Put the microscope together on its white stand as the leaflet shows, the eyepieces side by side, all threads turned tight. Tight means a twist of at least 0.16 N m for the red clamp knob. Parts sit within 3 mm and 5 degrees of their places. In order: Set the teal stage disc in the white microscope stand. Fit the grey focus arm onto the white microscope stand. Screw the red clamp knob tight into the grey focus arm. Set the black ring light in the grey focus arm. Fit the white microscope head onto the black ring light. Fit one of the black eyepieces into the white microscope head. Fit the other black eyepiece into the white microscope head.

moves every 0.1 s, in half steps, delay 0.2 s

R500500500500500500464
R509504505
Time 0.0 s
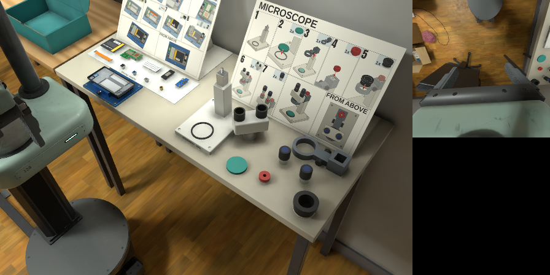C548 R417615340500600500565500576110e364541412

R524510514
R544518526
R560524536
R575530545
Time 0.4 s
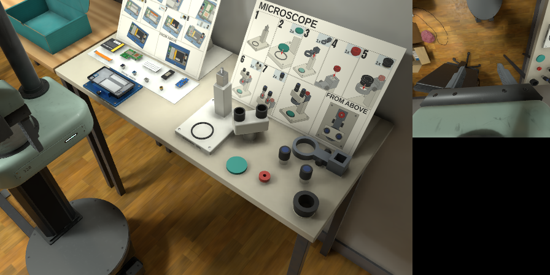C548 R421616342500600500566500575074e365541412

R583536549
R587538551
R587538551
R588540552
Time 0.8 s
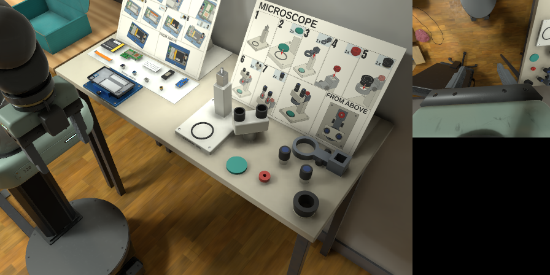C548 R437623352500600500566500575074e369541409

R585542552
R584544551
R584544551
R584546551
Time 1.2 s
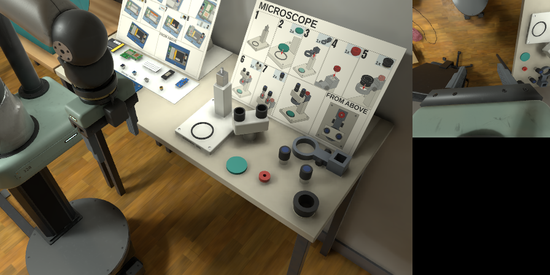C548 R456632364500600500566501576074e379543404

R584546551
R584550551
R583552549
R580554549
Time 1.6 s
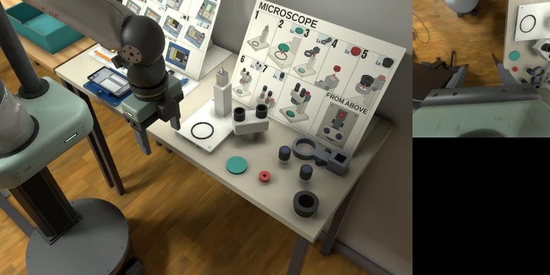C548 R475643376500600500566500576074e393548399

R579556547
R578560546
R575562545
R571568543
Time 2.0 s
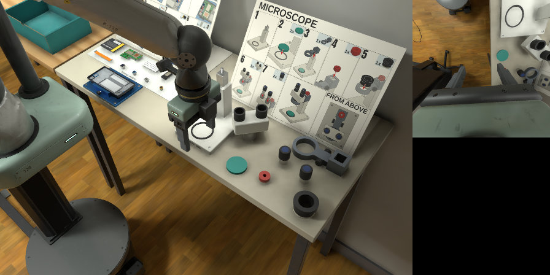C548 R493655387500600500566500576074e410556397

R568576540
R556578532
R540574524
R524560514
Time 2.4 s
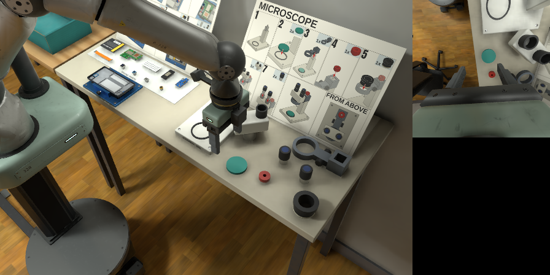C548 R508671396499600500565500576074e427569398

R512544506
R504524502
R500508500
hold
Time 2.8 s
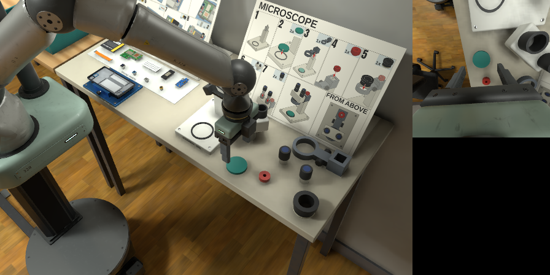C548 R513683399500600500566500576074e435578400

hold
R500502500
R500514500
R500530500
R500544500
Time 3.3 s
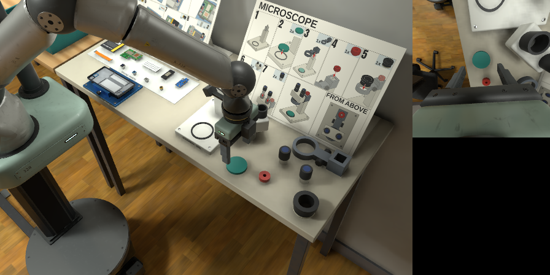C548 R513684399500600500565500576074e435578400

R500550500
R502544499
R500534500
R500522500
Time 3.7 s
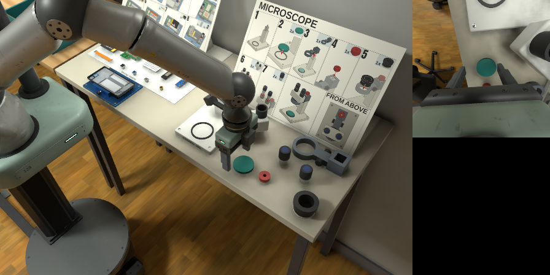C548 R513692399500600500565500576074e438583399

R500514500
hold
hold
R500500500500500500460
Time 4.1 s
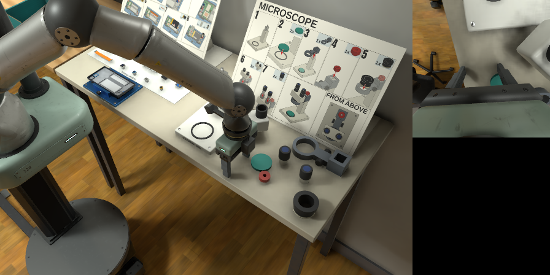C548 R513698399500600500565500576074e440586399

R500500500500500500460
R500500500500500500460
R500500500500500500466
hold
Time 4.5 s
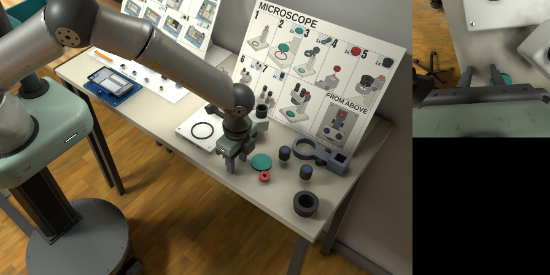C548 R513698399500600500565500576034e440586399

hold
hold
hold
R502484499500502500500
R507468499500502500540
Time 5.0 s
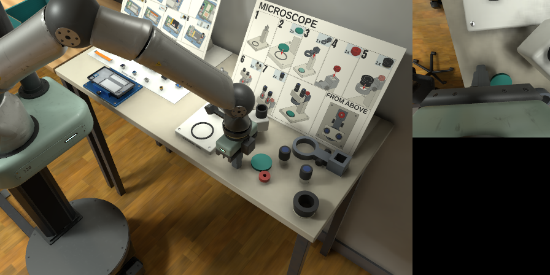C548 R513698399500600500565500576000e440586399

R528458503500506500540
R551462506500508500540
R562476504500510500534
R562490504500510500500
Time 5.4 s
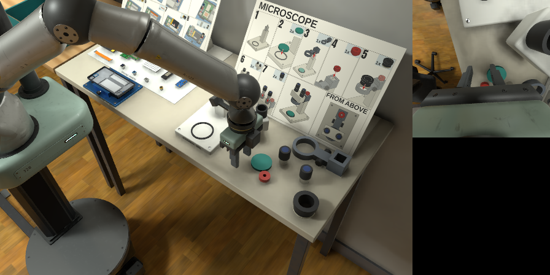C548 R518691400500600500568500573053e440585400

R545506505500506500500
R525516503500504500500
R511510501
R503504500
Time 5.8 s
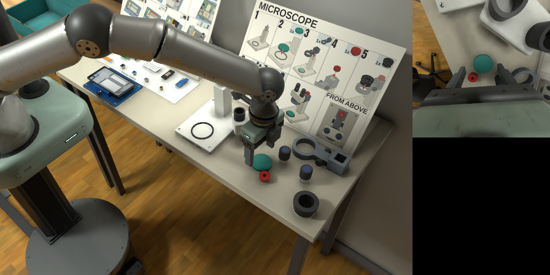C548 R528690401500600500572500570074e446594402

hold
hold
R502512499
R502524499
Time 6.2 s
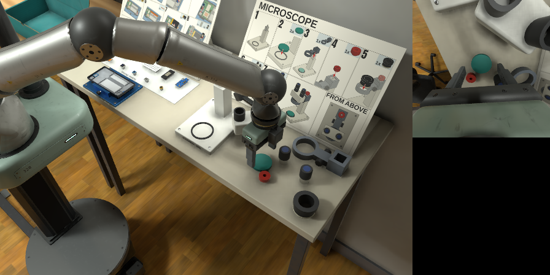C548 R530691401500600500573500569074e447596402

R500530500
R500526500
R500518500
R500512500
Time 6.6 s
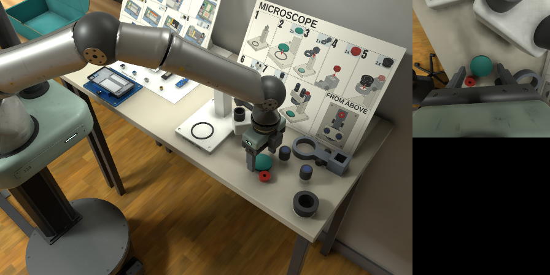C548 R530696401500600500573500569074e448598402

hold
hold
R500500500500500500460
R500500500500500500460
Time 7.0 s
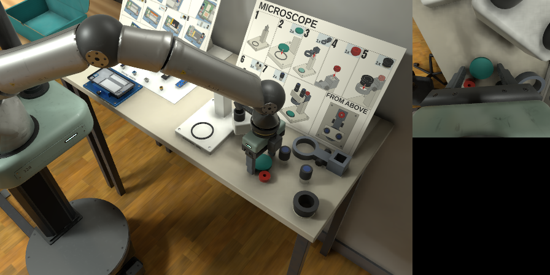C548 R530698400500600500573500569074e448600402

R500500500500500500460
R500500500500500500490
R500500500500500500490
R500500500500500500490
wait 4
R500482500
R500460500
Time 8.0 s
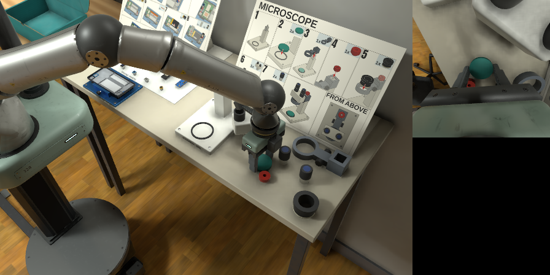C548 R530698400500600500573500569055e448600402

R495438504
R489424509
R478414518
R464412526e458430505
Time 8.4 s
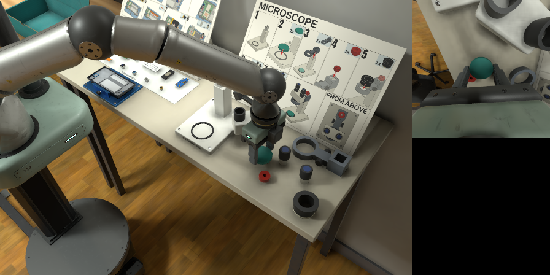C548 R529688401500600500573500569055e446595403

R450420537
R438432544
R429452555
R423472557
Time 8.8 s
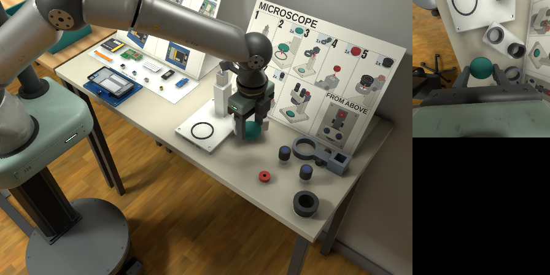C548 R520670408500600500573500569055e437580404

R420498557
R421520558
R430546553
R443566543
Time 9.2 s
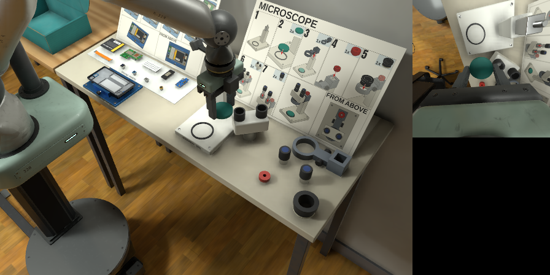C548 R502666420500600500573500569055e425565409

R461578528
R477578516
R491564508
R497546503
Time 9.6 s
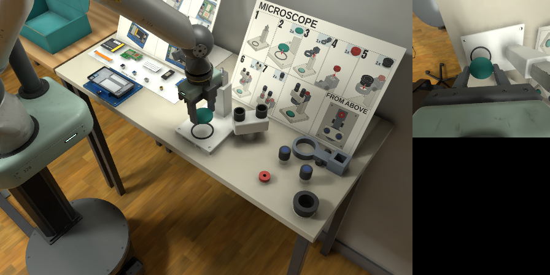C548 R491681428500600500573500569055e423563414

R498528501
R500516500
R500508500
hold
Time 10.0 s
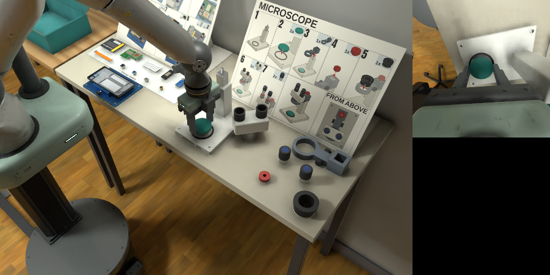C548 R490690429500600500573500569055e427568415

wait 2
R500500500
R500502500
R501506502
R501508502
R500510500
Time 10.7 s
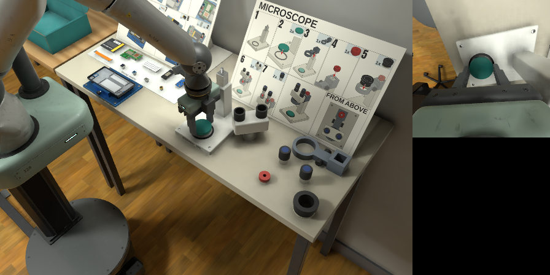C548 R490691429500600500573500569055e428568415

R499510498
R500508500
R500506500
R502504499
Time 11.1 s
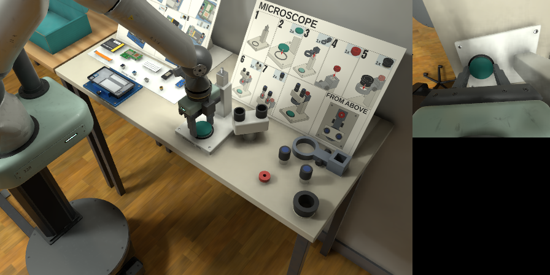C548 R490693429500600500573500569055e429569415

hold
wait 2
R500502500500500500514
hold
hold
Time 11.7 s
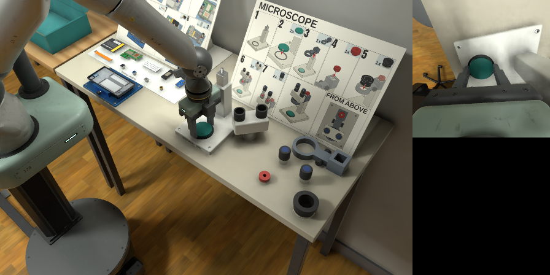C548 R491694429500600500573500569055e430570415

hold
hold
hold
R500482500
R502460499497500497500
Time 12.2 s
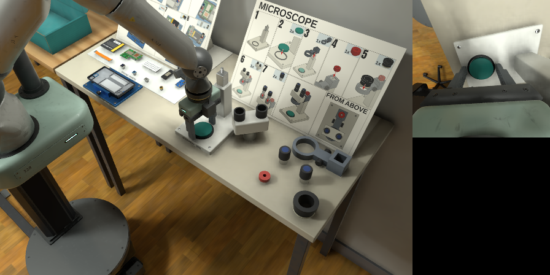C548 R491694429500600500573500569069e430570415

R507436497494500492500
R515422493490498490496
R534412485487496490500
R553412480486498488500
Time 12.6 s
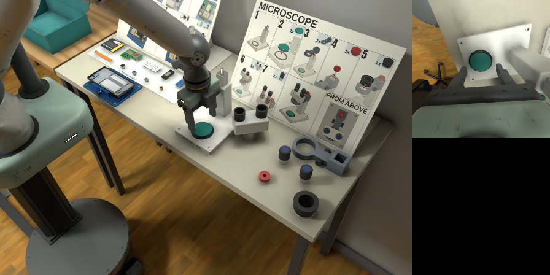C548 R492683428504600497572500569067e425565416

R571424474486498486500
R586440470486496486500
R598462465484496487500
R605480465485498484500
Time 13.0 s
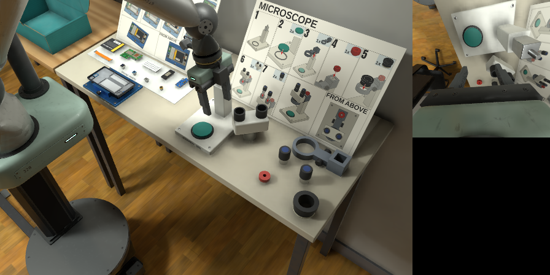C548 R505665423514598487571500571065e420561419

R606494463485498484500
R606504463485498484500e558558499
R606518463486496486500e560568498
R605526462486496486500
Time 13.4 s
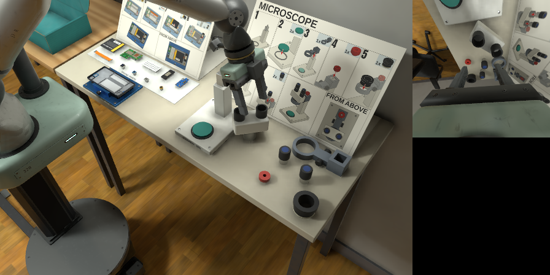C548 R528661416524594476569500572065e429569420

R602534464486496483500
R598542465486496483500
R593552466486498483500
R587562471486498483500
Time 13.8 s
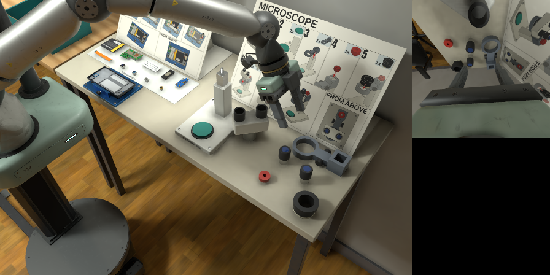C548 R551667408535588467568500574065e442586421

R571566476486496486500
R553564483490496488500
R531554491492498491500
R515538496494498492500
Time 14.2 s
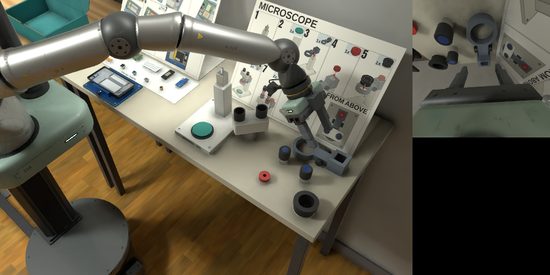C548 R568680402545580460566500575065e453610422

R506518501
R500508500
hold
hold
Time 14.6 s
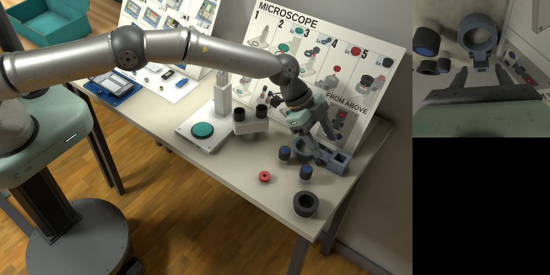C548 R571687401549576458565500576065e455619423

R502516499
R502534499
R502542499
R500538500
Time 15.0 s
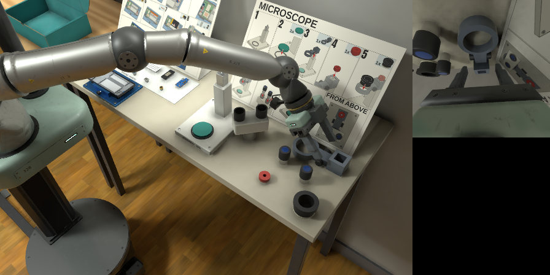C548 R571689401549576458565500576065e455619423

R499526498
R499516498
R500506500
hold
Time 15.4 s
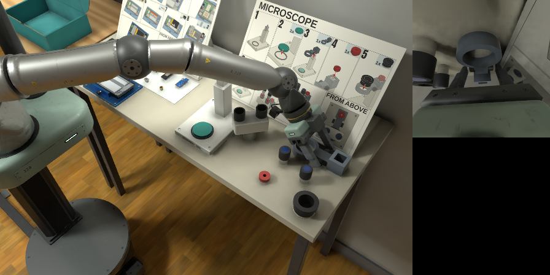C548 R571696401549576458565500576065e456625423

hold
R500500500500500500460
R500500500500500500460
R500500500500500500460
R500500500500500500490
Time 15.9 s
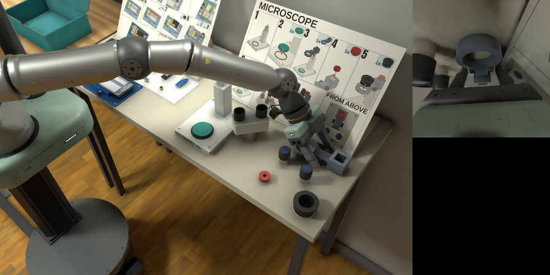C548 R571697401549576458565500576057e456625423

R500500500500500500490
R500500500500500500490
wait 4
R500484500500498500500
R501464502500494500500
R500440503500484500500
R497428505500474500500
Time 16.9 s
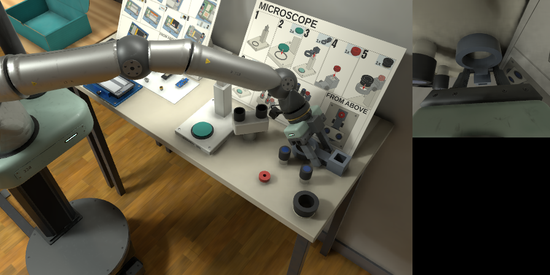C548 R571696401549576458565500576054e456624423

R492416509500468500500
R487412513500466500500
R480410516500464500500
R472414520500464500500
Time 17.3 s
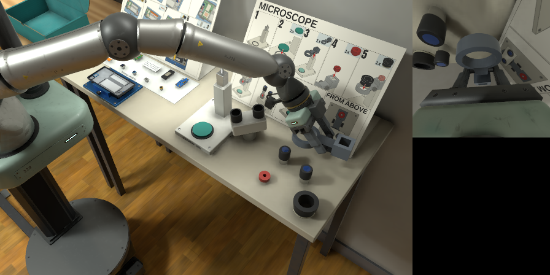C548 R570681402556576467550500586054e452607420

R465418523500464500500
R457424527500464500500
R447430530500464500500
R439436533501464502500
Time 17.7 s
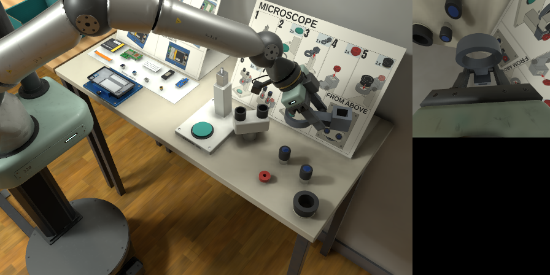C548 R564662407563576484525500597054e443586412

R435444537501464502500e440444441
R430452538502464499500
R426462539502464499500
R421470543501464502500
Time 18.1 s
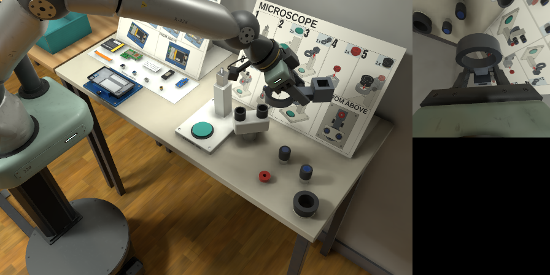C548 R551648414564577501497501600054e430571401

R419478542501464502500
R417484544501462502500
R417492544501462502500
R416500542501464502500
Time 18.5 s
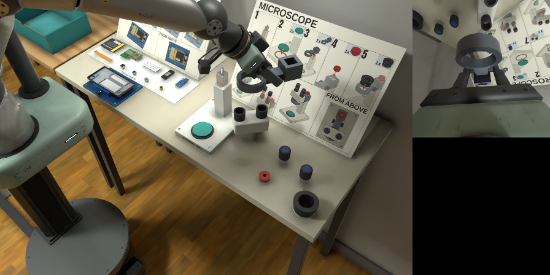C548 R534641423562576519470501595054e416563390

R416508542503464500500
R416514542503464500500
R425522537501466502500
R437528530501470502500
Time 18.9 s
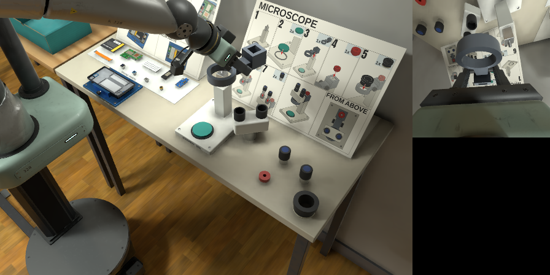C548 R515641432554576536444501583054e406561379

R458532521501478502500
R476530512501484502500
R488524507
R497516500
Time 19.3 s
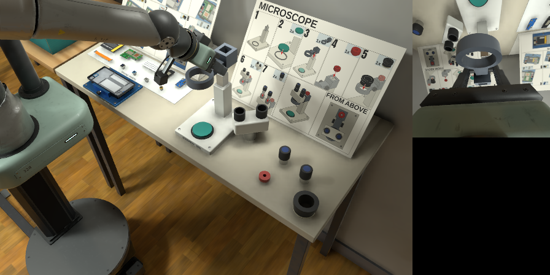C548 R501647438544577547427501568054e404565370

R500506500502500499500
R500500500
hold
hold
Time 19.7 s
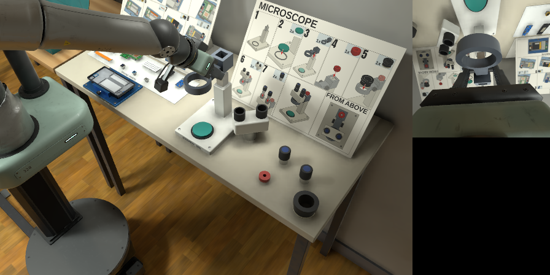C548 R500651439542576549425500566054e405567367

hold
R500502500
R501504502
R501506502
R500506500
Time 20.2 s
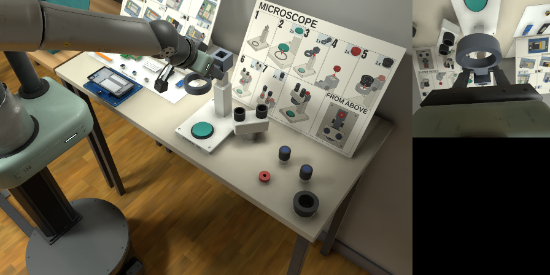C548 R500651439543576549425500566054e405567367

R499508498
R499510498
R500510500
R500508500
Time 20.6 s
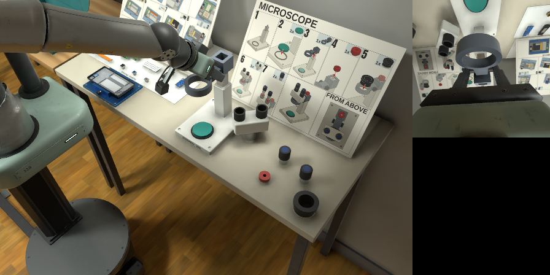C548 R500652439543576549425500566054e406568367

R500508500
R500508500500500500500
R500508500
R498510501
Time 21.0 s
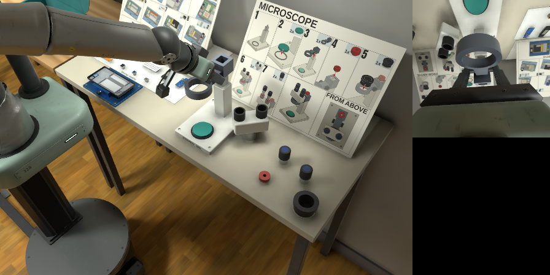C548 R500655439542576549425500566054e407568367

R497510500
R500510500
R500508500
R500508500
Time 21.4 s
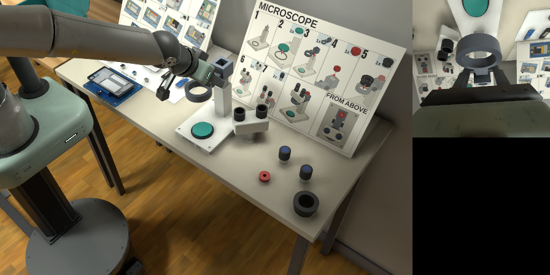C548 R500657439542576549425500566054e408569367

R500508500
R500508500
R500508500
R500508500
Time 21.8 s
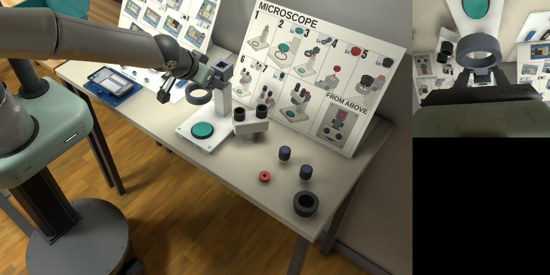C548 R500659440542576549425500566054e409570368

R500508500
R500508500
R500510500
R500510500
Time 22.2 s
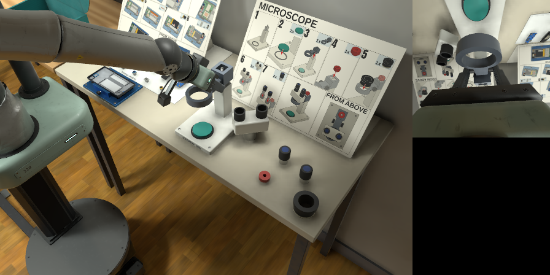C548 R500661440542576549425500566054e410570368

R500510500
R500508500
R500506500
R500504500
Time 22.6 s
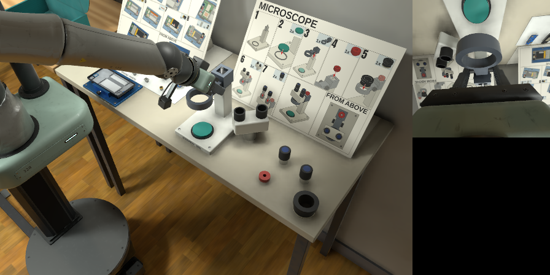C548 R500664439542576549425500566054e412571368

hold
hold
R500502500500500500512
hold
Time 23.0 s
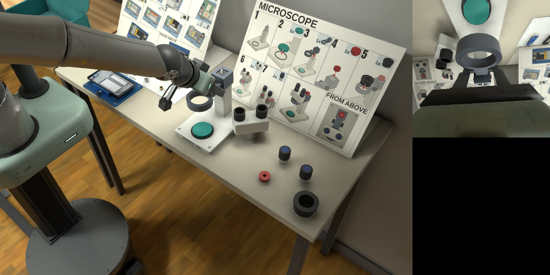C548 R500665439542576549425500566054e412572367

hold
hold
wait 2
R500482500
R500462497498500501500
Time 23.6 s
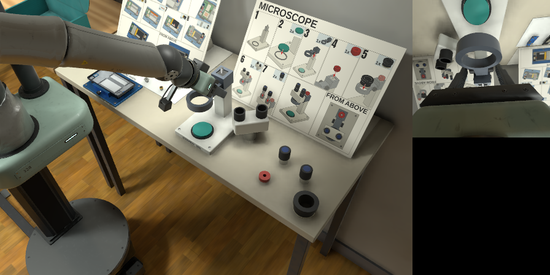C548 R500665439542576549425500566066e412572367

R506446488495496504500
R516444475491490508482e489504486
R531468447484484513500
R546498422481480515500
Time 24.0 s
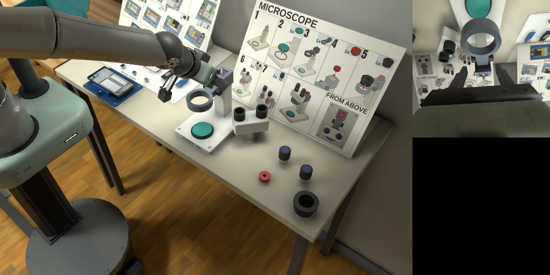C548 R501656438540578548423500564066e409570367

R552520415480480516500
R551530413477480516500
R551538416474478513500
R549546417474478513500
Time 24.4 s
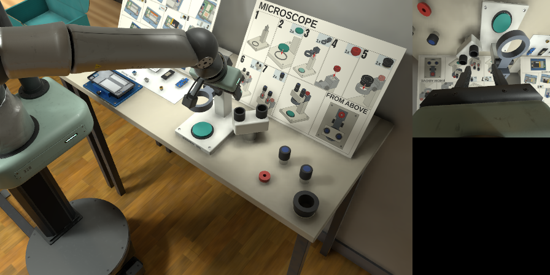C548 R511656421524588540415500552048e415578364

R546552420473480511500
R546558422473480511500
R542566428472478510500
R539576433472478507500
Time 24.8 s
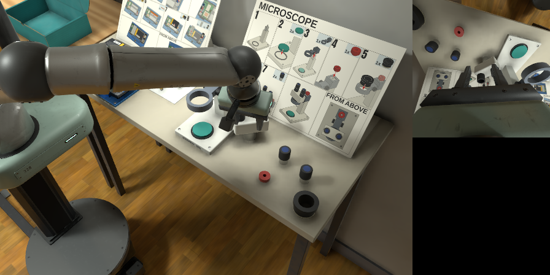C548 R522666403510596525407500537048e428589367

R530574448474482506500
R520570464478484505500e535552521
R511554481484488503500
R505538491490492500500
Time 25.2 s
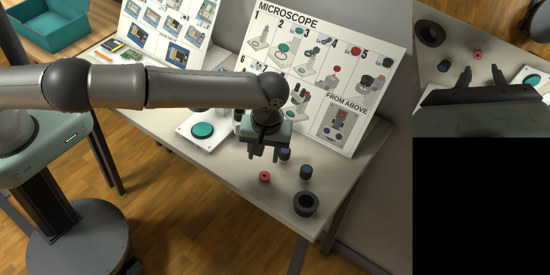C548 R529682390501600507403499523048e440603374

R503518497494496499500
hold
hold
hold
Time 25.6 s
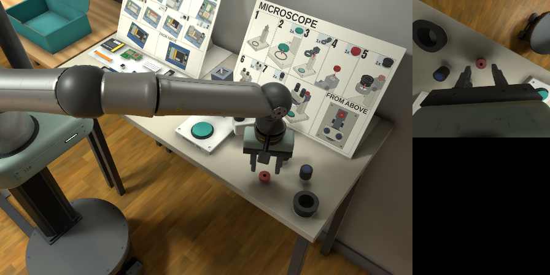C548 R530689388500600500402500517048e443608376

R500516500
R500532500
R500538500
R500532500
R500524500
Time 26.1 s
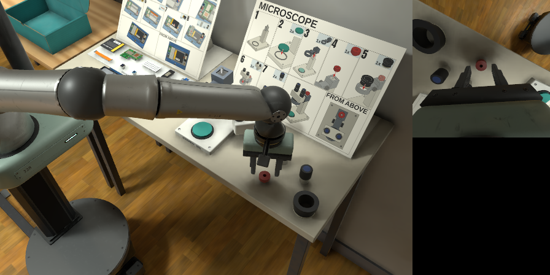C548 R530693388500600500402500517048e444610376

R500516500
hold
R500502500
R500500500500500500460
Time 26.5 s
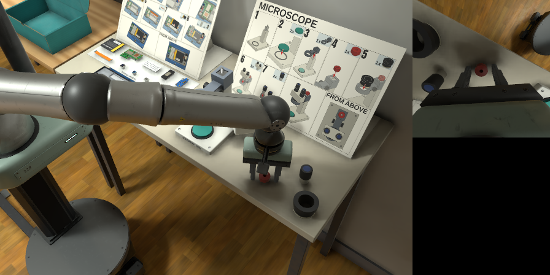C548 R530698388500600500402500517048e445613376

R500500500500500500460
R500500500500500500460
R500500500500500500490
R500500500500500500490
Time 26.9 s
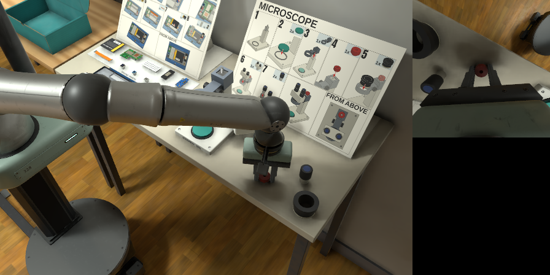C548 R530698388500600500402500517027e445613376

R500500500500500500490
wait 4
R500482500500498500500
R500464503500496500500
R496444508500486500500
R493434516500476500500
R490424529500472500500
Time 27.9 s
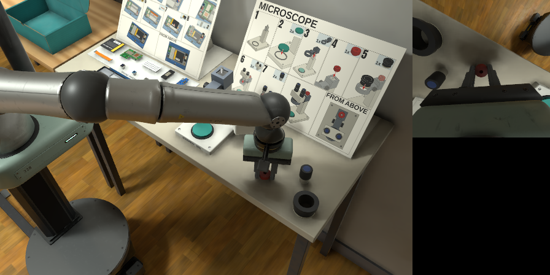C548 R530694388500600500401500516027e444611376

R484422541500468500500
R480426555500466500500e484456505
R476432560498466501500
R474440564501468502500
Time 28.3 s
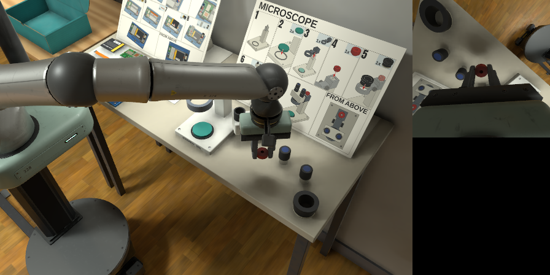C548 R528679394501600500400501495027e441601377

R472444571501468502500
R472450571500466500500
R472454577500466500500
R470458578500468500500
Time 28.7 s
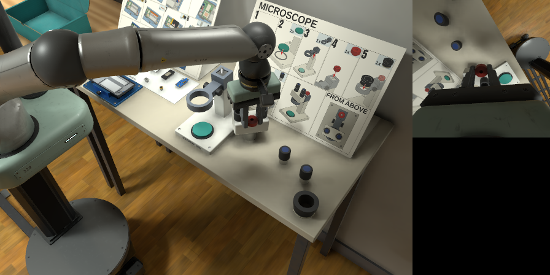C548 R522665408500600500405500470027e437592380

R470460581501466502500
R469464579501466502500e498484520
R469468579500468500500e498486520
R470474575500470500500
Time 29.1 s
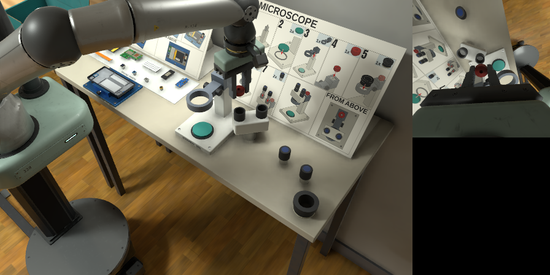C548 R515655426500600500416500446027e435584385

R474482570500472500500
R480494552501480502500
R486502537501486502500
R494508518
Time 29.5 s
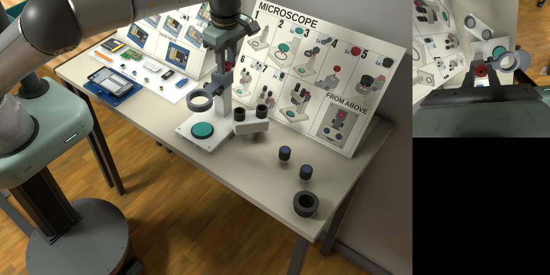C548 R508649442500600500431500428027e435582390

R498512504
hold
hold
hold
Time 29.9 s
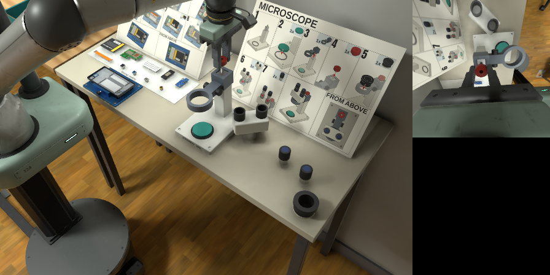C548 R506651447499600500436500423027e436582392

hold
R501502502
R501504502499500498500
R500508500
R499510498
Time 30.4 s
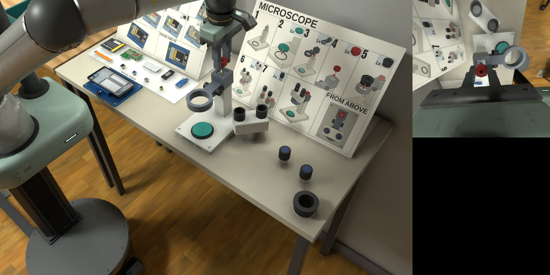C548 R506651447499600500435500424027e436582392

R500512500
R500510500
R500510500
R500510500
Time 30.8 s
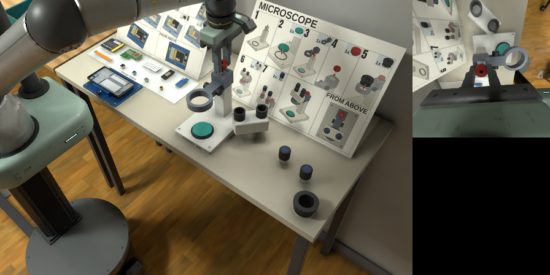C548 R506653447500600500435500424027e436582391

R500508500
R500506500
hold
hold
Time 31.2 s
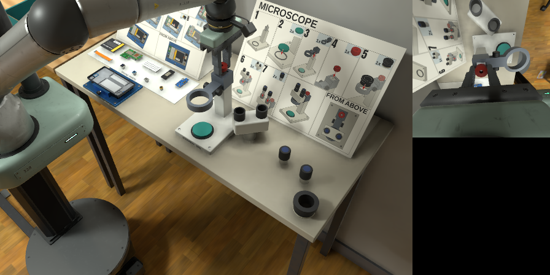C548 R506655447500600500435500424027e437583391

R500502500500542500500
R500502500500584500500e494484512
R500502500500598500500
R500502500500598500500
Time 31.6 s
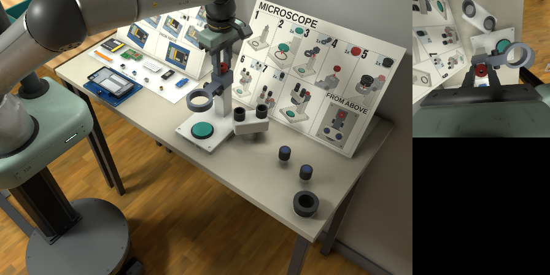C548 R506656447500600500420500440027e436582392

R501502502500598500500
R501502502500600500500
R501502502500600500500e491484520
R501502502500600500500
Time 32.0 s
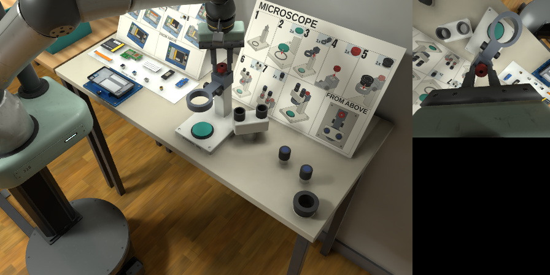C548 R506656447500600500401500511027e434577396

R501502502500600500500
R501502502500600500500
R501502502500598500500
R503502500500598500500e495490522
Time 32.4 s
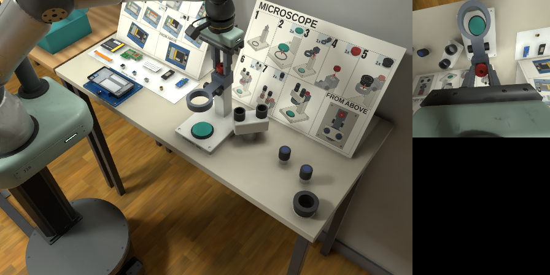C548 R506656447500600500436500577027e432573401

R503502500500600500500
R503502500500600500500
R503502500500600500500
R503502500500600500500
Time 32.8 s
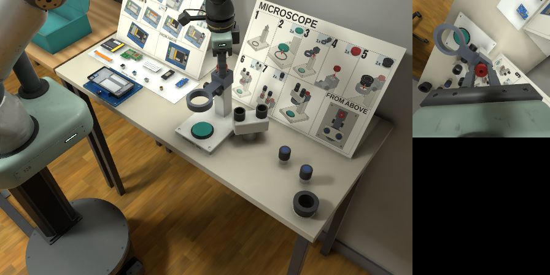C548 R506656447500600500507500600027e430570407

R502502499500600500500
R502502499500598500500e496494521
R502502499498598501500
R502502499500600500500
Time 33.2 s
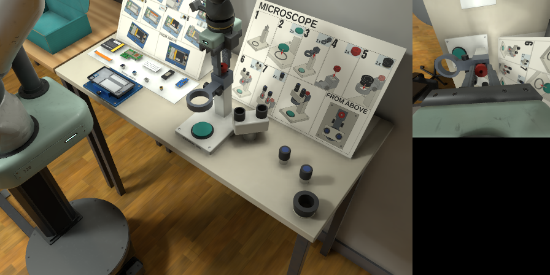C548 R506656447500600500574500567027e427568413

R502502499500600500500
R502502499498596501500
R502502499500576500500
R502502499500552500513
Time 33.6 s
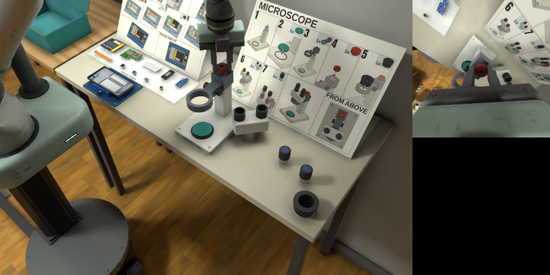C548 R506656447500600500600500498027e426566418

R502502499500526500500
R500502500500508500500
hold
R500500500500492500500
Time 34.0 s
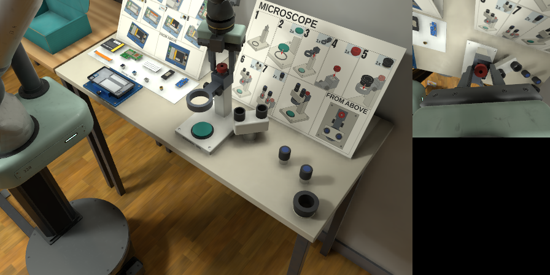C548 R507656447500600500594500465040e425566422

R500500500500456500500
R500500500500416500500e509506473
R500500500500398500500
R500500497500396500500
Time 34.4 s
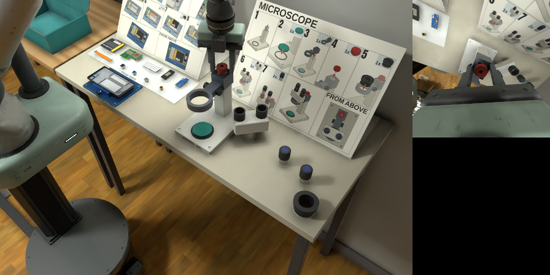C548 R506656447500600500599500488040e426566421

R498500501500398500500
R498500501500398500500
R500500500500396500500
R500500500500396500500
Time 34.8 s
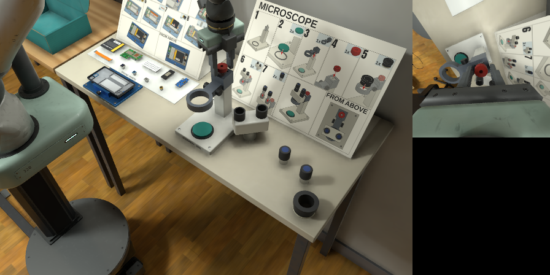C548 R506656447500600500578500562040e427567414

R500500500500398500500e512514470
R500500500500398500500
R502500499500396500500
R501500502500396500500
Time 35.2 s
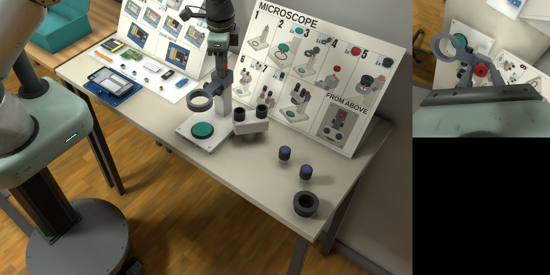C548 R506656447500600500511500599040e429569409

R500502500500398500500
R500500500500398500500e510520471
R500500500500396500500
R500500500500396500500
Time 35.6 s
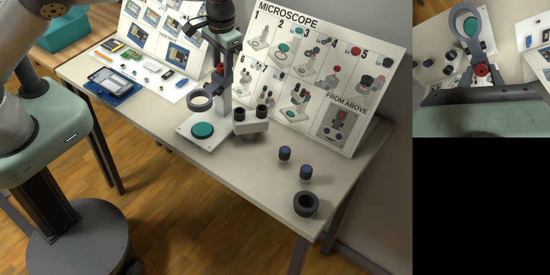C548 R506656447500600500437500577040e431572403

R500500500500398500500
R500500500500398500500
R500502500500396500500e512524473
R500500500500396500500
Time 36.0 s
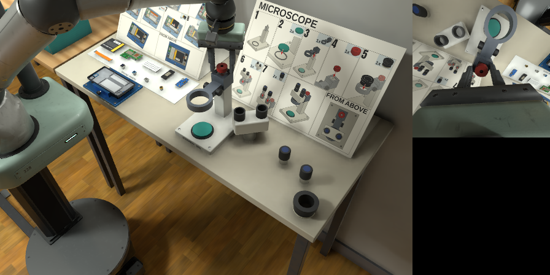C548 R506656447500600500400500509040e433577397

R500500500500398500500
R498500501500398500500
R500500500500396500500e510526477
R500500500500396500500
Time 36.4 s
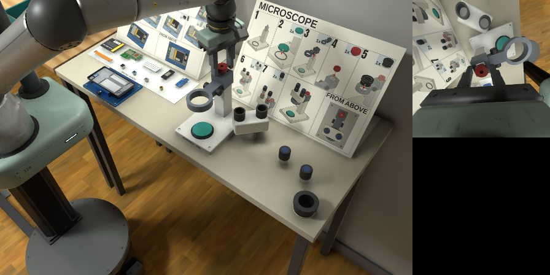C548 R506656447500600500424500435040e436582392

R500500500502398499500
R500500500500402500500
R502502499500420500500e510524487
R501500502500446500500
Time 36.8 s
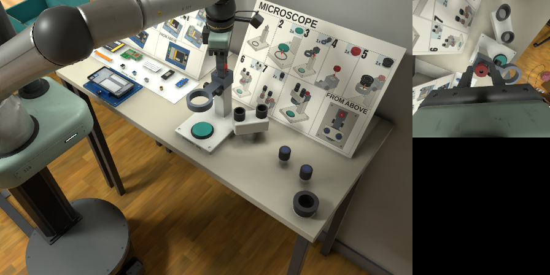C548 R506656447500600500492500400040e438587388

R499500498500472500500
R498500501
hold
R500500500500500500480
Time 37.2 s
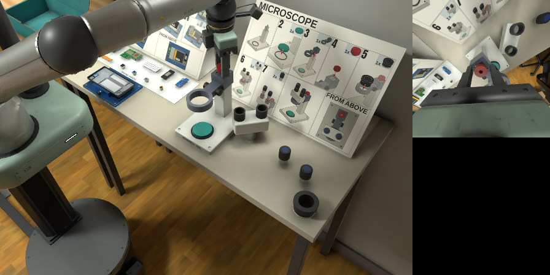C548 R506656447500600500528500404040e440590386

hold
hold
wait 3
R500500500500544500500
R500500500500588500500
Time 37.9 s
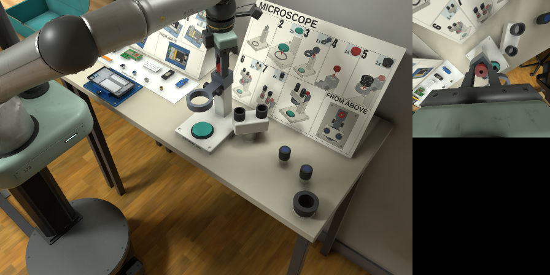C548 R506656447500600500528500404029e440590386

R500500500500602500500e492480512
R500500500500602500500
R500500500500602500500
R500500500500602500500
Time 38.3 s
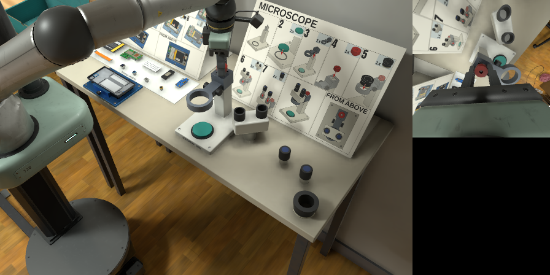C548 R506656447500600500475500403029e438587388

R500500500500602500500
R500500500500602500500e492480519
R500500500500602500500
R500500500500602500500
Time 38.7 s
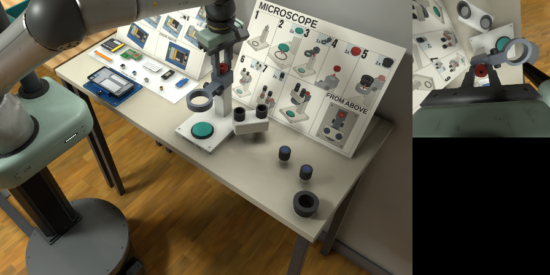C548 R506656447500600500414500449029e436581393

R501500502500602500500
R501500502500602500500
R501500502500602500500e492484522
R501500502500602500500
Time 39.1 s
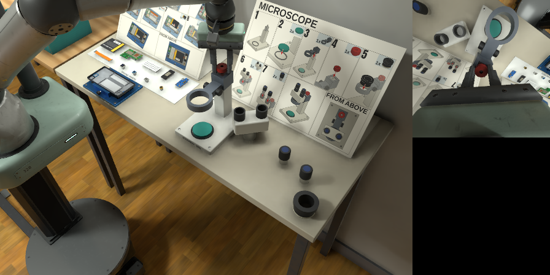C548 R506656447500600500403500524029e433576398

R501500502500602500500
R501500502500602500500
R503500500500602500500
R503500500500602500500e495490522
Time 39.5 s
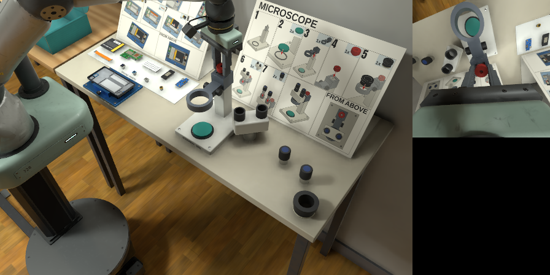C548 R506656447500600500448500586029e431572403

R503500500500602500500
R503500500500602500500
R502500499500602500500
R502500499500604500500
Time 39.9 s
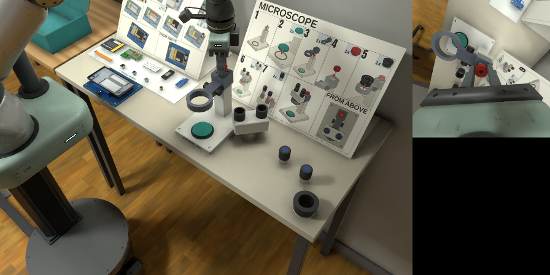C548 R506656447500600500524500597029e429569409

R502500499500602500500
R502500499500602500500
R502500499500602500500e496496521
R502500499498598501500
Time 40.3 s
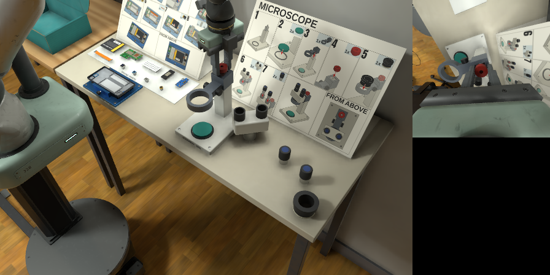C548 R506656447500600500586500552029e427567415

R502500499498578501500
R502500499500554500512
R502500499500528500500
hold
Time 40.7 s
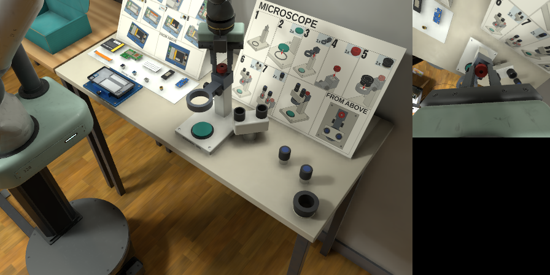C548 R506656447500600500599500484029e426566420

hold
R498500501500492500500
R498500501500456500500
R500500500500416500500
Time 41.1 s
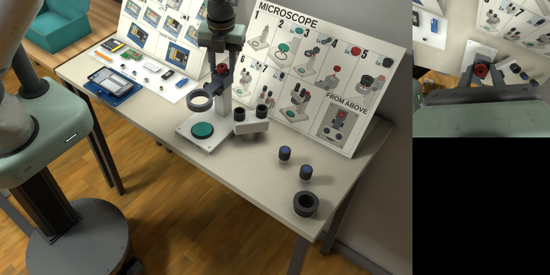C548 R507656447500600500596500471041e426566421

R500502497500400500500
R500500500500396500500e508508468
R498500501500396500500
R500500500500396500500
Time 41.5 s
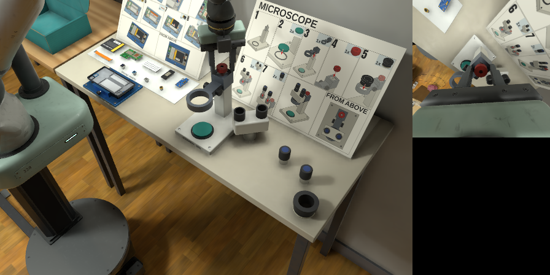C548 R506656447500600500597500524041e427567417

R500500500500396500500
R500500500500396500500
R500500500500398500500
R500500500500398500500
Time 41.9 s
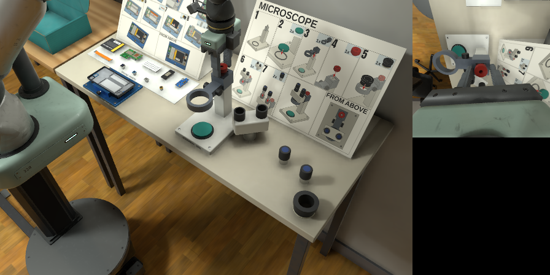C548 R506656447500600500550500586041e428569411

R500500500500398500500e511516468
R500500500500396500500
R502502499500396500500
R500500500500398500500
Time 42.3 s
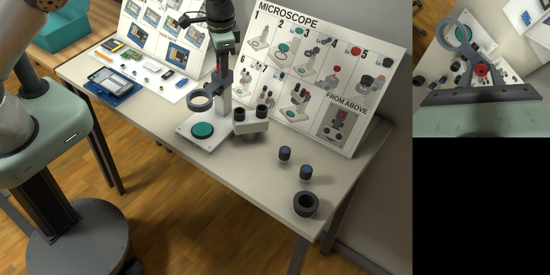C548 R506656447500600500474500597041e430571405

R500500500500398500500
R500500500500396500500
R500502500500396500500e513524472
R500500500500396500500
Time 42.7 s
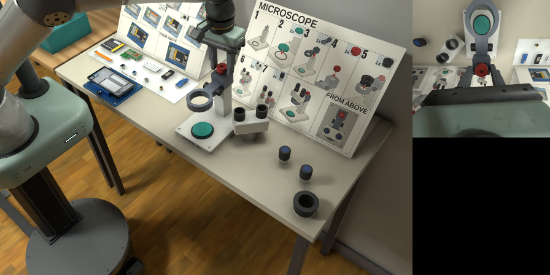C548 R506656447500600500413500549041e432575400

R500500500500398500500
R500500500500398500500
R500500500500396500500e512526477
R500500500500396500500
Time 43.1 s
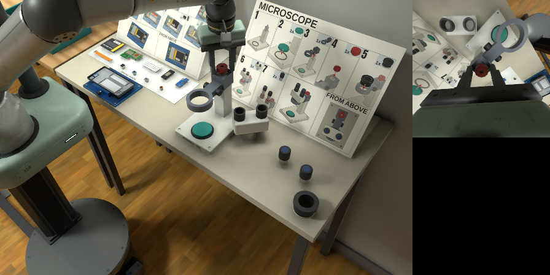C548 R506656447500600500404500472041e435580394

R500500500500396500500
R500500500500398500500
R500502500500398500500e511530481
R500500500500400500500
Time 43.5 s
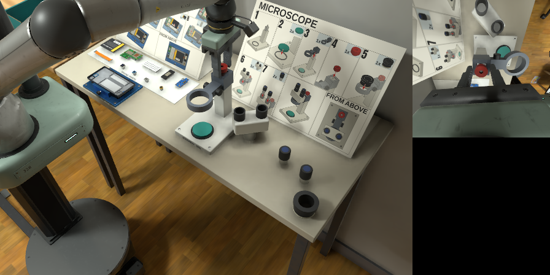C548 R506656447500600500453500412041e437585390

R500500500500420500500
R500500500500446500500
R500500500500472500500
hold
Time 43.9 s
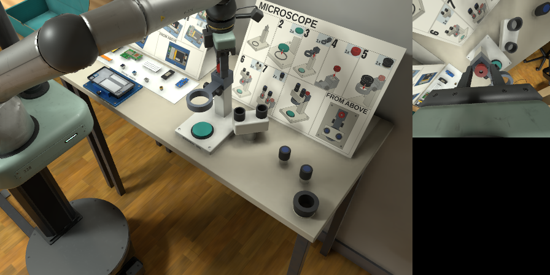C548 R506656447500600500522500402041e440590387

hold
R500500500500500500480
hold
hold
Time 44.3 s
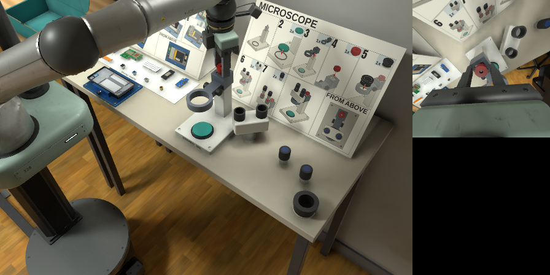C548 R506656447500600500534500406041e440591386

hold
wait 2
R500500500500544500500
R500502500500590500500e493482508
R500502500500604500500
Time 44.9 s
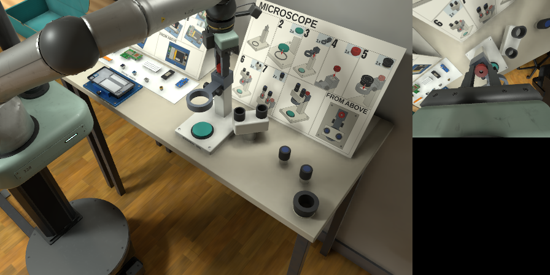C548 R506656447500600500530500405029e440591386

R500502500500602500500
R500502500500602500500
R500502500500604500500e490480516
R500502500500604500500
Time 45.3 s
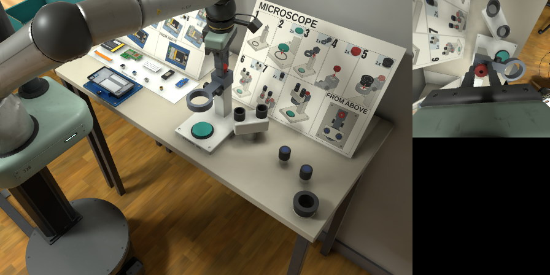C548 R506656447500600500454500411029e438586389

R500502500500604500500
R500502500500604500500
R500502500500602500500e492480522
R501502502500602500500
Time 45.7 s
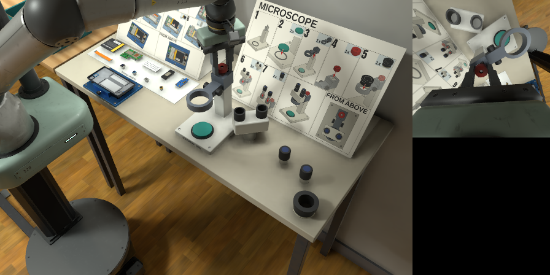C548 R506656447500600500404500471029e435581393

R501502502500604500500
R501502502498604501500
R501502502498602501500e493484523
R501502502500604500500
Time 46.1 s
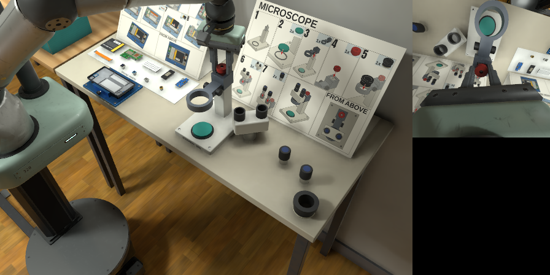C548 R506656447500600500412500548029e433576399

R501502502500604500500
R503502500500604500500
R503502500500602500500
R503502500500602500500e492490522
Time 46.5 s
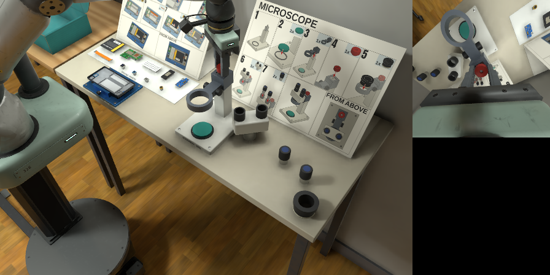C548 R506656447500600500473500596029e431572404

R503502500500604500500
R502502499500604500500
R502502499500604500500
R502502499498604501500
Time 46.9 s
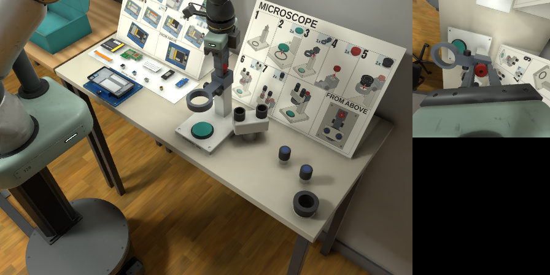C548 R506656447500600500549500587029e429569410

R502502499498604501500e495494522
R502502499499602498500
R502502499498598501500
R502502499498580501500
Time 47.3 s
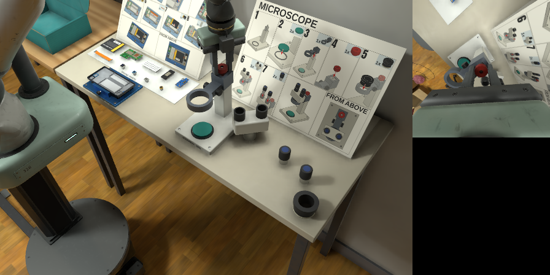C548 R506656447500600501597500526029e427567416

R502502499499556498511
R502502499499528498500
hold
hold
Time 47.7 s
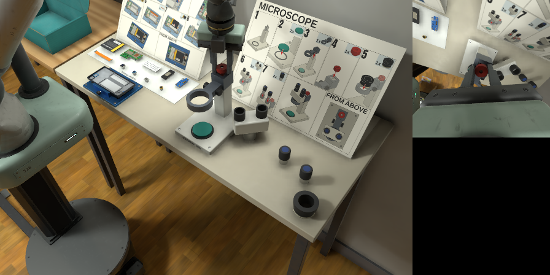C548 R506656447500600500596500473040e426566420

R498498501500492500500
R498500501500458500500
R500500500500420500500
R500500500500402500500e509508470
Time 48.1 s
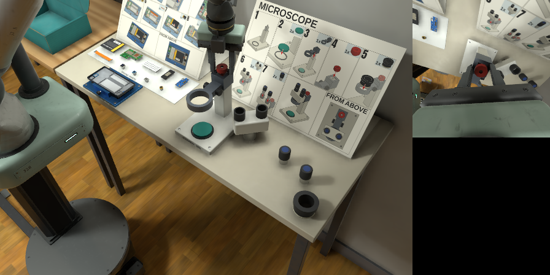C548 R506656447500600500598500478040e426566420

R500500500500400500500
R499500498500400500500
R500500500500400500500
R500500500500400500500
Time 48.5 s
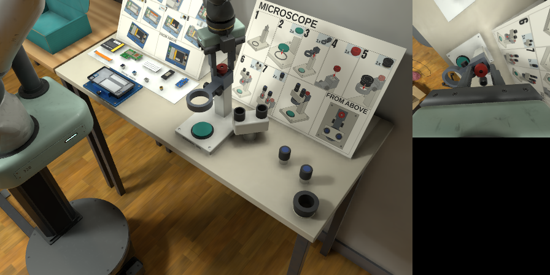C548 R506656447500600500587500549040e427567415

R500500500500400500500
R500500500500400500500
R500500500500400500500e512516470
R500500500500400500500
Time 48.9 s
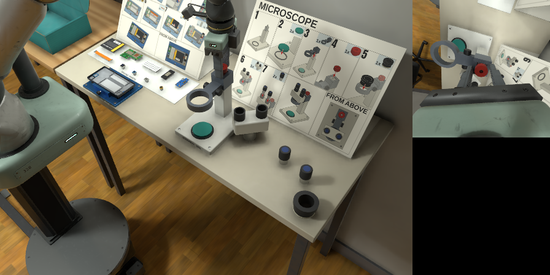C548 R506656447500600500528500596040e429569410

R500500500500400500500
R500502500500400500500
R500500500500400500500
R500500500500400500500
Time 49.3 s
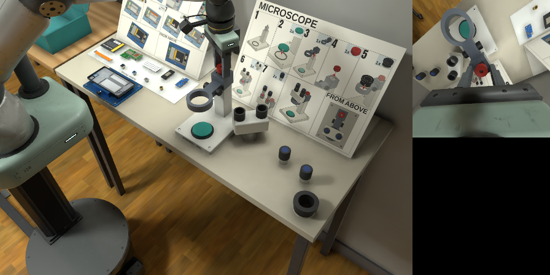C548 R506656447500600500453500588040e431572404

R500500500500400500500e512522473
R500502500500402500500
R500500500500402500500
R500500500500400500500
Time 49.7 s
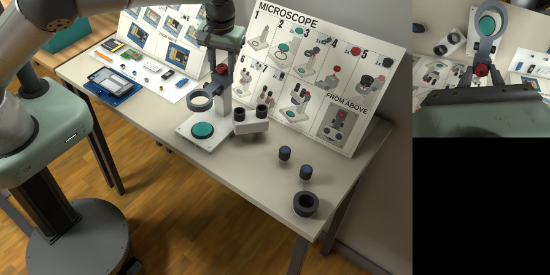C548 R506656447500600500405500531040e433576398

R500500500500400500500e511524476
R500500500500400500500
R500500500500404500500
R500500500500424500500
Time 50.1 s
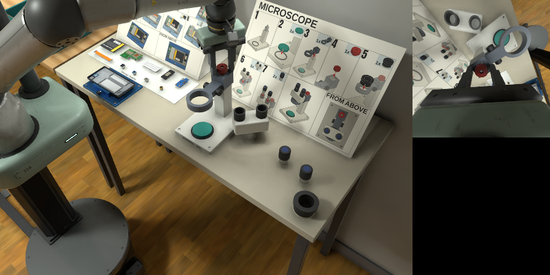C548 R506656447500600500410500457040e435581393

R500502500500448500500
R500500500500472500500
hold
hold
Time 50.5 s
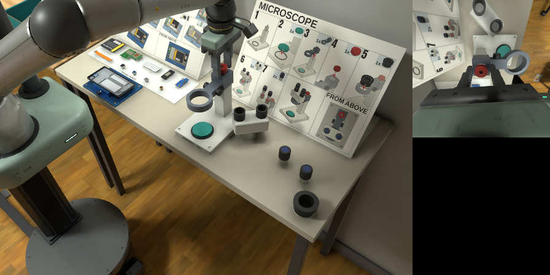C548 R506657447500600500443500418040e437584390

R500500500500502500480
hold
hold
hold
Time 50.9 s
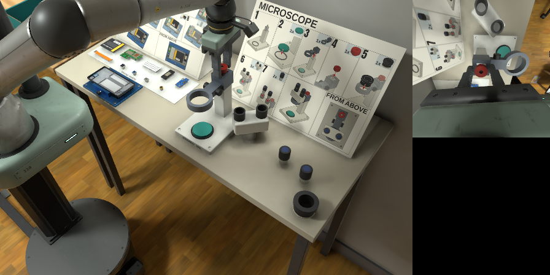C548 R506656447500600500444500417027e437584390

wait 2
R500500500500544500490e498494504
R500502500500590500500
R500502500500606500500
R500502500500606500500
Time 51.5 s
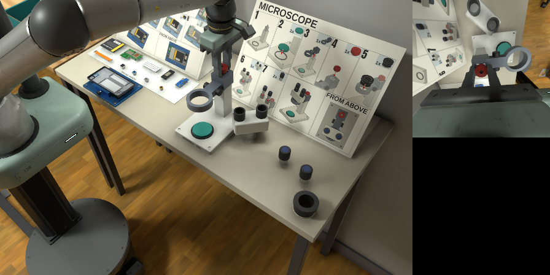C548 R506656447500600500426500433027e437584391

R500502500500606500500e491480520
R501502502500606500500
R501502502500606500500
R501502502500606500500
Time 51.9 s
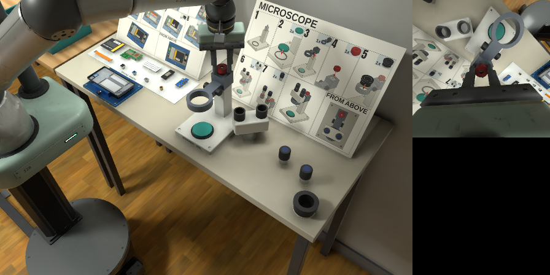C548 R506656447500600500400500508027e434578395

R501502502500606500500
R501502502500606500500e493486523
R501502502498608501500
R503502500498606501500
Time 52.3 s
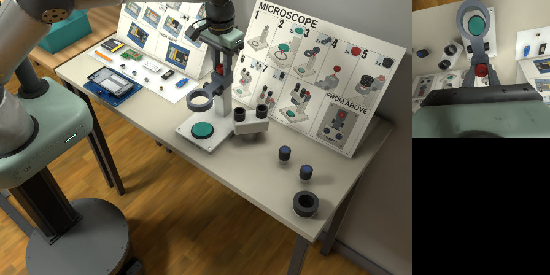C548 R506656447500600500437500578027e432574401

R503502500500606500500
R503502500500606500500
R503502500500606500500
R503502500500606500500e495492522
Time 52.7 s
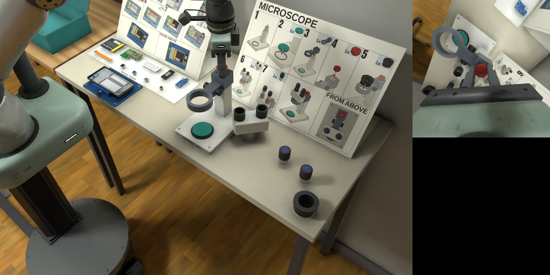C548 R506656447500600500514500599027e430570407

R502502499500608500500
R502502499500606500500
R502502499500592500500
R502502499500578500500
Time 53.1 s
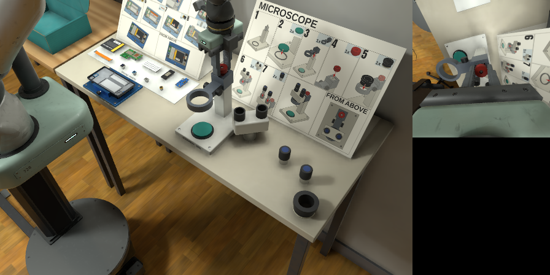C548 R506656447500600500582500557027e428568413

R502502499500564500500
R502502499500554500500
R502502499498542501500
R500500500500532500490
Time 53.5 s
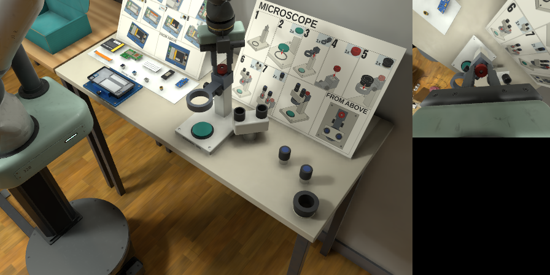C548 R506657447500600500600500506028e427567418

R501500502500518500490
R501500502500506500490
hold
hold
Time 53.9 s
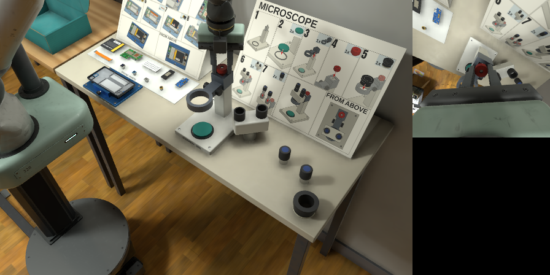C548 R506657447500600500599500488029e426566420

hold
hold
R501500502500502500513
hold
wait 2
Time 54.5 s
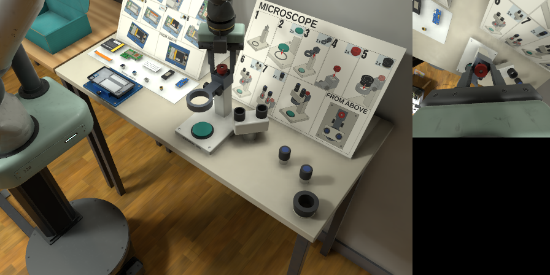C548 R506657447500600500599500487042e426566420

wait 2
R500482500
R502466496499498498500
R513464474497488500500
R526474449496476501527
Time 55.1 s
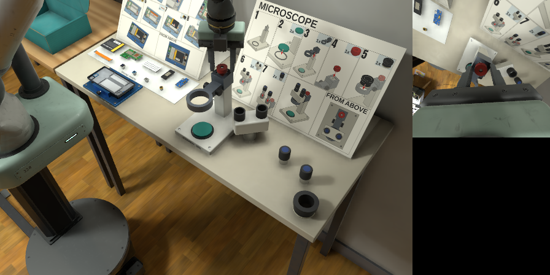C548 R507654447500600500599500487042e426566420

R536490430493470501500e519518469
R540502419492468499500
R545512415492466499500
R545516415492466499500
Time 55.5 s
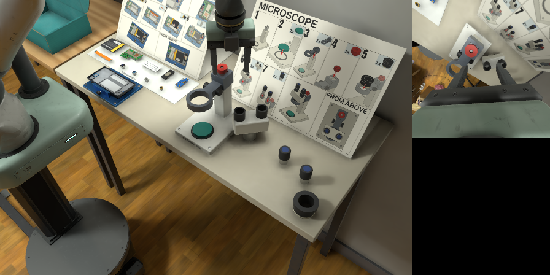C548 R513649435500600496600500506069e427567416

R545520415493466498500
R545522415493464498500
R545524418492466496500
R544528421492466496500
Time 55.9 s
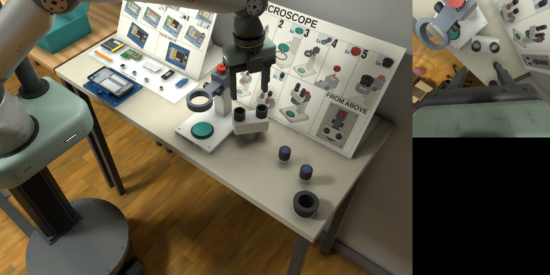C548 R523653416503600491595500532069e433574409

R543530419492466496500
R543530419493466495500
R544532421493464495500
R544534421493466495500
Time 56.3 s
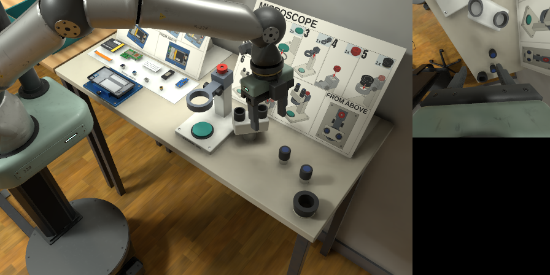C548 R533659398509599486583500556069e439582402

R544538424495466494500
R542540425494466492500
R541546426494466492500
R539550433497466493500
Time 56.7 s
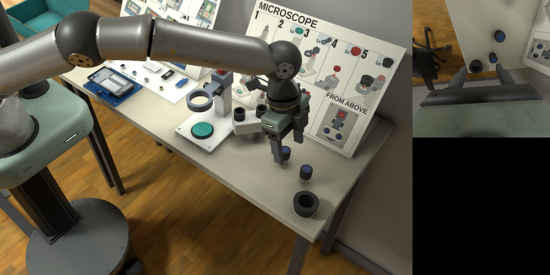C548 R543667381516598486565500576069e444593394

R532550441497468493500
R526548456495474494500
R517540473496482495500
R508530488499488496500
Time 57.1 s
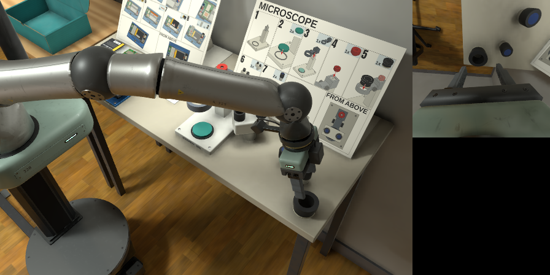C548 R551678367525596488545500589069e447607387

R502514496500494497500
R500504500500498500500
hold
hold
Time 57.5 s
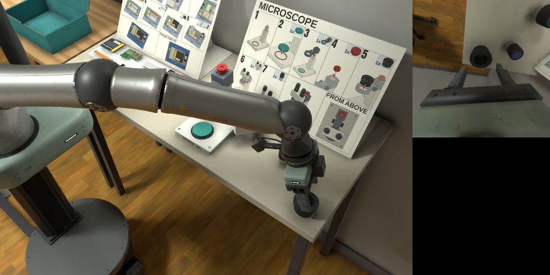C548 R553684364528596489537500593069e448612385

R500514500
R500526500
R500532500
R500528500
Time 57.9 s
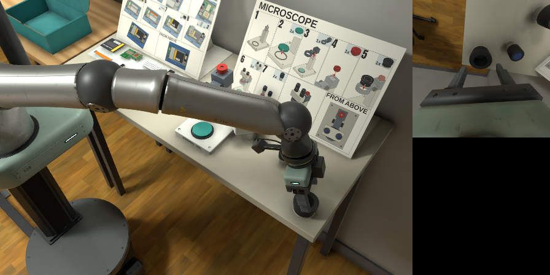C548 R553686365527596489537500593069e448613385

R500522500
R502512499
R499506498
hold
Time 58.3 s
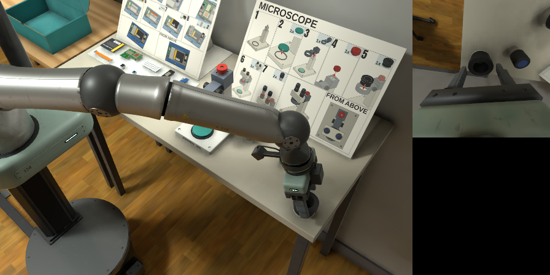C548 R553691365527596489537500593069e449616385

R500500500
R500500500500500500460
R500500500500500500460
R500500500500500500460
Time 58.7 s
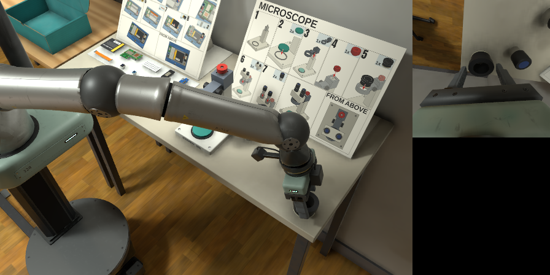C548 R553691364527596489537500593069e449616385

R500500500500500500490
R500500500500500500490
R500500500500500500490
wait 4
R500482500
R497462503e492478493
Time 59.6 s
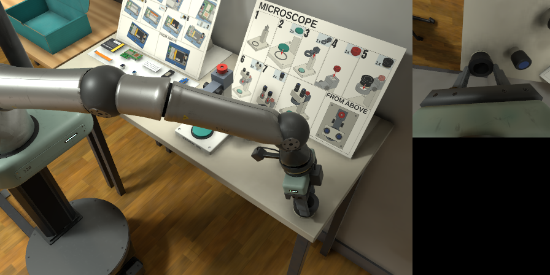C548 R553692364527596489537500593054e449616385

R486444514
R474436528
R461432544
R449436554
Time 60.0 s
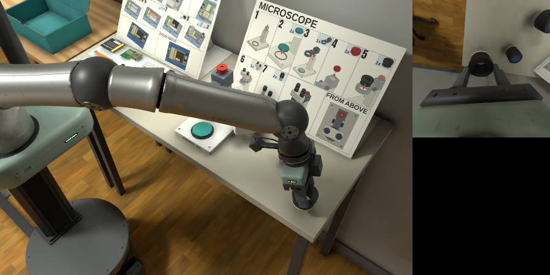C548 R551683366528595489538500593054e447610384

R444442561
R442446565
R437452566503500500500
R436454567
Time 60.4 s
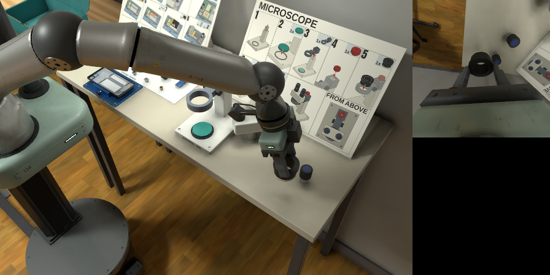C548 R539669379528595489538500593054e438588386

R437458568e449434523
R438462570
R437464568
R435464570
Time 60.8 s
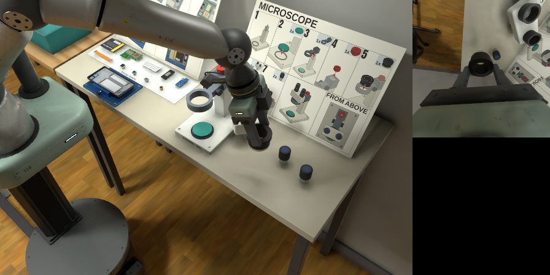C548 R525659394528595490538499593054e426571391

R434468571
R432472572
R434476574502500499500
R434480571
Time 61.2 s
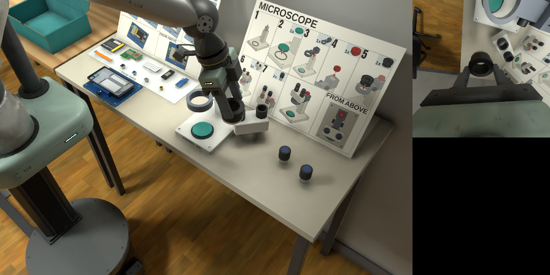C548 R510652409528595490538499593054e414559399

R439488567
R447500558
R463514540
R481524521
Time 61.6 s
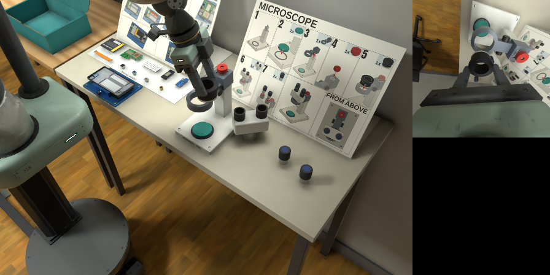C548 R496648424529595490538498593054e403551407

R493524508
R497516503
R500508500
hold
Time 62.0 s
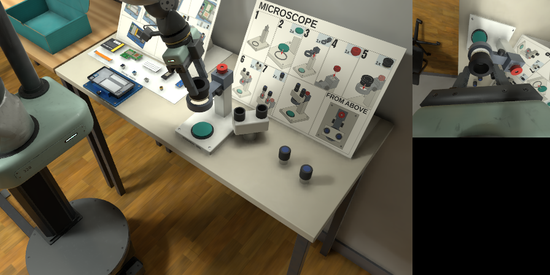C548 R491653428529595490538498593054e401550410

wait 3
R500502500
R500504500
R500508500
R500510500
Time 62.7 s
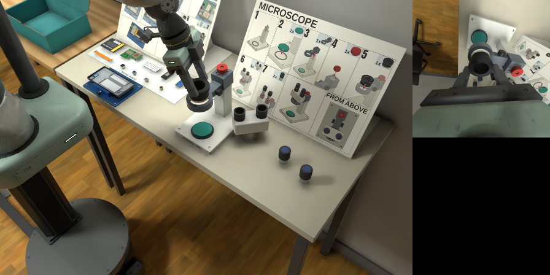C548 R492654428529595490538498593054e402550409

R500510500
R500510500
R501510502
R501510502
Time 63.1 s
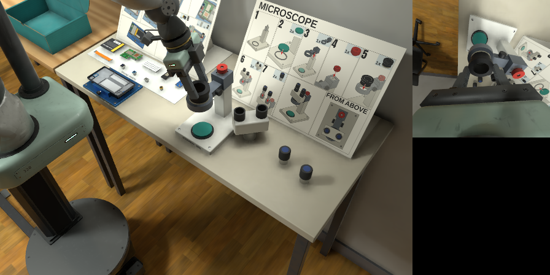C548 R492656428529595490538498593054e403550409

R500510500
R499510498
R500510500
R500510500
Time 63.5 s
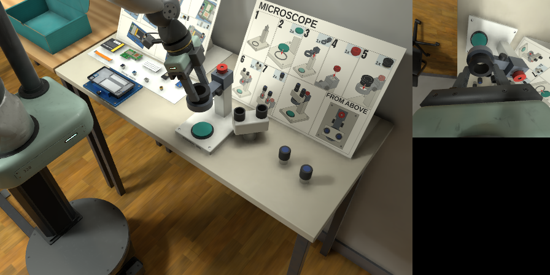C548 R492658428529595491538498593054e404551410

R500510500
R500510500
R500508503
R498506501
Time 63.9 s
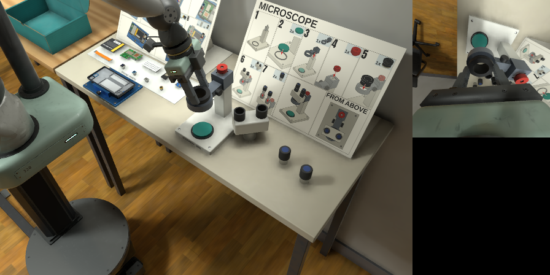C548 R492660428529595490538498593054e405552410

R500502500
hold
hold
R500502500500500500517
Re501502492
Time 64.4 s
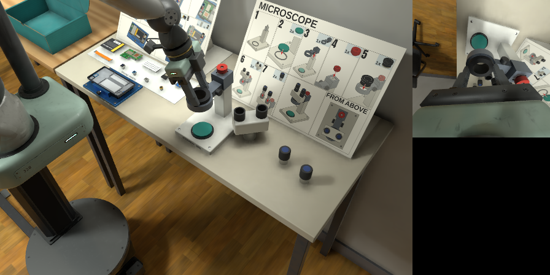C548 R492662428529595491538498593054e406552410

hold
hold
hold
hold
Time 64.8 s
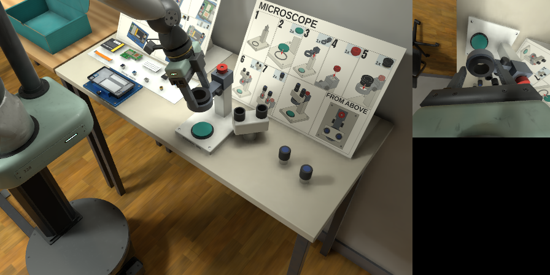C548 R492662428529595491538498593071e406552409

R500484500500498500500
R504466499501496502500
R519456498502490506500
R539456497503482510497
R560468495504476515500
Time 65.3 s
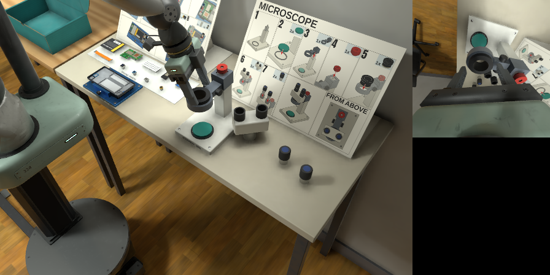C548 R492658428529595491536498593071e405552408

R578482491503474516500
R585506491503474516500
R582524491503472516500
R572544491500472516500
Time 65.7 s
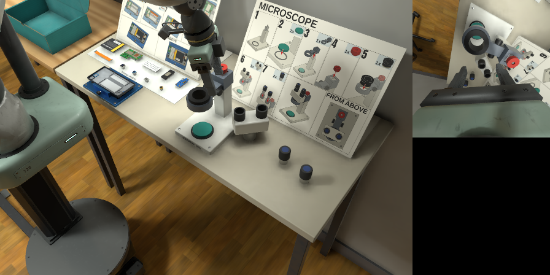C548 R504651427520598497520499598068e414558402

R562558494498474514500
R543562496500476513500
R525562496499480511500
R510548497498486507500
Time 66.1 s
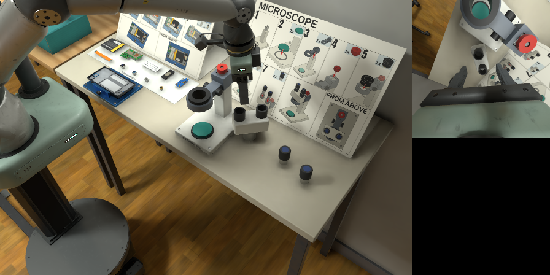C548 R521659426507600500500500600068e433576400

R503532500498490504500
R500514500
hold
hold
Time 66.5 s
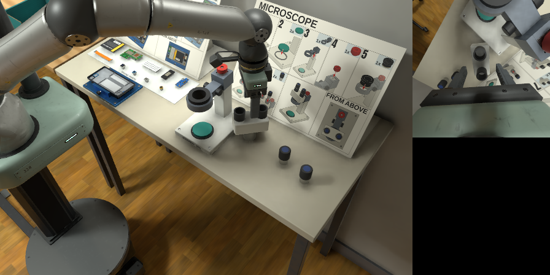C548 R524670425500600500487500599068e441586400

hold
R499516498
R499534498500502500500
R502548499
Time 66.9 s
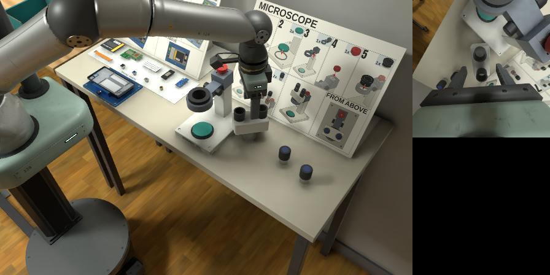C548 R524671425500600500487500599068e441586400

R501554502
R500548500
R500536500e509520492
R500524500
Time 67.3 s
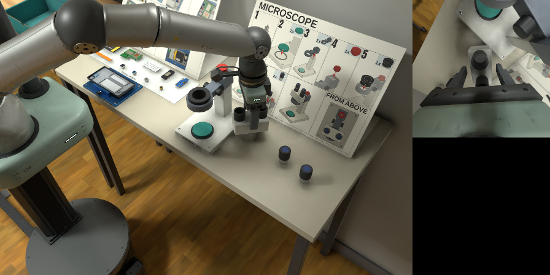C548 R524682425500600500488500599068e443590400

R500516500
hold
R500502500
R500500500500502500460
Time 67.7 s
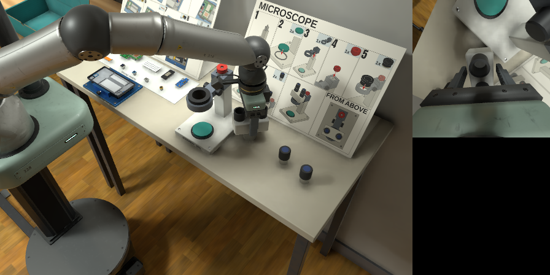C548 R524687425500600500488500599068e445593399

R500500500500502500460
R500500500500500500460
R500500500500500500490
R500500500500500500490
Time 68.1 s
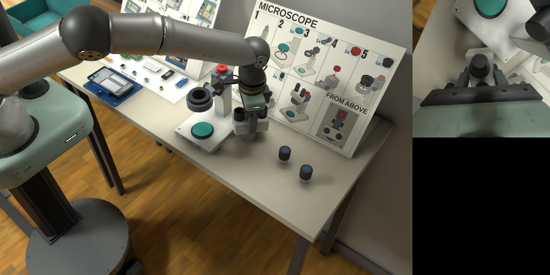C548 R524687425500600500489500599050e445593399

R500500500500500500490
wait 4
R500482500500502500500
R500464500500506500500
R497440500500514500500
R493422501500524500500
R486412501502530499500
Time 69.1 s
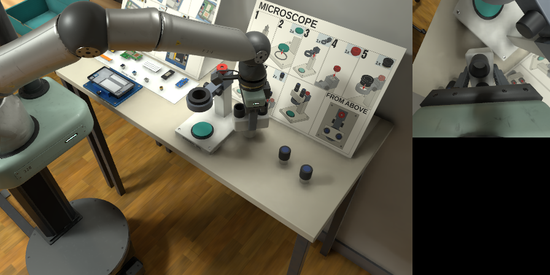C548 R524682425500600500492500600050e444591399

R477408503503534500500
R467410503501534502500
R459414507500534500500
R449418507502536499500
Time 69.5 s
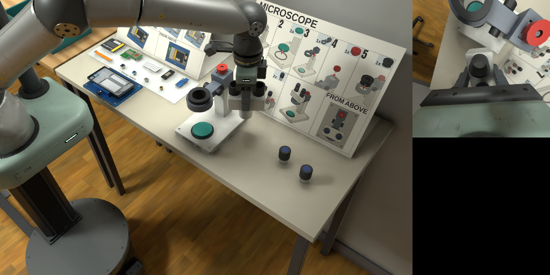C548 R520663426500600501516499599050e437581401

R441424506502536499500
R431436507500534500500
R425448509500534500500e430442505
R425468509500532500500
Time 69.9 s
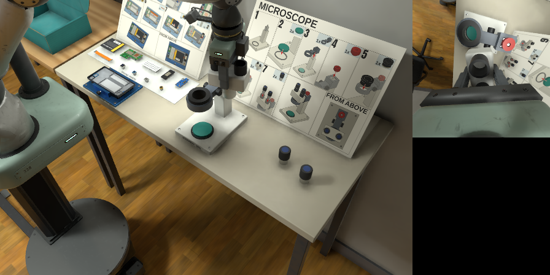C548 R508646427501600501542498591050e425566402

R429490508501528502500
R451512506501520502500
R476524502500514500500
R493522501500508500500
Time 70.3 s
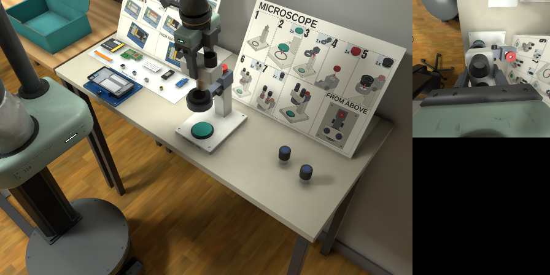C548 R492641429502600501562498579050e410555404

R498512501
R500506500
hold
hold
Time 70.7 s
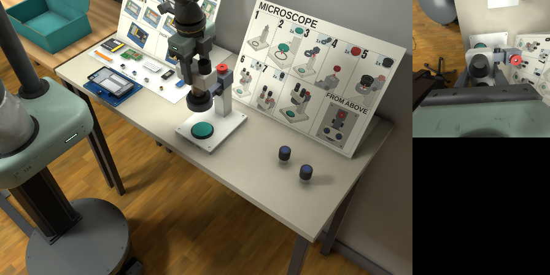C548 R490646429502600501566498575050e408554405

hold
R500498500
R500500500
R500504500
R500508500
R500508500
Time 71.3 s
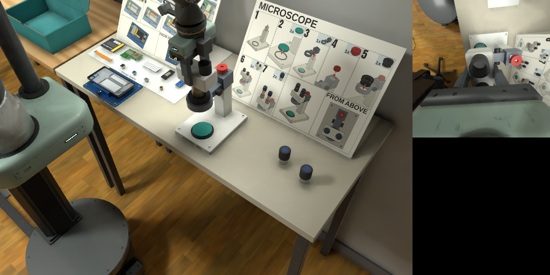C548 R490646429502600501565498576050e408554405

R500508500
R500508500
R500508500
R498508501
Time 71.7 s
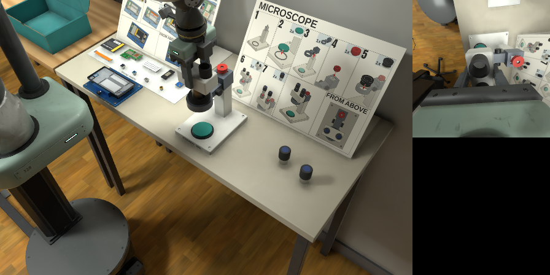C548 R490649429502600501565498576050e409555404

R498508501
R500508500
R500508500
R500508500
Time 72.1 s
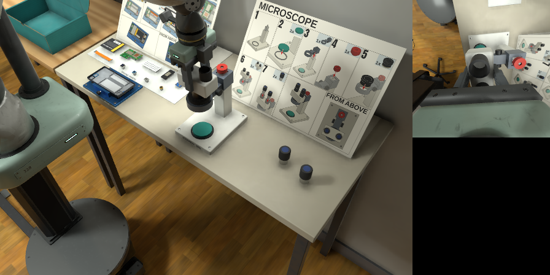C548 R490651429502600501565498576050e410555404

R500508500
R500508500
R500508500
R500508500
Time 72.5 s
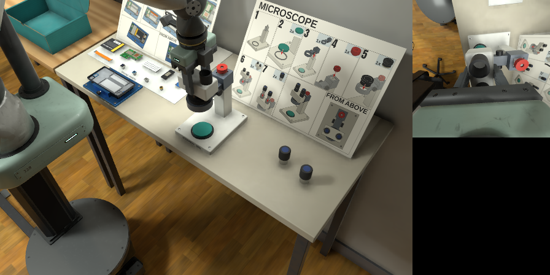C548 R490654429502600501565498576050e411556404

R500508500
R500508500
R500506500
R500506500
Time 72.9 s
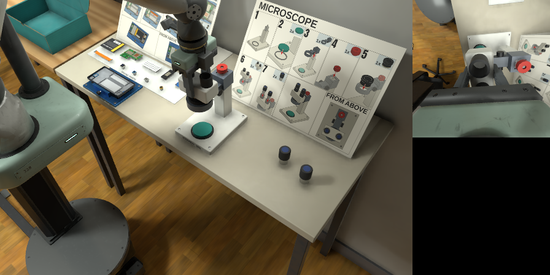C548 R491656429502600501565498576050e412557404

R500504500
R500502500
hold
hold
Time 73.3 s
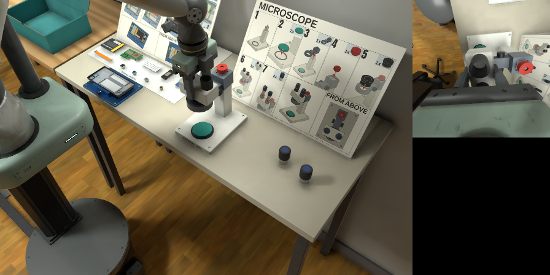C548 R491658429502600501565498576050e413557404

R500502500500500500512
hold
hold
hold
hold
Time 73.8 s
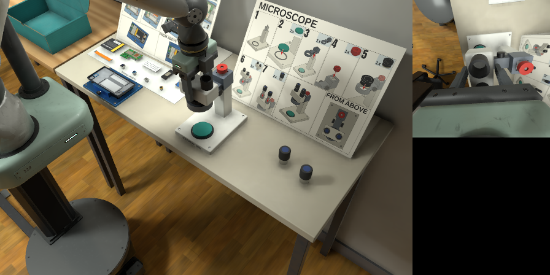C548 R491658429502600502565498576062e413557404

hold
R500482500
R500460500
R502436499
R509424495
R533428481
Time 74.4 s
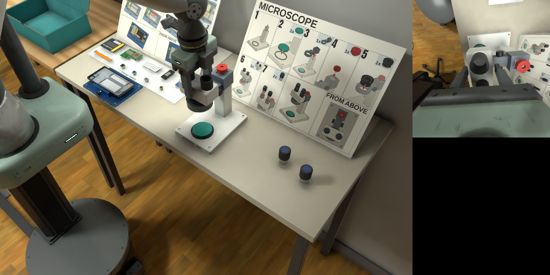C548 R491654429502600501565498576062e412556404

R563444467497500500486
R583476456
R592502452497500497500
R594524451497500497500
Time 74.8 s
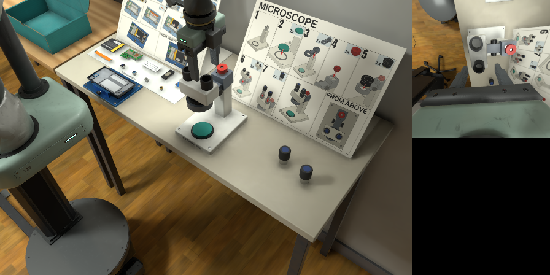C548 R498638425502600501566498576051e412556404

R591536453496500498500
R587548456
R582558455497500497500
R576568460497500497500
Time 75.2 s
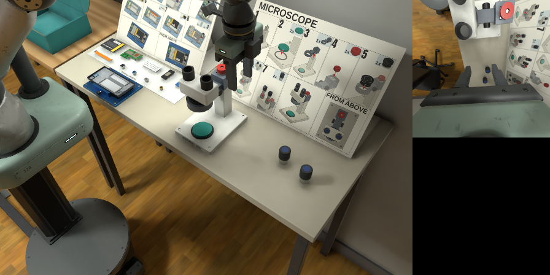C548 R518642415503600499566499576048e428570402

R571574464497500497500
R562584468497500497500
R552590472496500498500
R536588481497500497500
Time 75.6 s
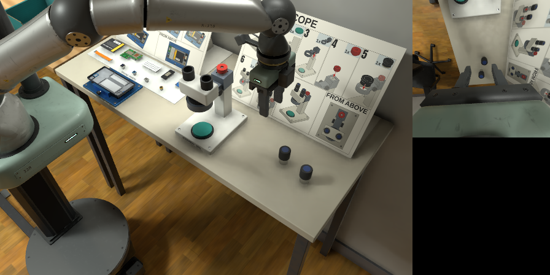C548 R536656406504600497566499576048e443589402

R522580490497500497500
R512558493
R506538498499500498500
R502518499e501506492
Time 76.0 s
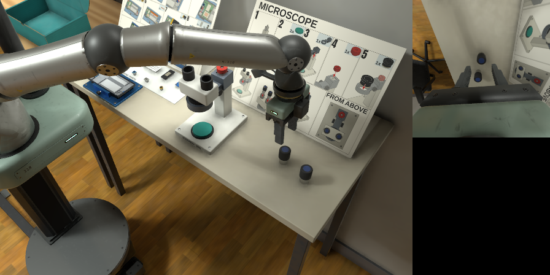C548 R544675401505600495566500575048e451606403

hold
hold
hold
R500512500
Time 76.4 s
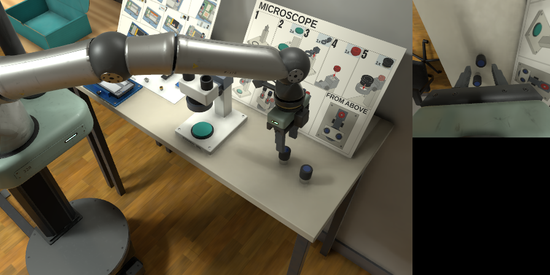C548 R545680401506600495566500575048e452609402

R500526500
R500536500
R500540500
R500538500
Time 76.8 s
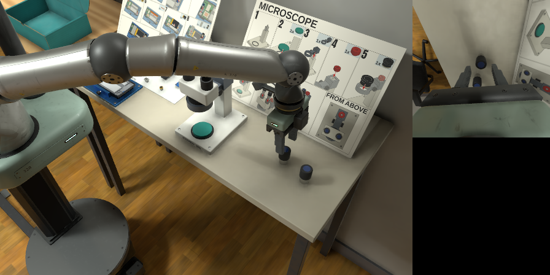C548 R545683401506600495566500575048e452610402

R500530500
R500518500
R500512500
hold
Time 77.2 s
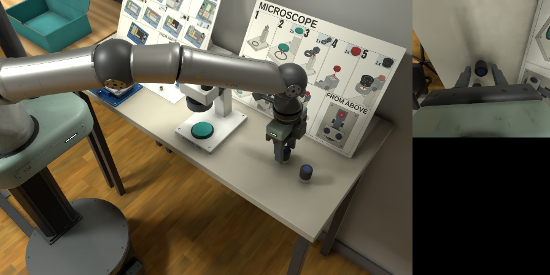C548 R545691401506600495566500575048e453613401

hold
R500500500500500500460
R500500500500500500460
R500500500500500500460
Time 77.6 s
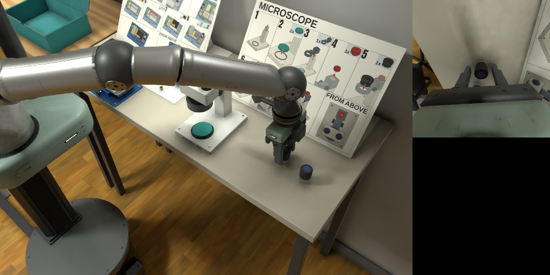C548 R545692401506600495566500575048e453614401

R500500500500500500490
R500500500500500500490
R500500500500500500490
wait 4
R500482500
R498462501
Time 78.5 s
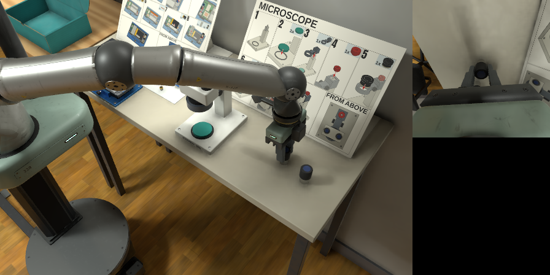C548 R545692401506600495566500575029e453614401

R497438503
R493422503
R487410506
R479404512
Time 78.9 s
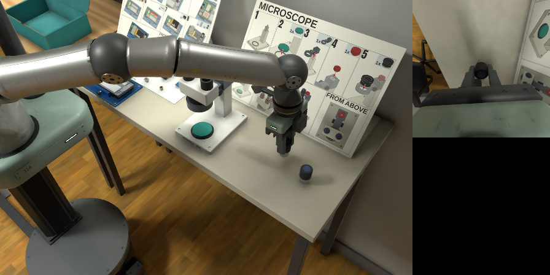C548 R544685401506600495566500575029e452610402

R471404518
R461406521
R453412525502500499500e454418493
R447416530e448420493
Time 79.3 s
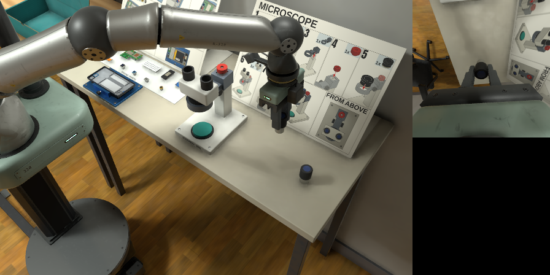C548 R539661404506600495566500575029e446595402

R439424533
R433430538
R430438541
R426446542
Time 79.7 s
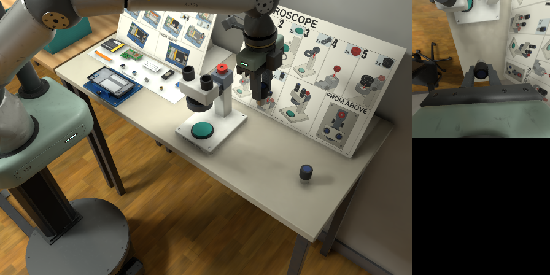C548 R526644411507600495566499575029e435577401

R420454544
R417460546
R415470548
R415480548503500500500
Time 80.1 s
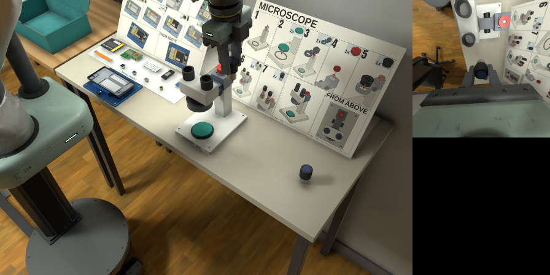C548 R509632420507600495566499575029e419561404

R420492544
R429506539
R451518529
R473524517
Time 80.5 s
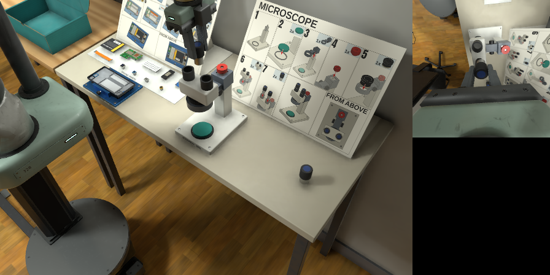C548 R490629430508600496566497575029e403551408

R489524506
R497516503
hold
hold
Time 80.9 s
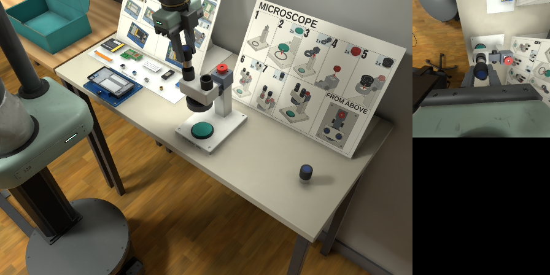C548 R485634433507600497566498575029e398548410

hold
R502502499
R502504499
R499506498
R499508498
R500510500
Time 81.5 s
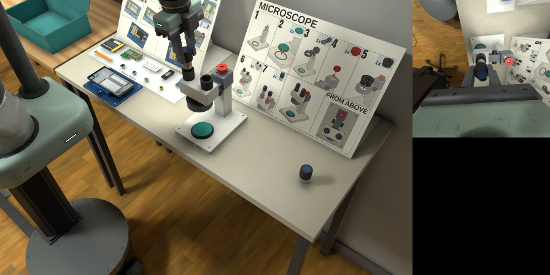C548 R485635433507600497566498575029e398548410

R501510502
R500510500
R500510500
R500510500
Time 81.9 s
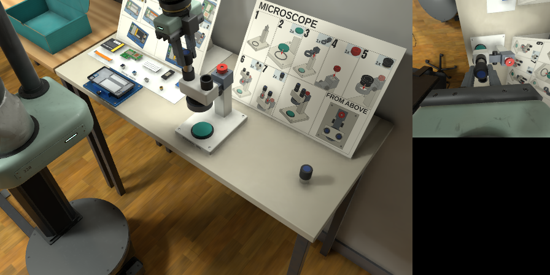C548 R485637433507600497566498575029e399549410

R500510500
R500510500
R501510502
R501510502
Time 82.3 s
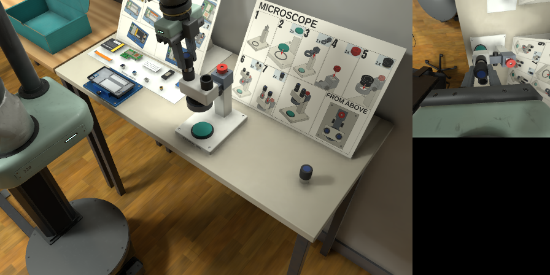C548 R485639433507600497566498575029e400549410

R500510500
R500508500
R500508500
hold
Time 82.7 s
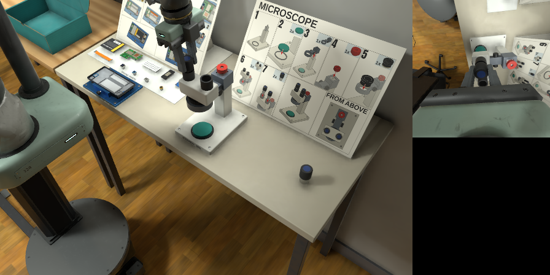C548 R485641433507600497566498575029e401550410

hold
R500502500500500500513
hold
hold
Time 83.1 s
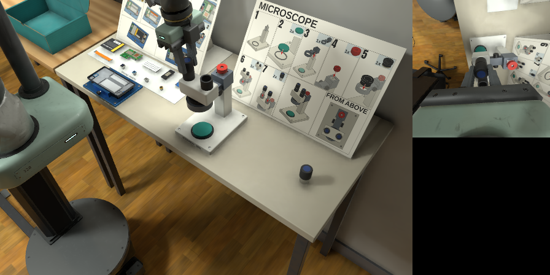C548 R485642433507600497566498575029e401550410

hold
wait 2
R500480500
R502462499
R518456488499498498500
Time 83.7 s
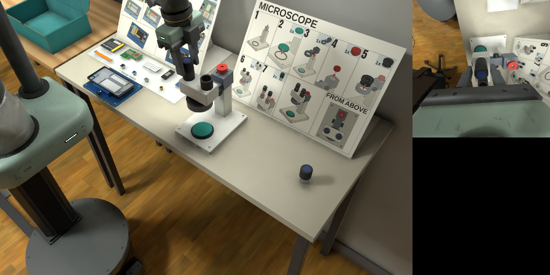C548 R485643433507600497566498575042e401550410

R540462473499494498506
R562486456497492497500e541522475
R577510443495492497500
R585526440495492497500
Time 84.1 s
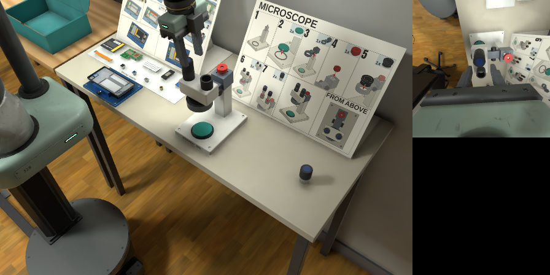C548 R489634431508600496564498577048e401550409

R585532442496490495500
R583536441495490494500
R583540441495490494500
R581544445495490494500
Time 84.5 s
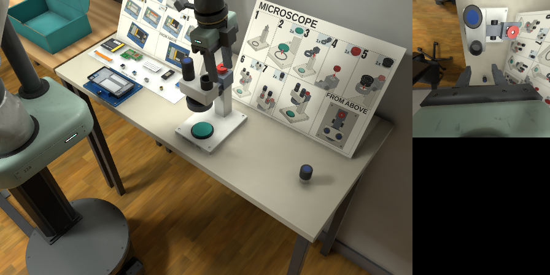C548 R507638418511599494559499581048e415558403

R579546445495490494500
R579550445498490494500
R577552446498490494500
R577556449495490494500
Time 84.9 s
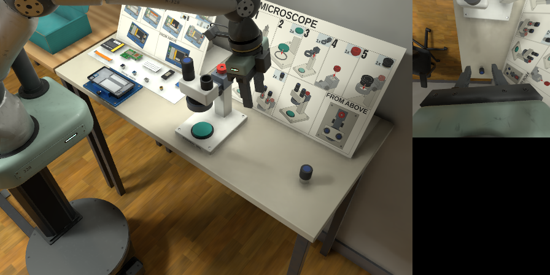C548 R526647406515598491552499585048e429571399

R574558451495492494500
R572564452497492493500
R566570455497490493500
R554570465495490494500
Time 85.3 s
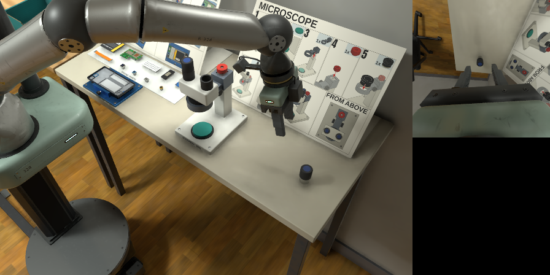C548 R543660394519598490546500589048e442589396

R540566476496492495500
R524550488499494496500
R512536493
R503516497
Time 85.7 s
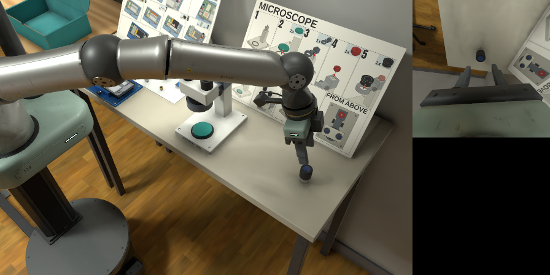C548 R554675386524597489540500592048e451609396

R501506502499500498500
R500498500
hold
hold
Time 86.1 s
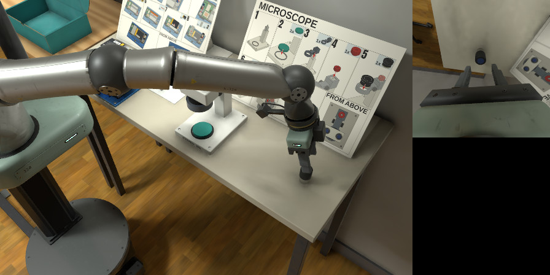C548 R556680385525596489539500592048e451612396

hold
R500512500
R500526500
R500538500
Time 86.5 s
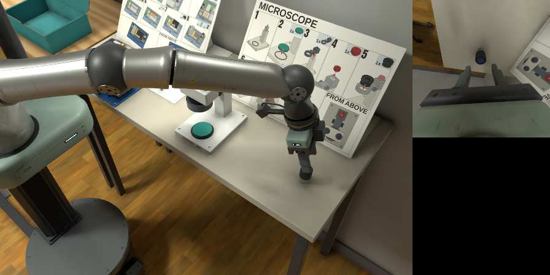C548 R556680385526596489539500592048e451612396

R500542500
R500538500
R500528500
R500518500
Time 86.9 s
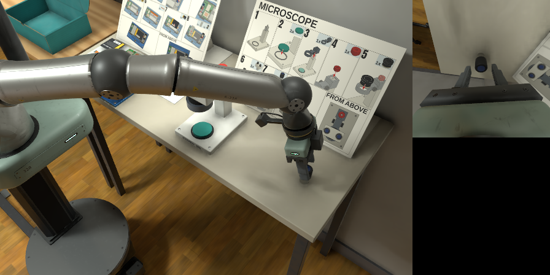C548 R556688385525596489539500592048e452615396

R500512500
hold
R500502500
R500500500500500500460
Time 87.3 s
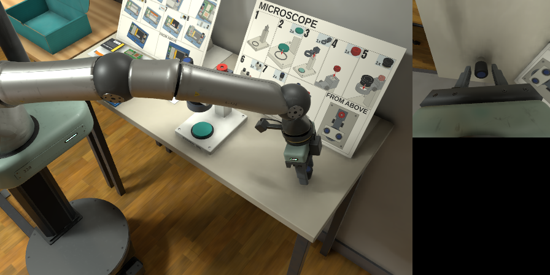C548 R556692385525596489539500592048e452617396

R500500500500500500460
R500500500500500500464
hold
hold
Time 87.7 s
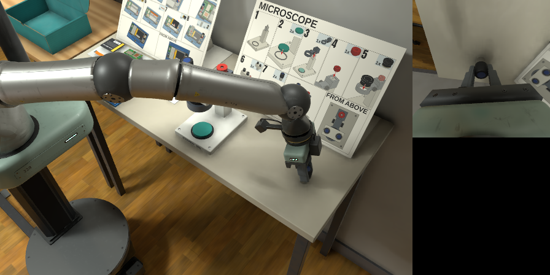C548 R556692385525596489539500592029e453617396

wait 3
R500480500
R498460501
R489438506e484454490
R480424513
R465414523
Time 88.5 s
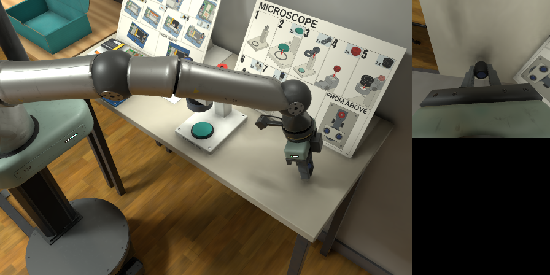C548 R556688385526596489539500592029e452614396

R454412532
R444414535502500499500
R439420542
R435426544
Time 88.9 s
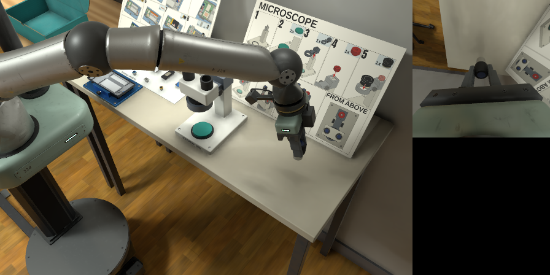C548 R549670390526596489539500592029e445595394

R434430545
R429432546
R428434550
R426440549501500502500
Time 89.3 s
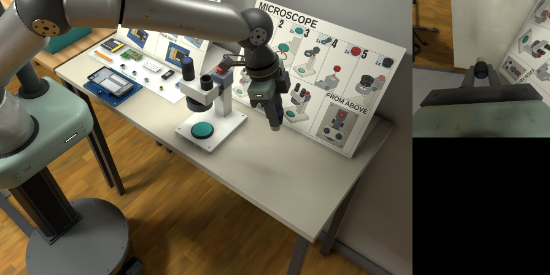C548 R534653399527596490539499592029e431575396

R425444550e431442517
R423446551e430446518
R422452553
R424462553503500500500
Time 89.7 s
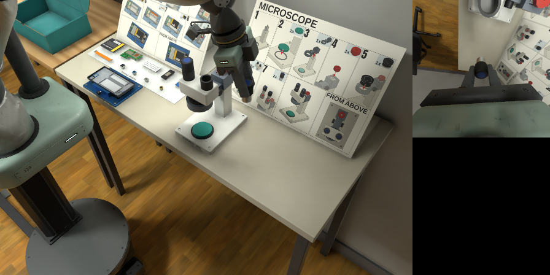C548 R518639410527596490539499592029e416559400

R432474547
R451494532
R469512522
R486518511
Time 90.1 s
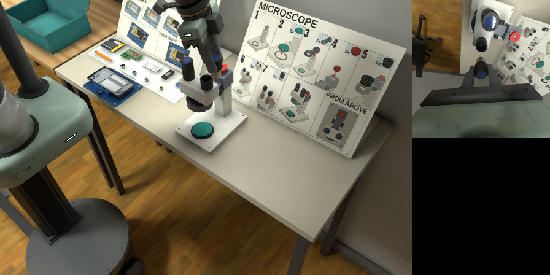C548 R501631420527596491539498592029e400550406

R495514504
R500508500
hold
hold
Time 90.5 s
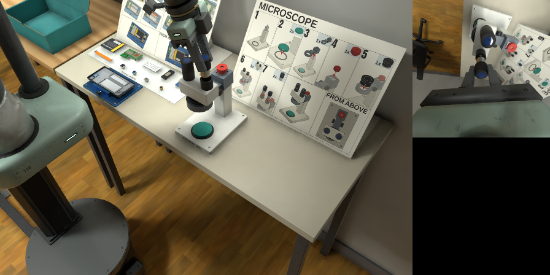C548 R496634423527596491539498592029e398548407

hold
R502502499
R503504500
R501508502
R500510500
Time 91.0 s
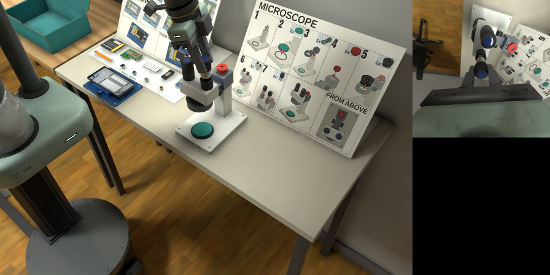C548 R497634423527596491539498592029e398548407

R500510500
R500510500
R500510500
R500510500
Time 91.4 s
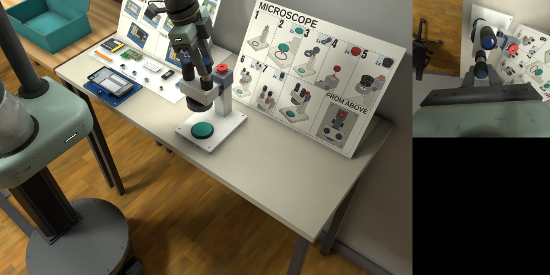C548 R497636423527596491539498592029e399549407

R500510500
R500510500
R500510500
R500510500
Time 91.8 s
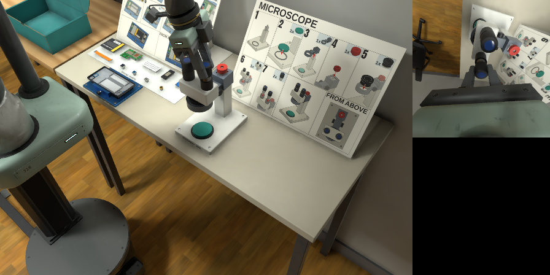C548 R497639423527596491539498592029e400549407

R500510500
R501510502
R501508502
R500506500
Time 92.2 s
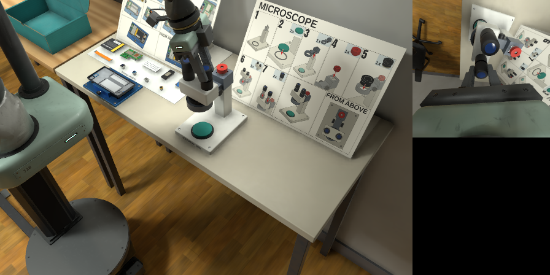C548 R497641423527596491539498592029e401550407

hold
hold
R500502500501500502514
hold
hold
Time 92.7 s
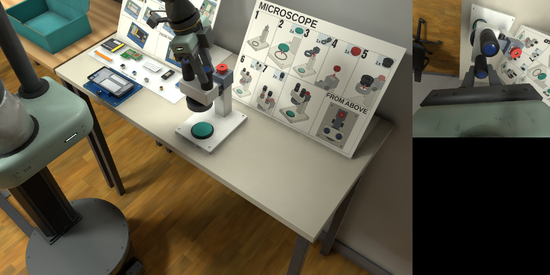C548 R497642424527596491539498592029e401550407

hold
hold
hold
R500484500
R498468501500500500527
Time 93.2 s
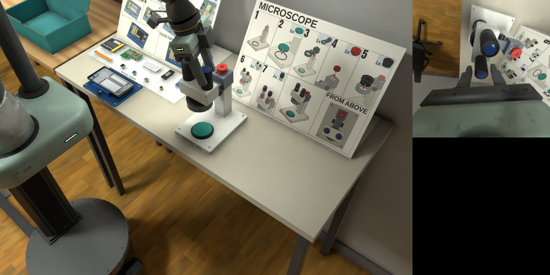C548 R497642424526596492539498592043e401550406

R496450501
R492436499
R470434498
R446440497
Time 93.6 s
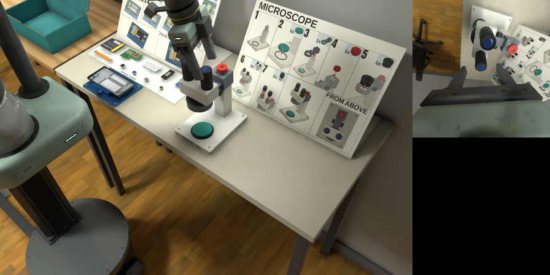C548 R496634424526596492539498592070e399549407

R436454497
R442468498
R455482498
R470488498
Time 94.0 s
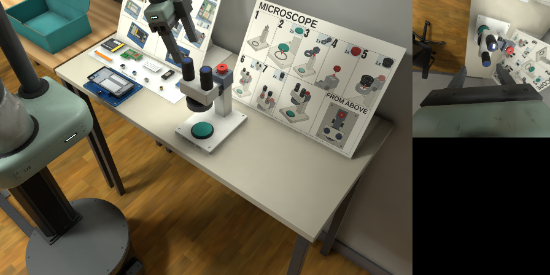C548 R485622423527596492539497592070e385544411

R486496498
hold
R500500500
R500500500
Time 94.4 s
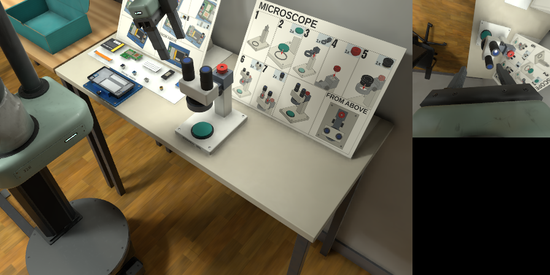C548 R479620423526596492539498592070e377542414

hold
hold
hold
hold
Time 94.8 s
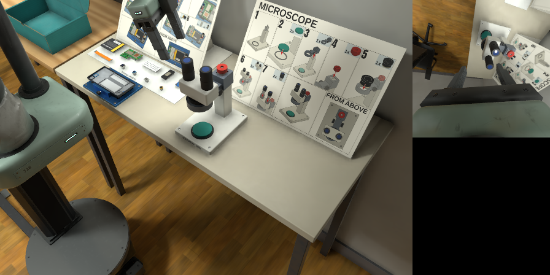C548 R479620423526596492539498592070e377542414

hold
hold
hold
hold
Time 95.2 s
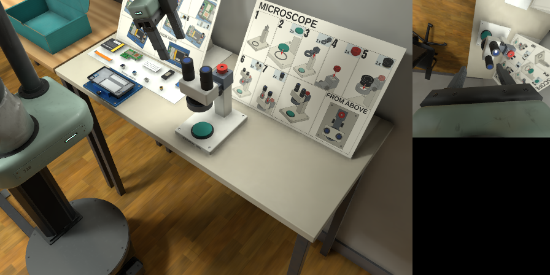C548 R479620423526596492539498592070e377542414

done
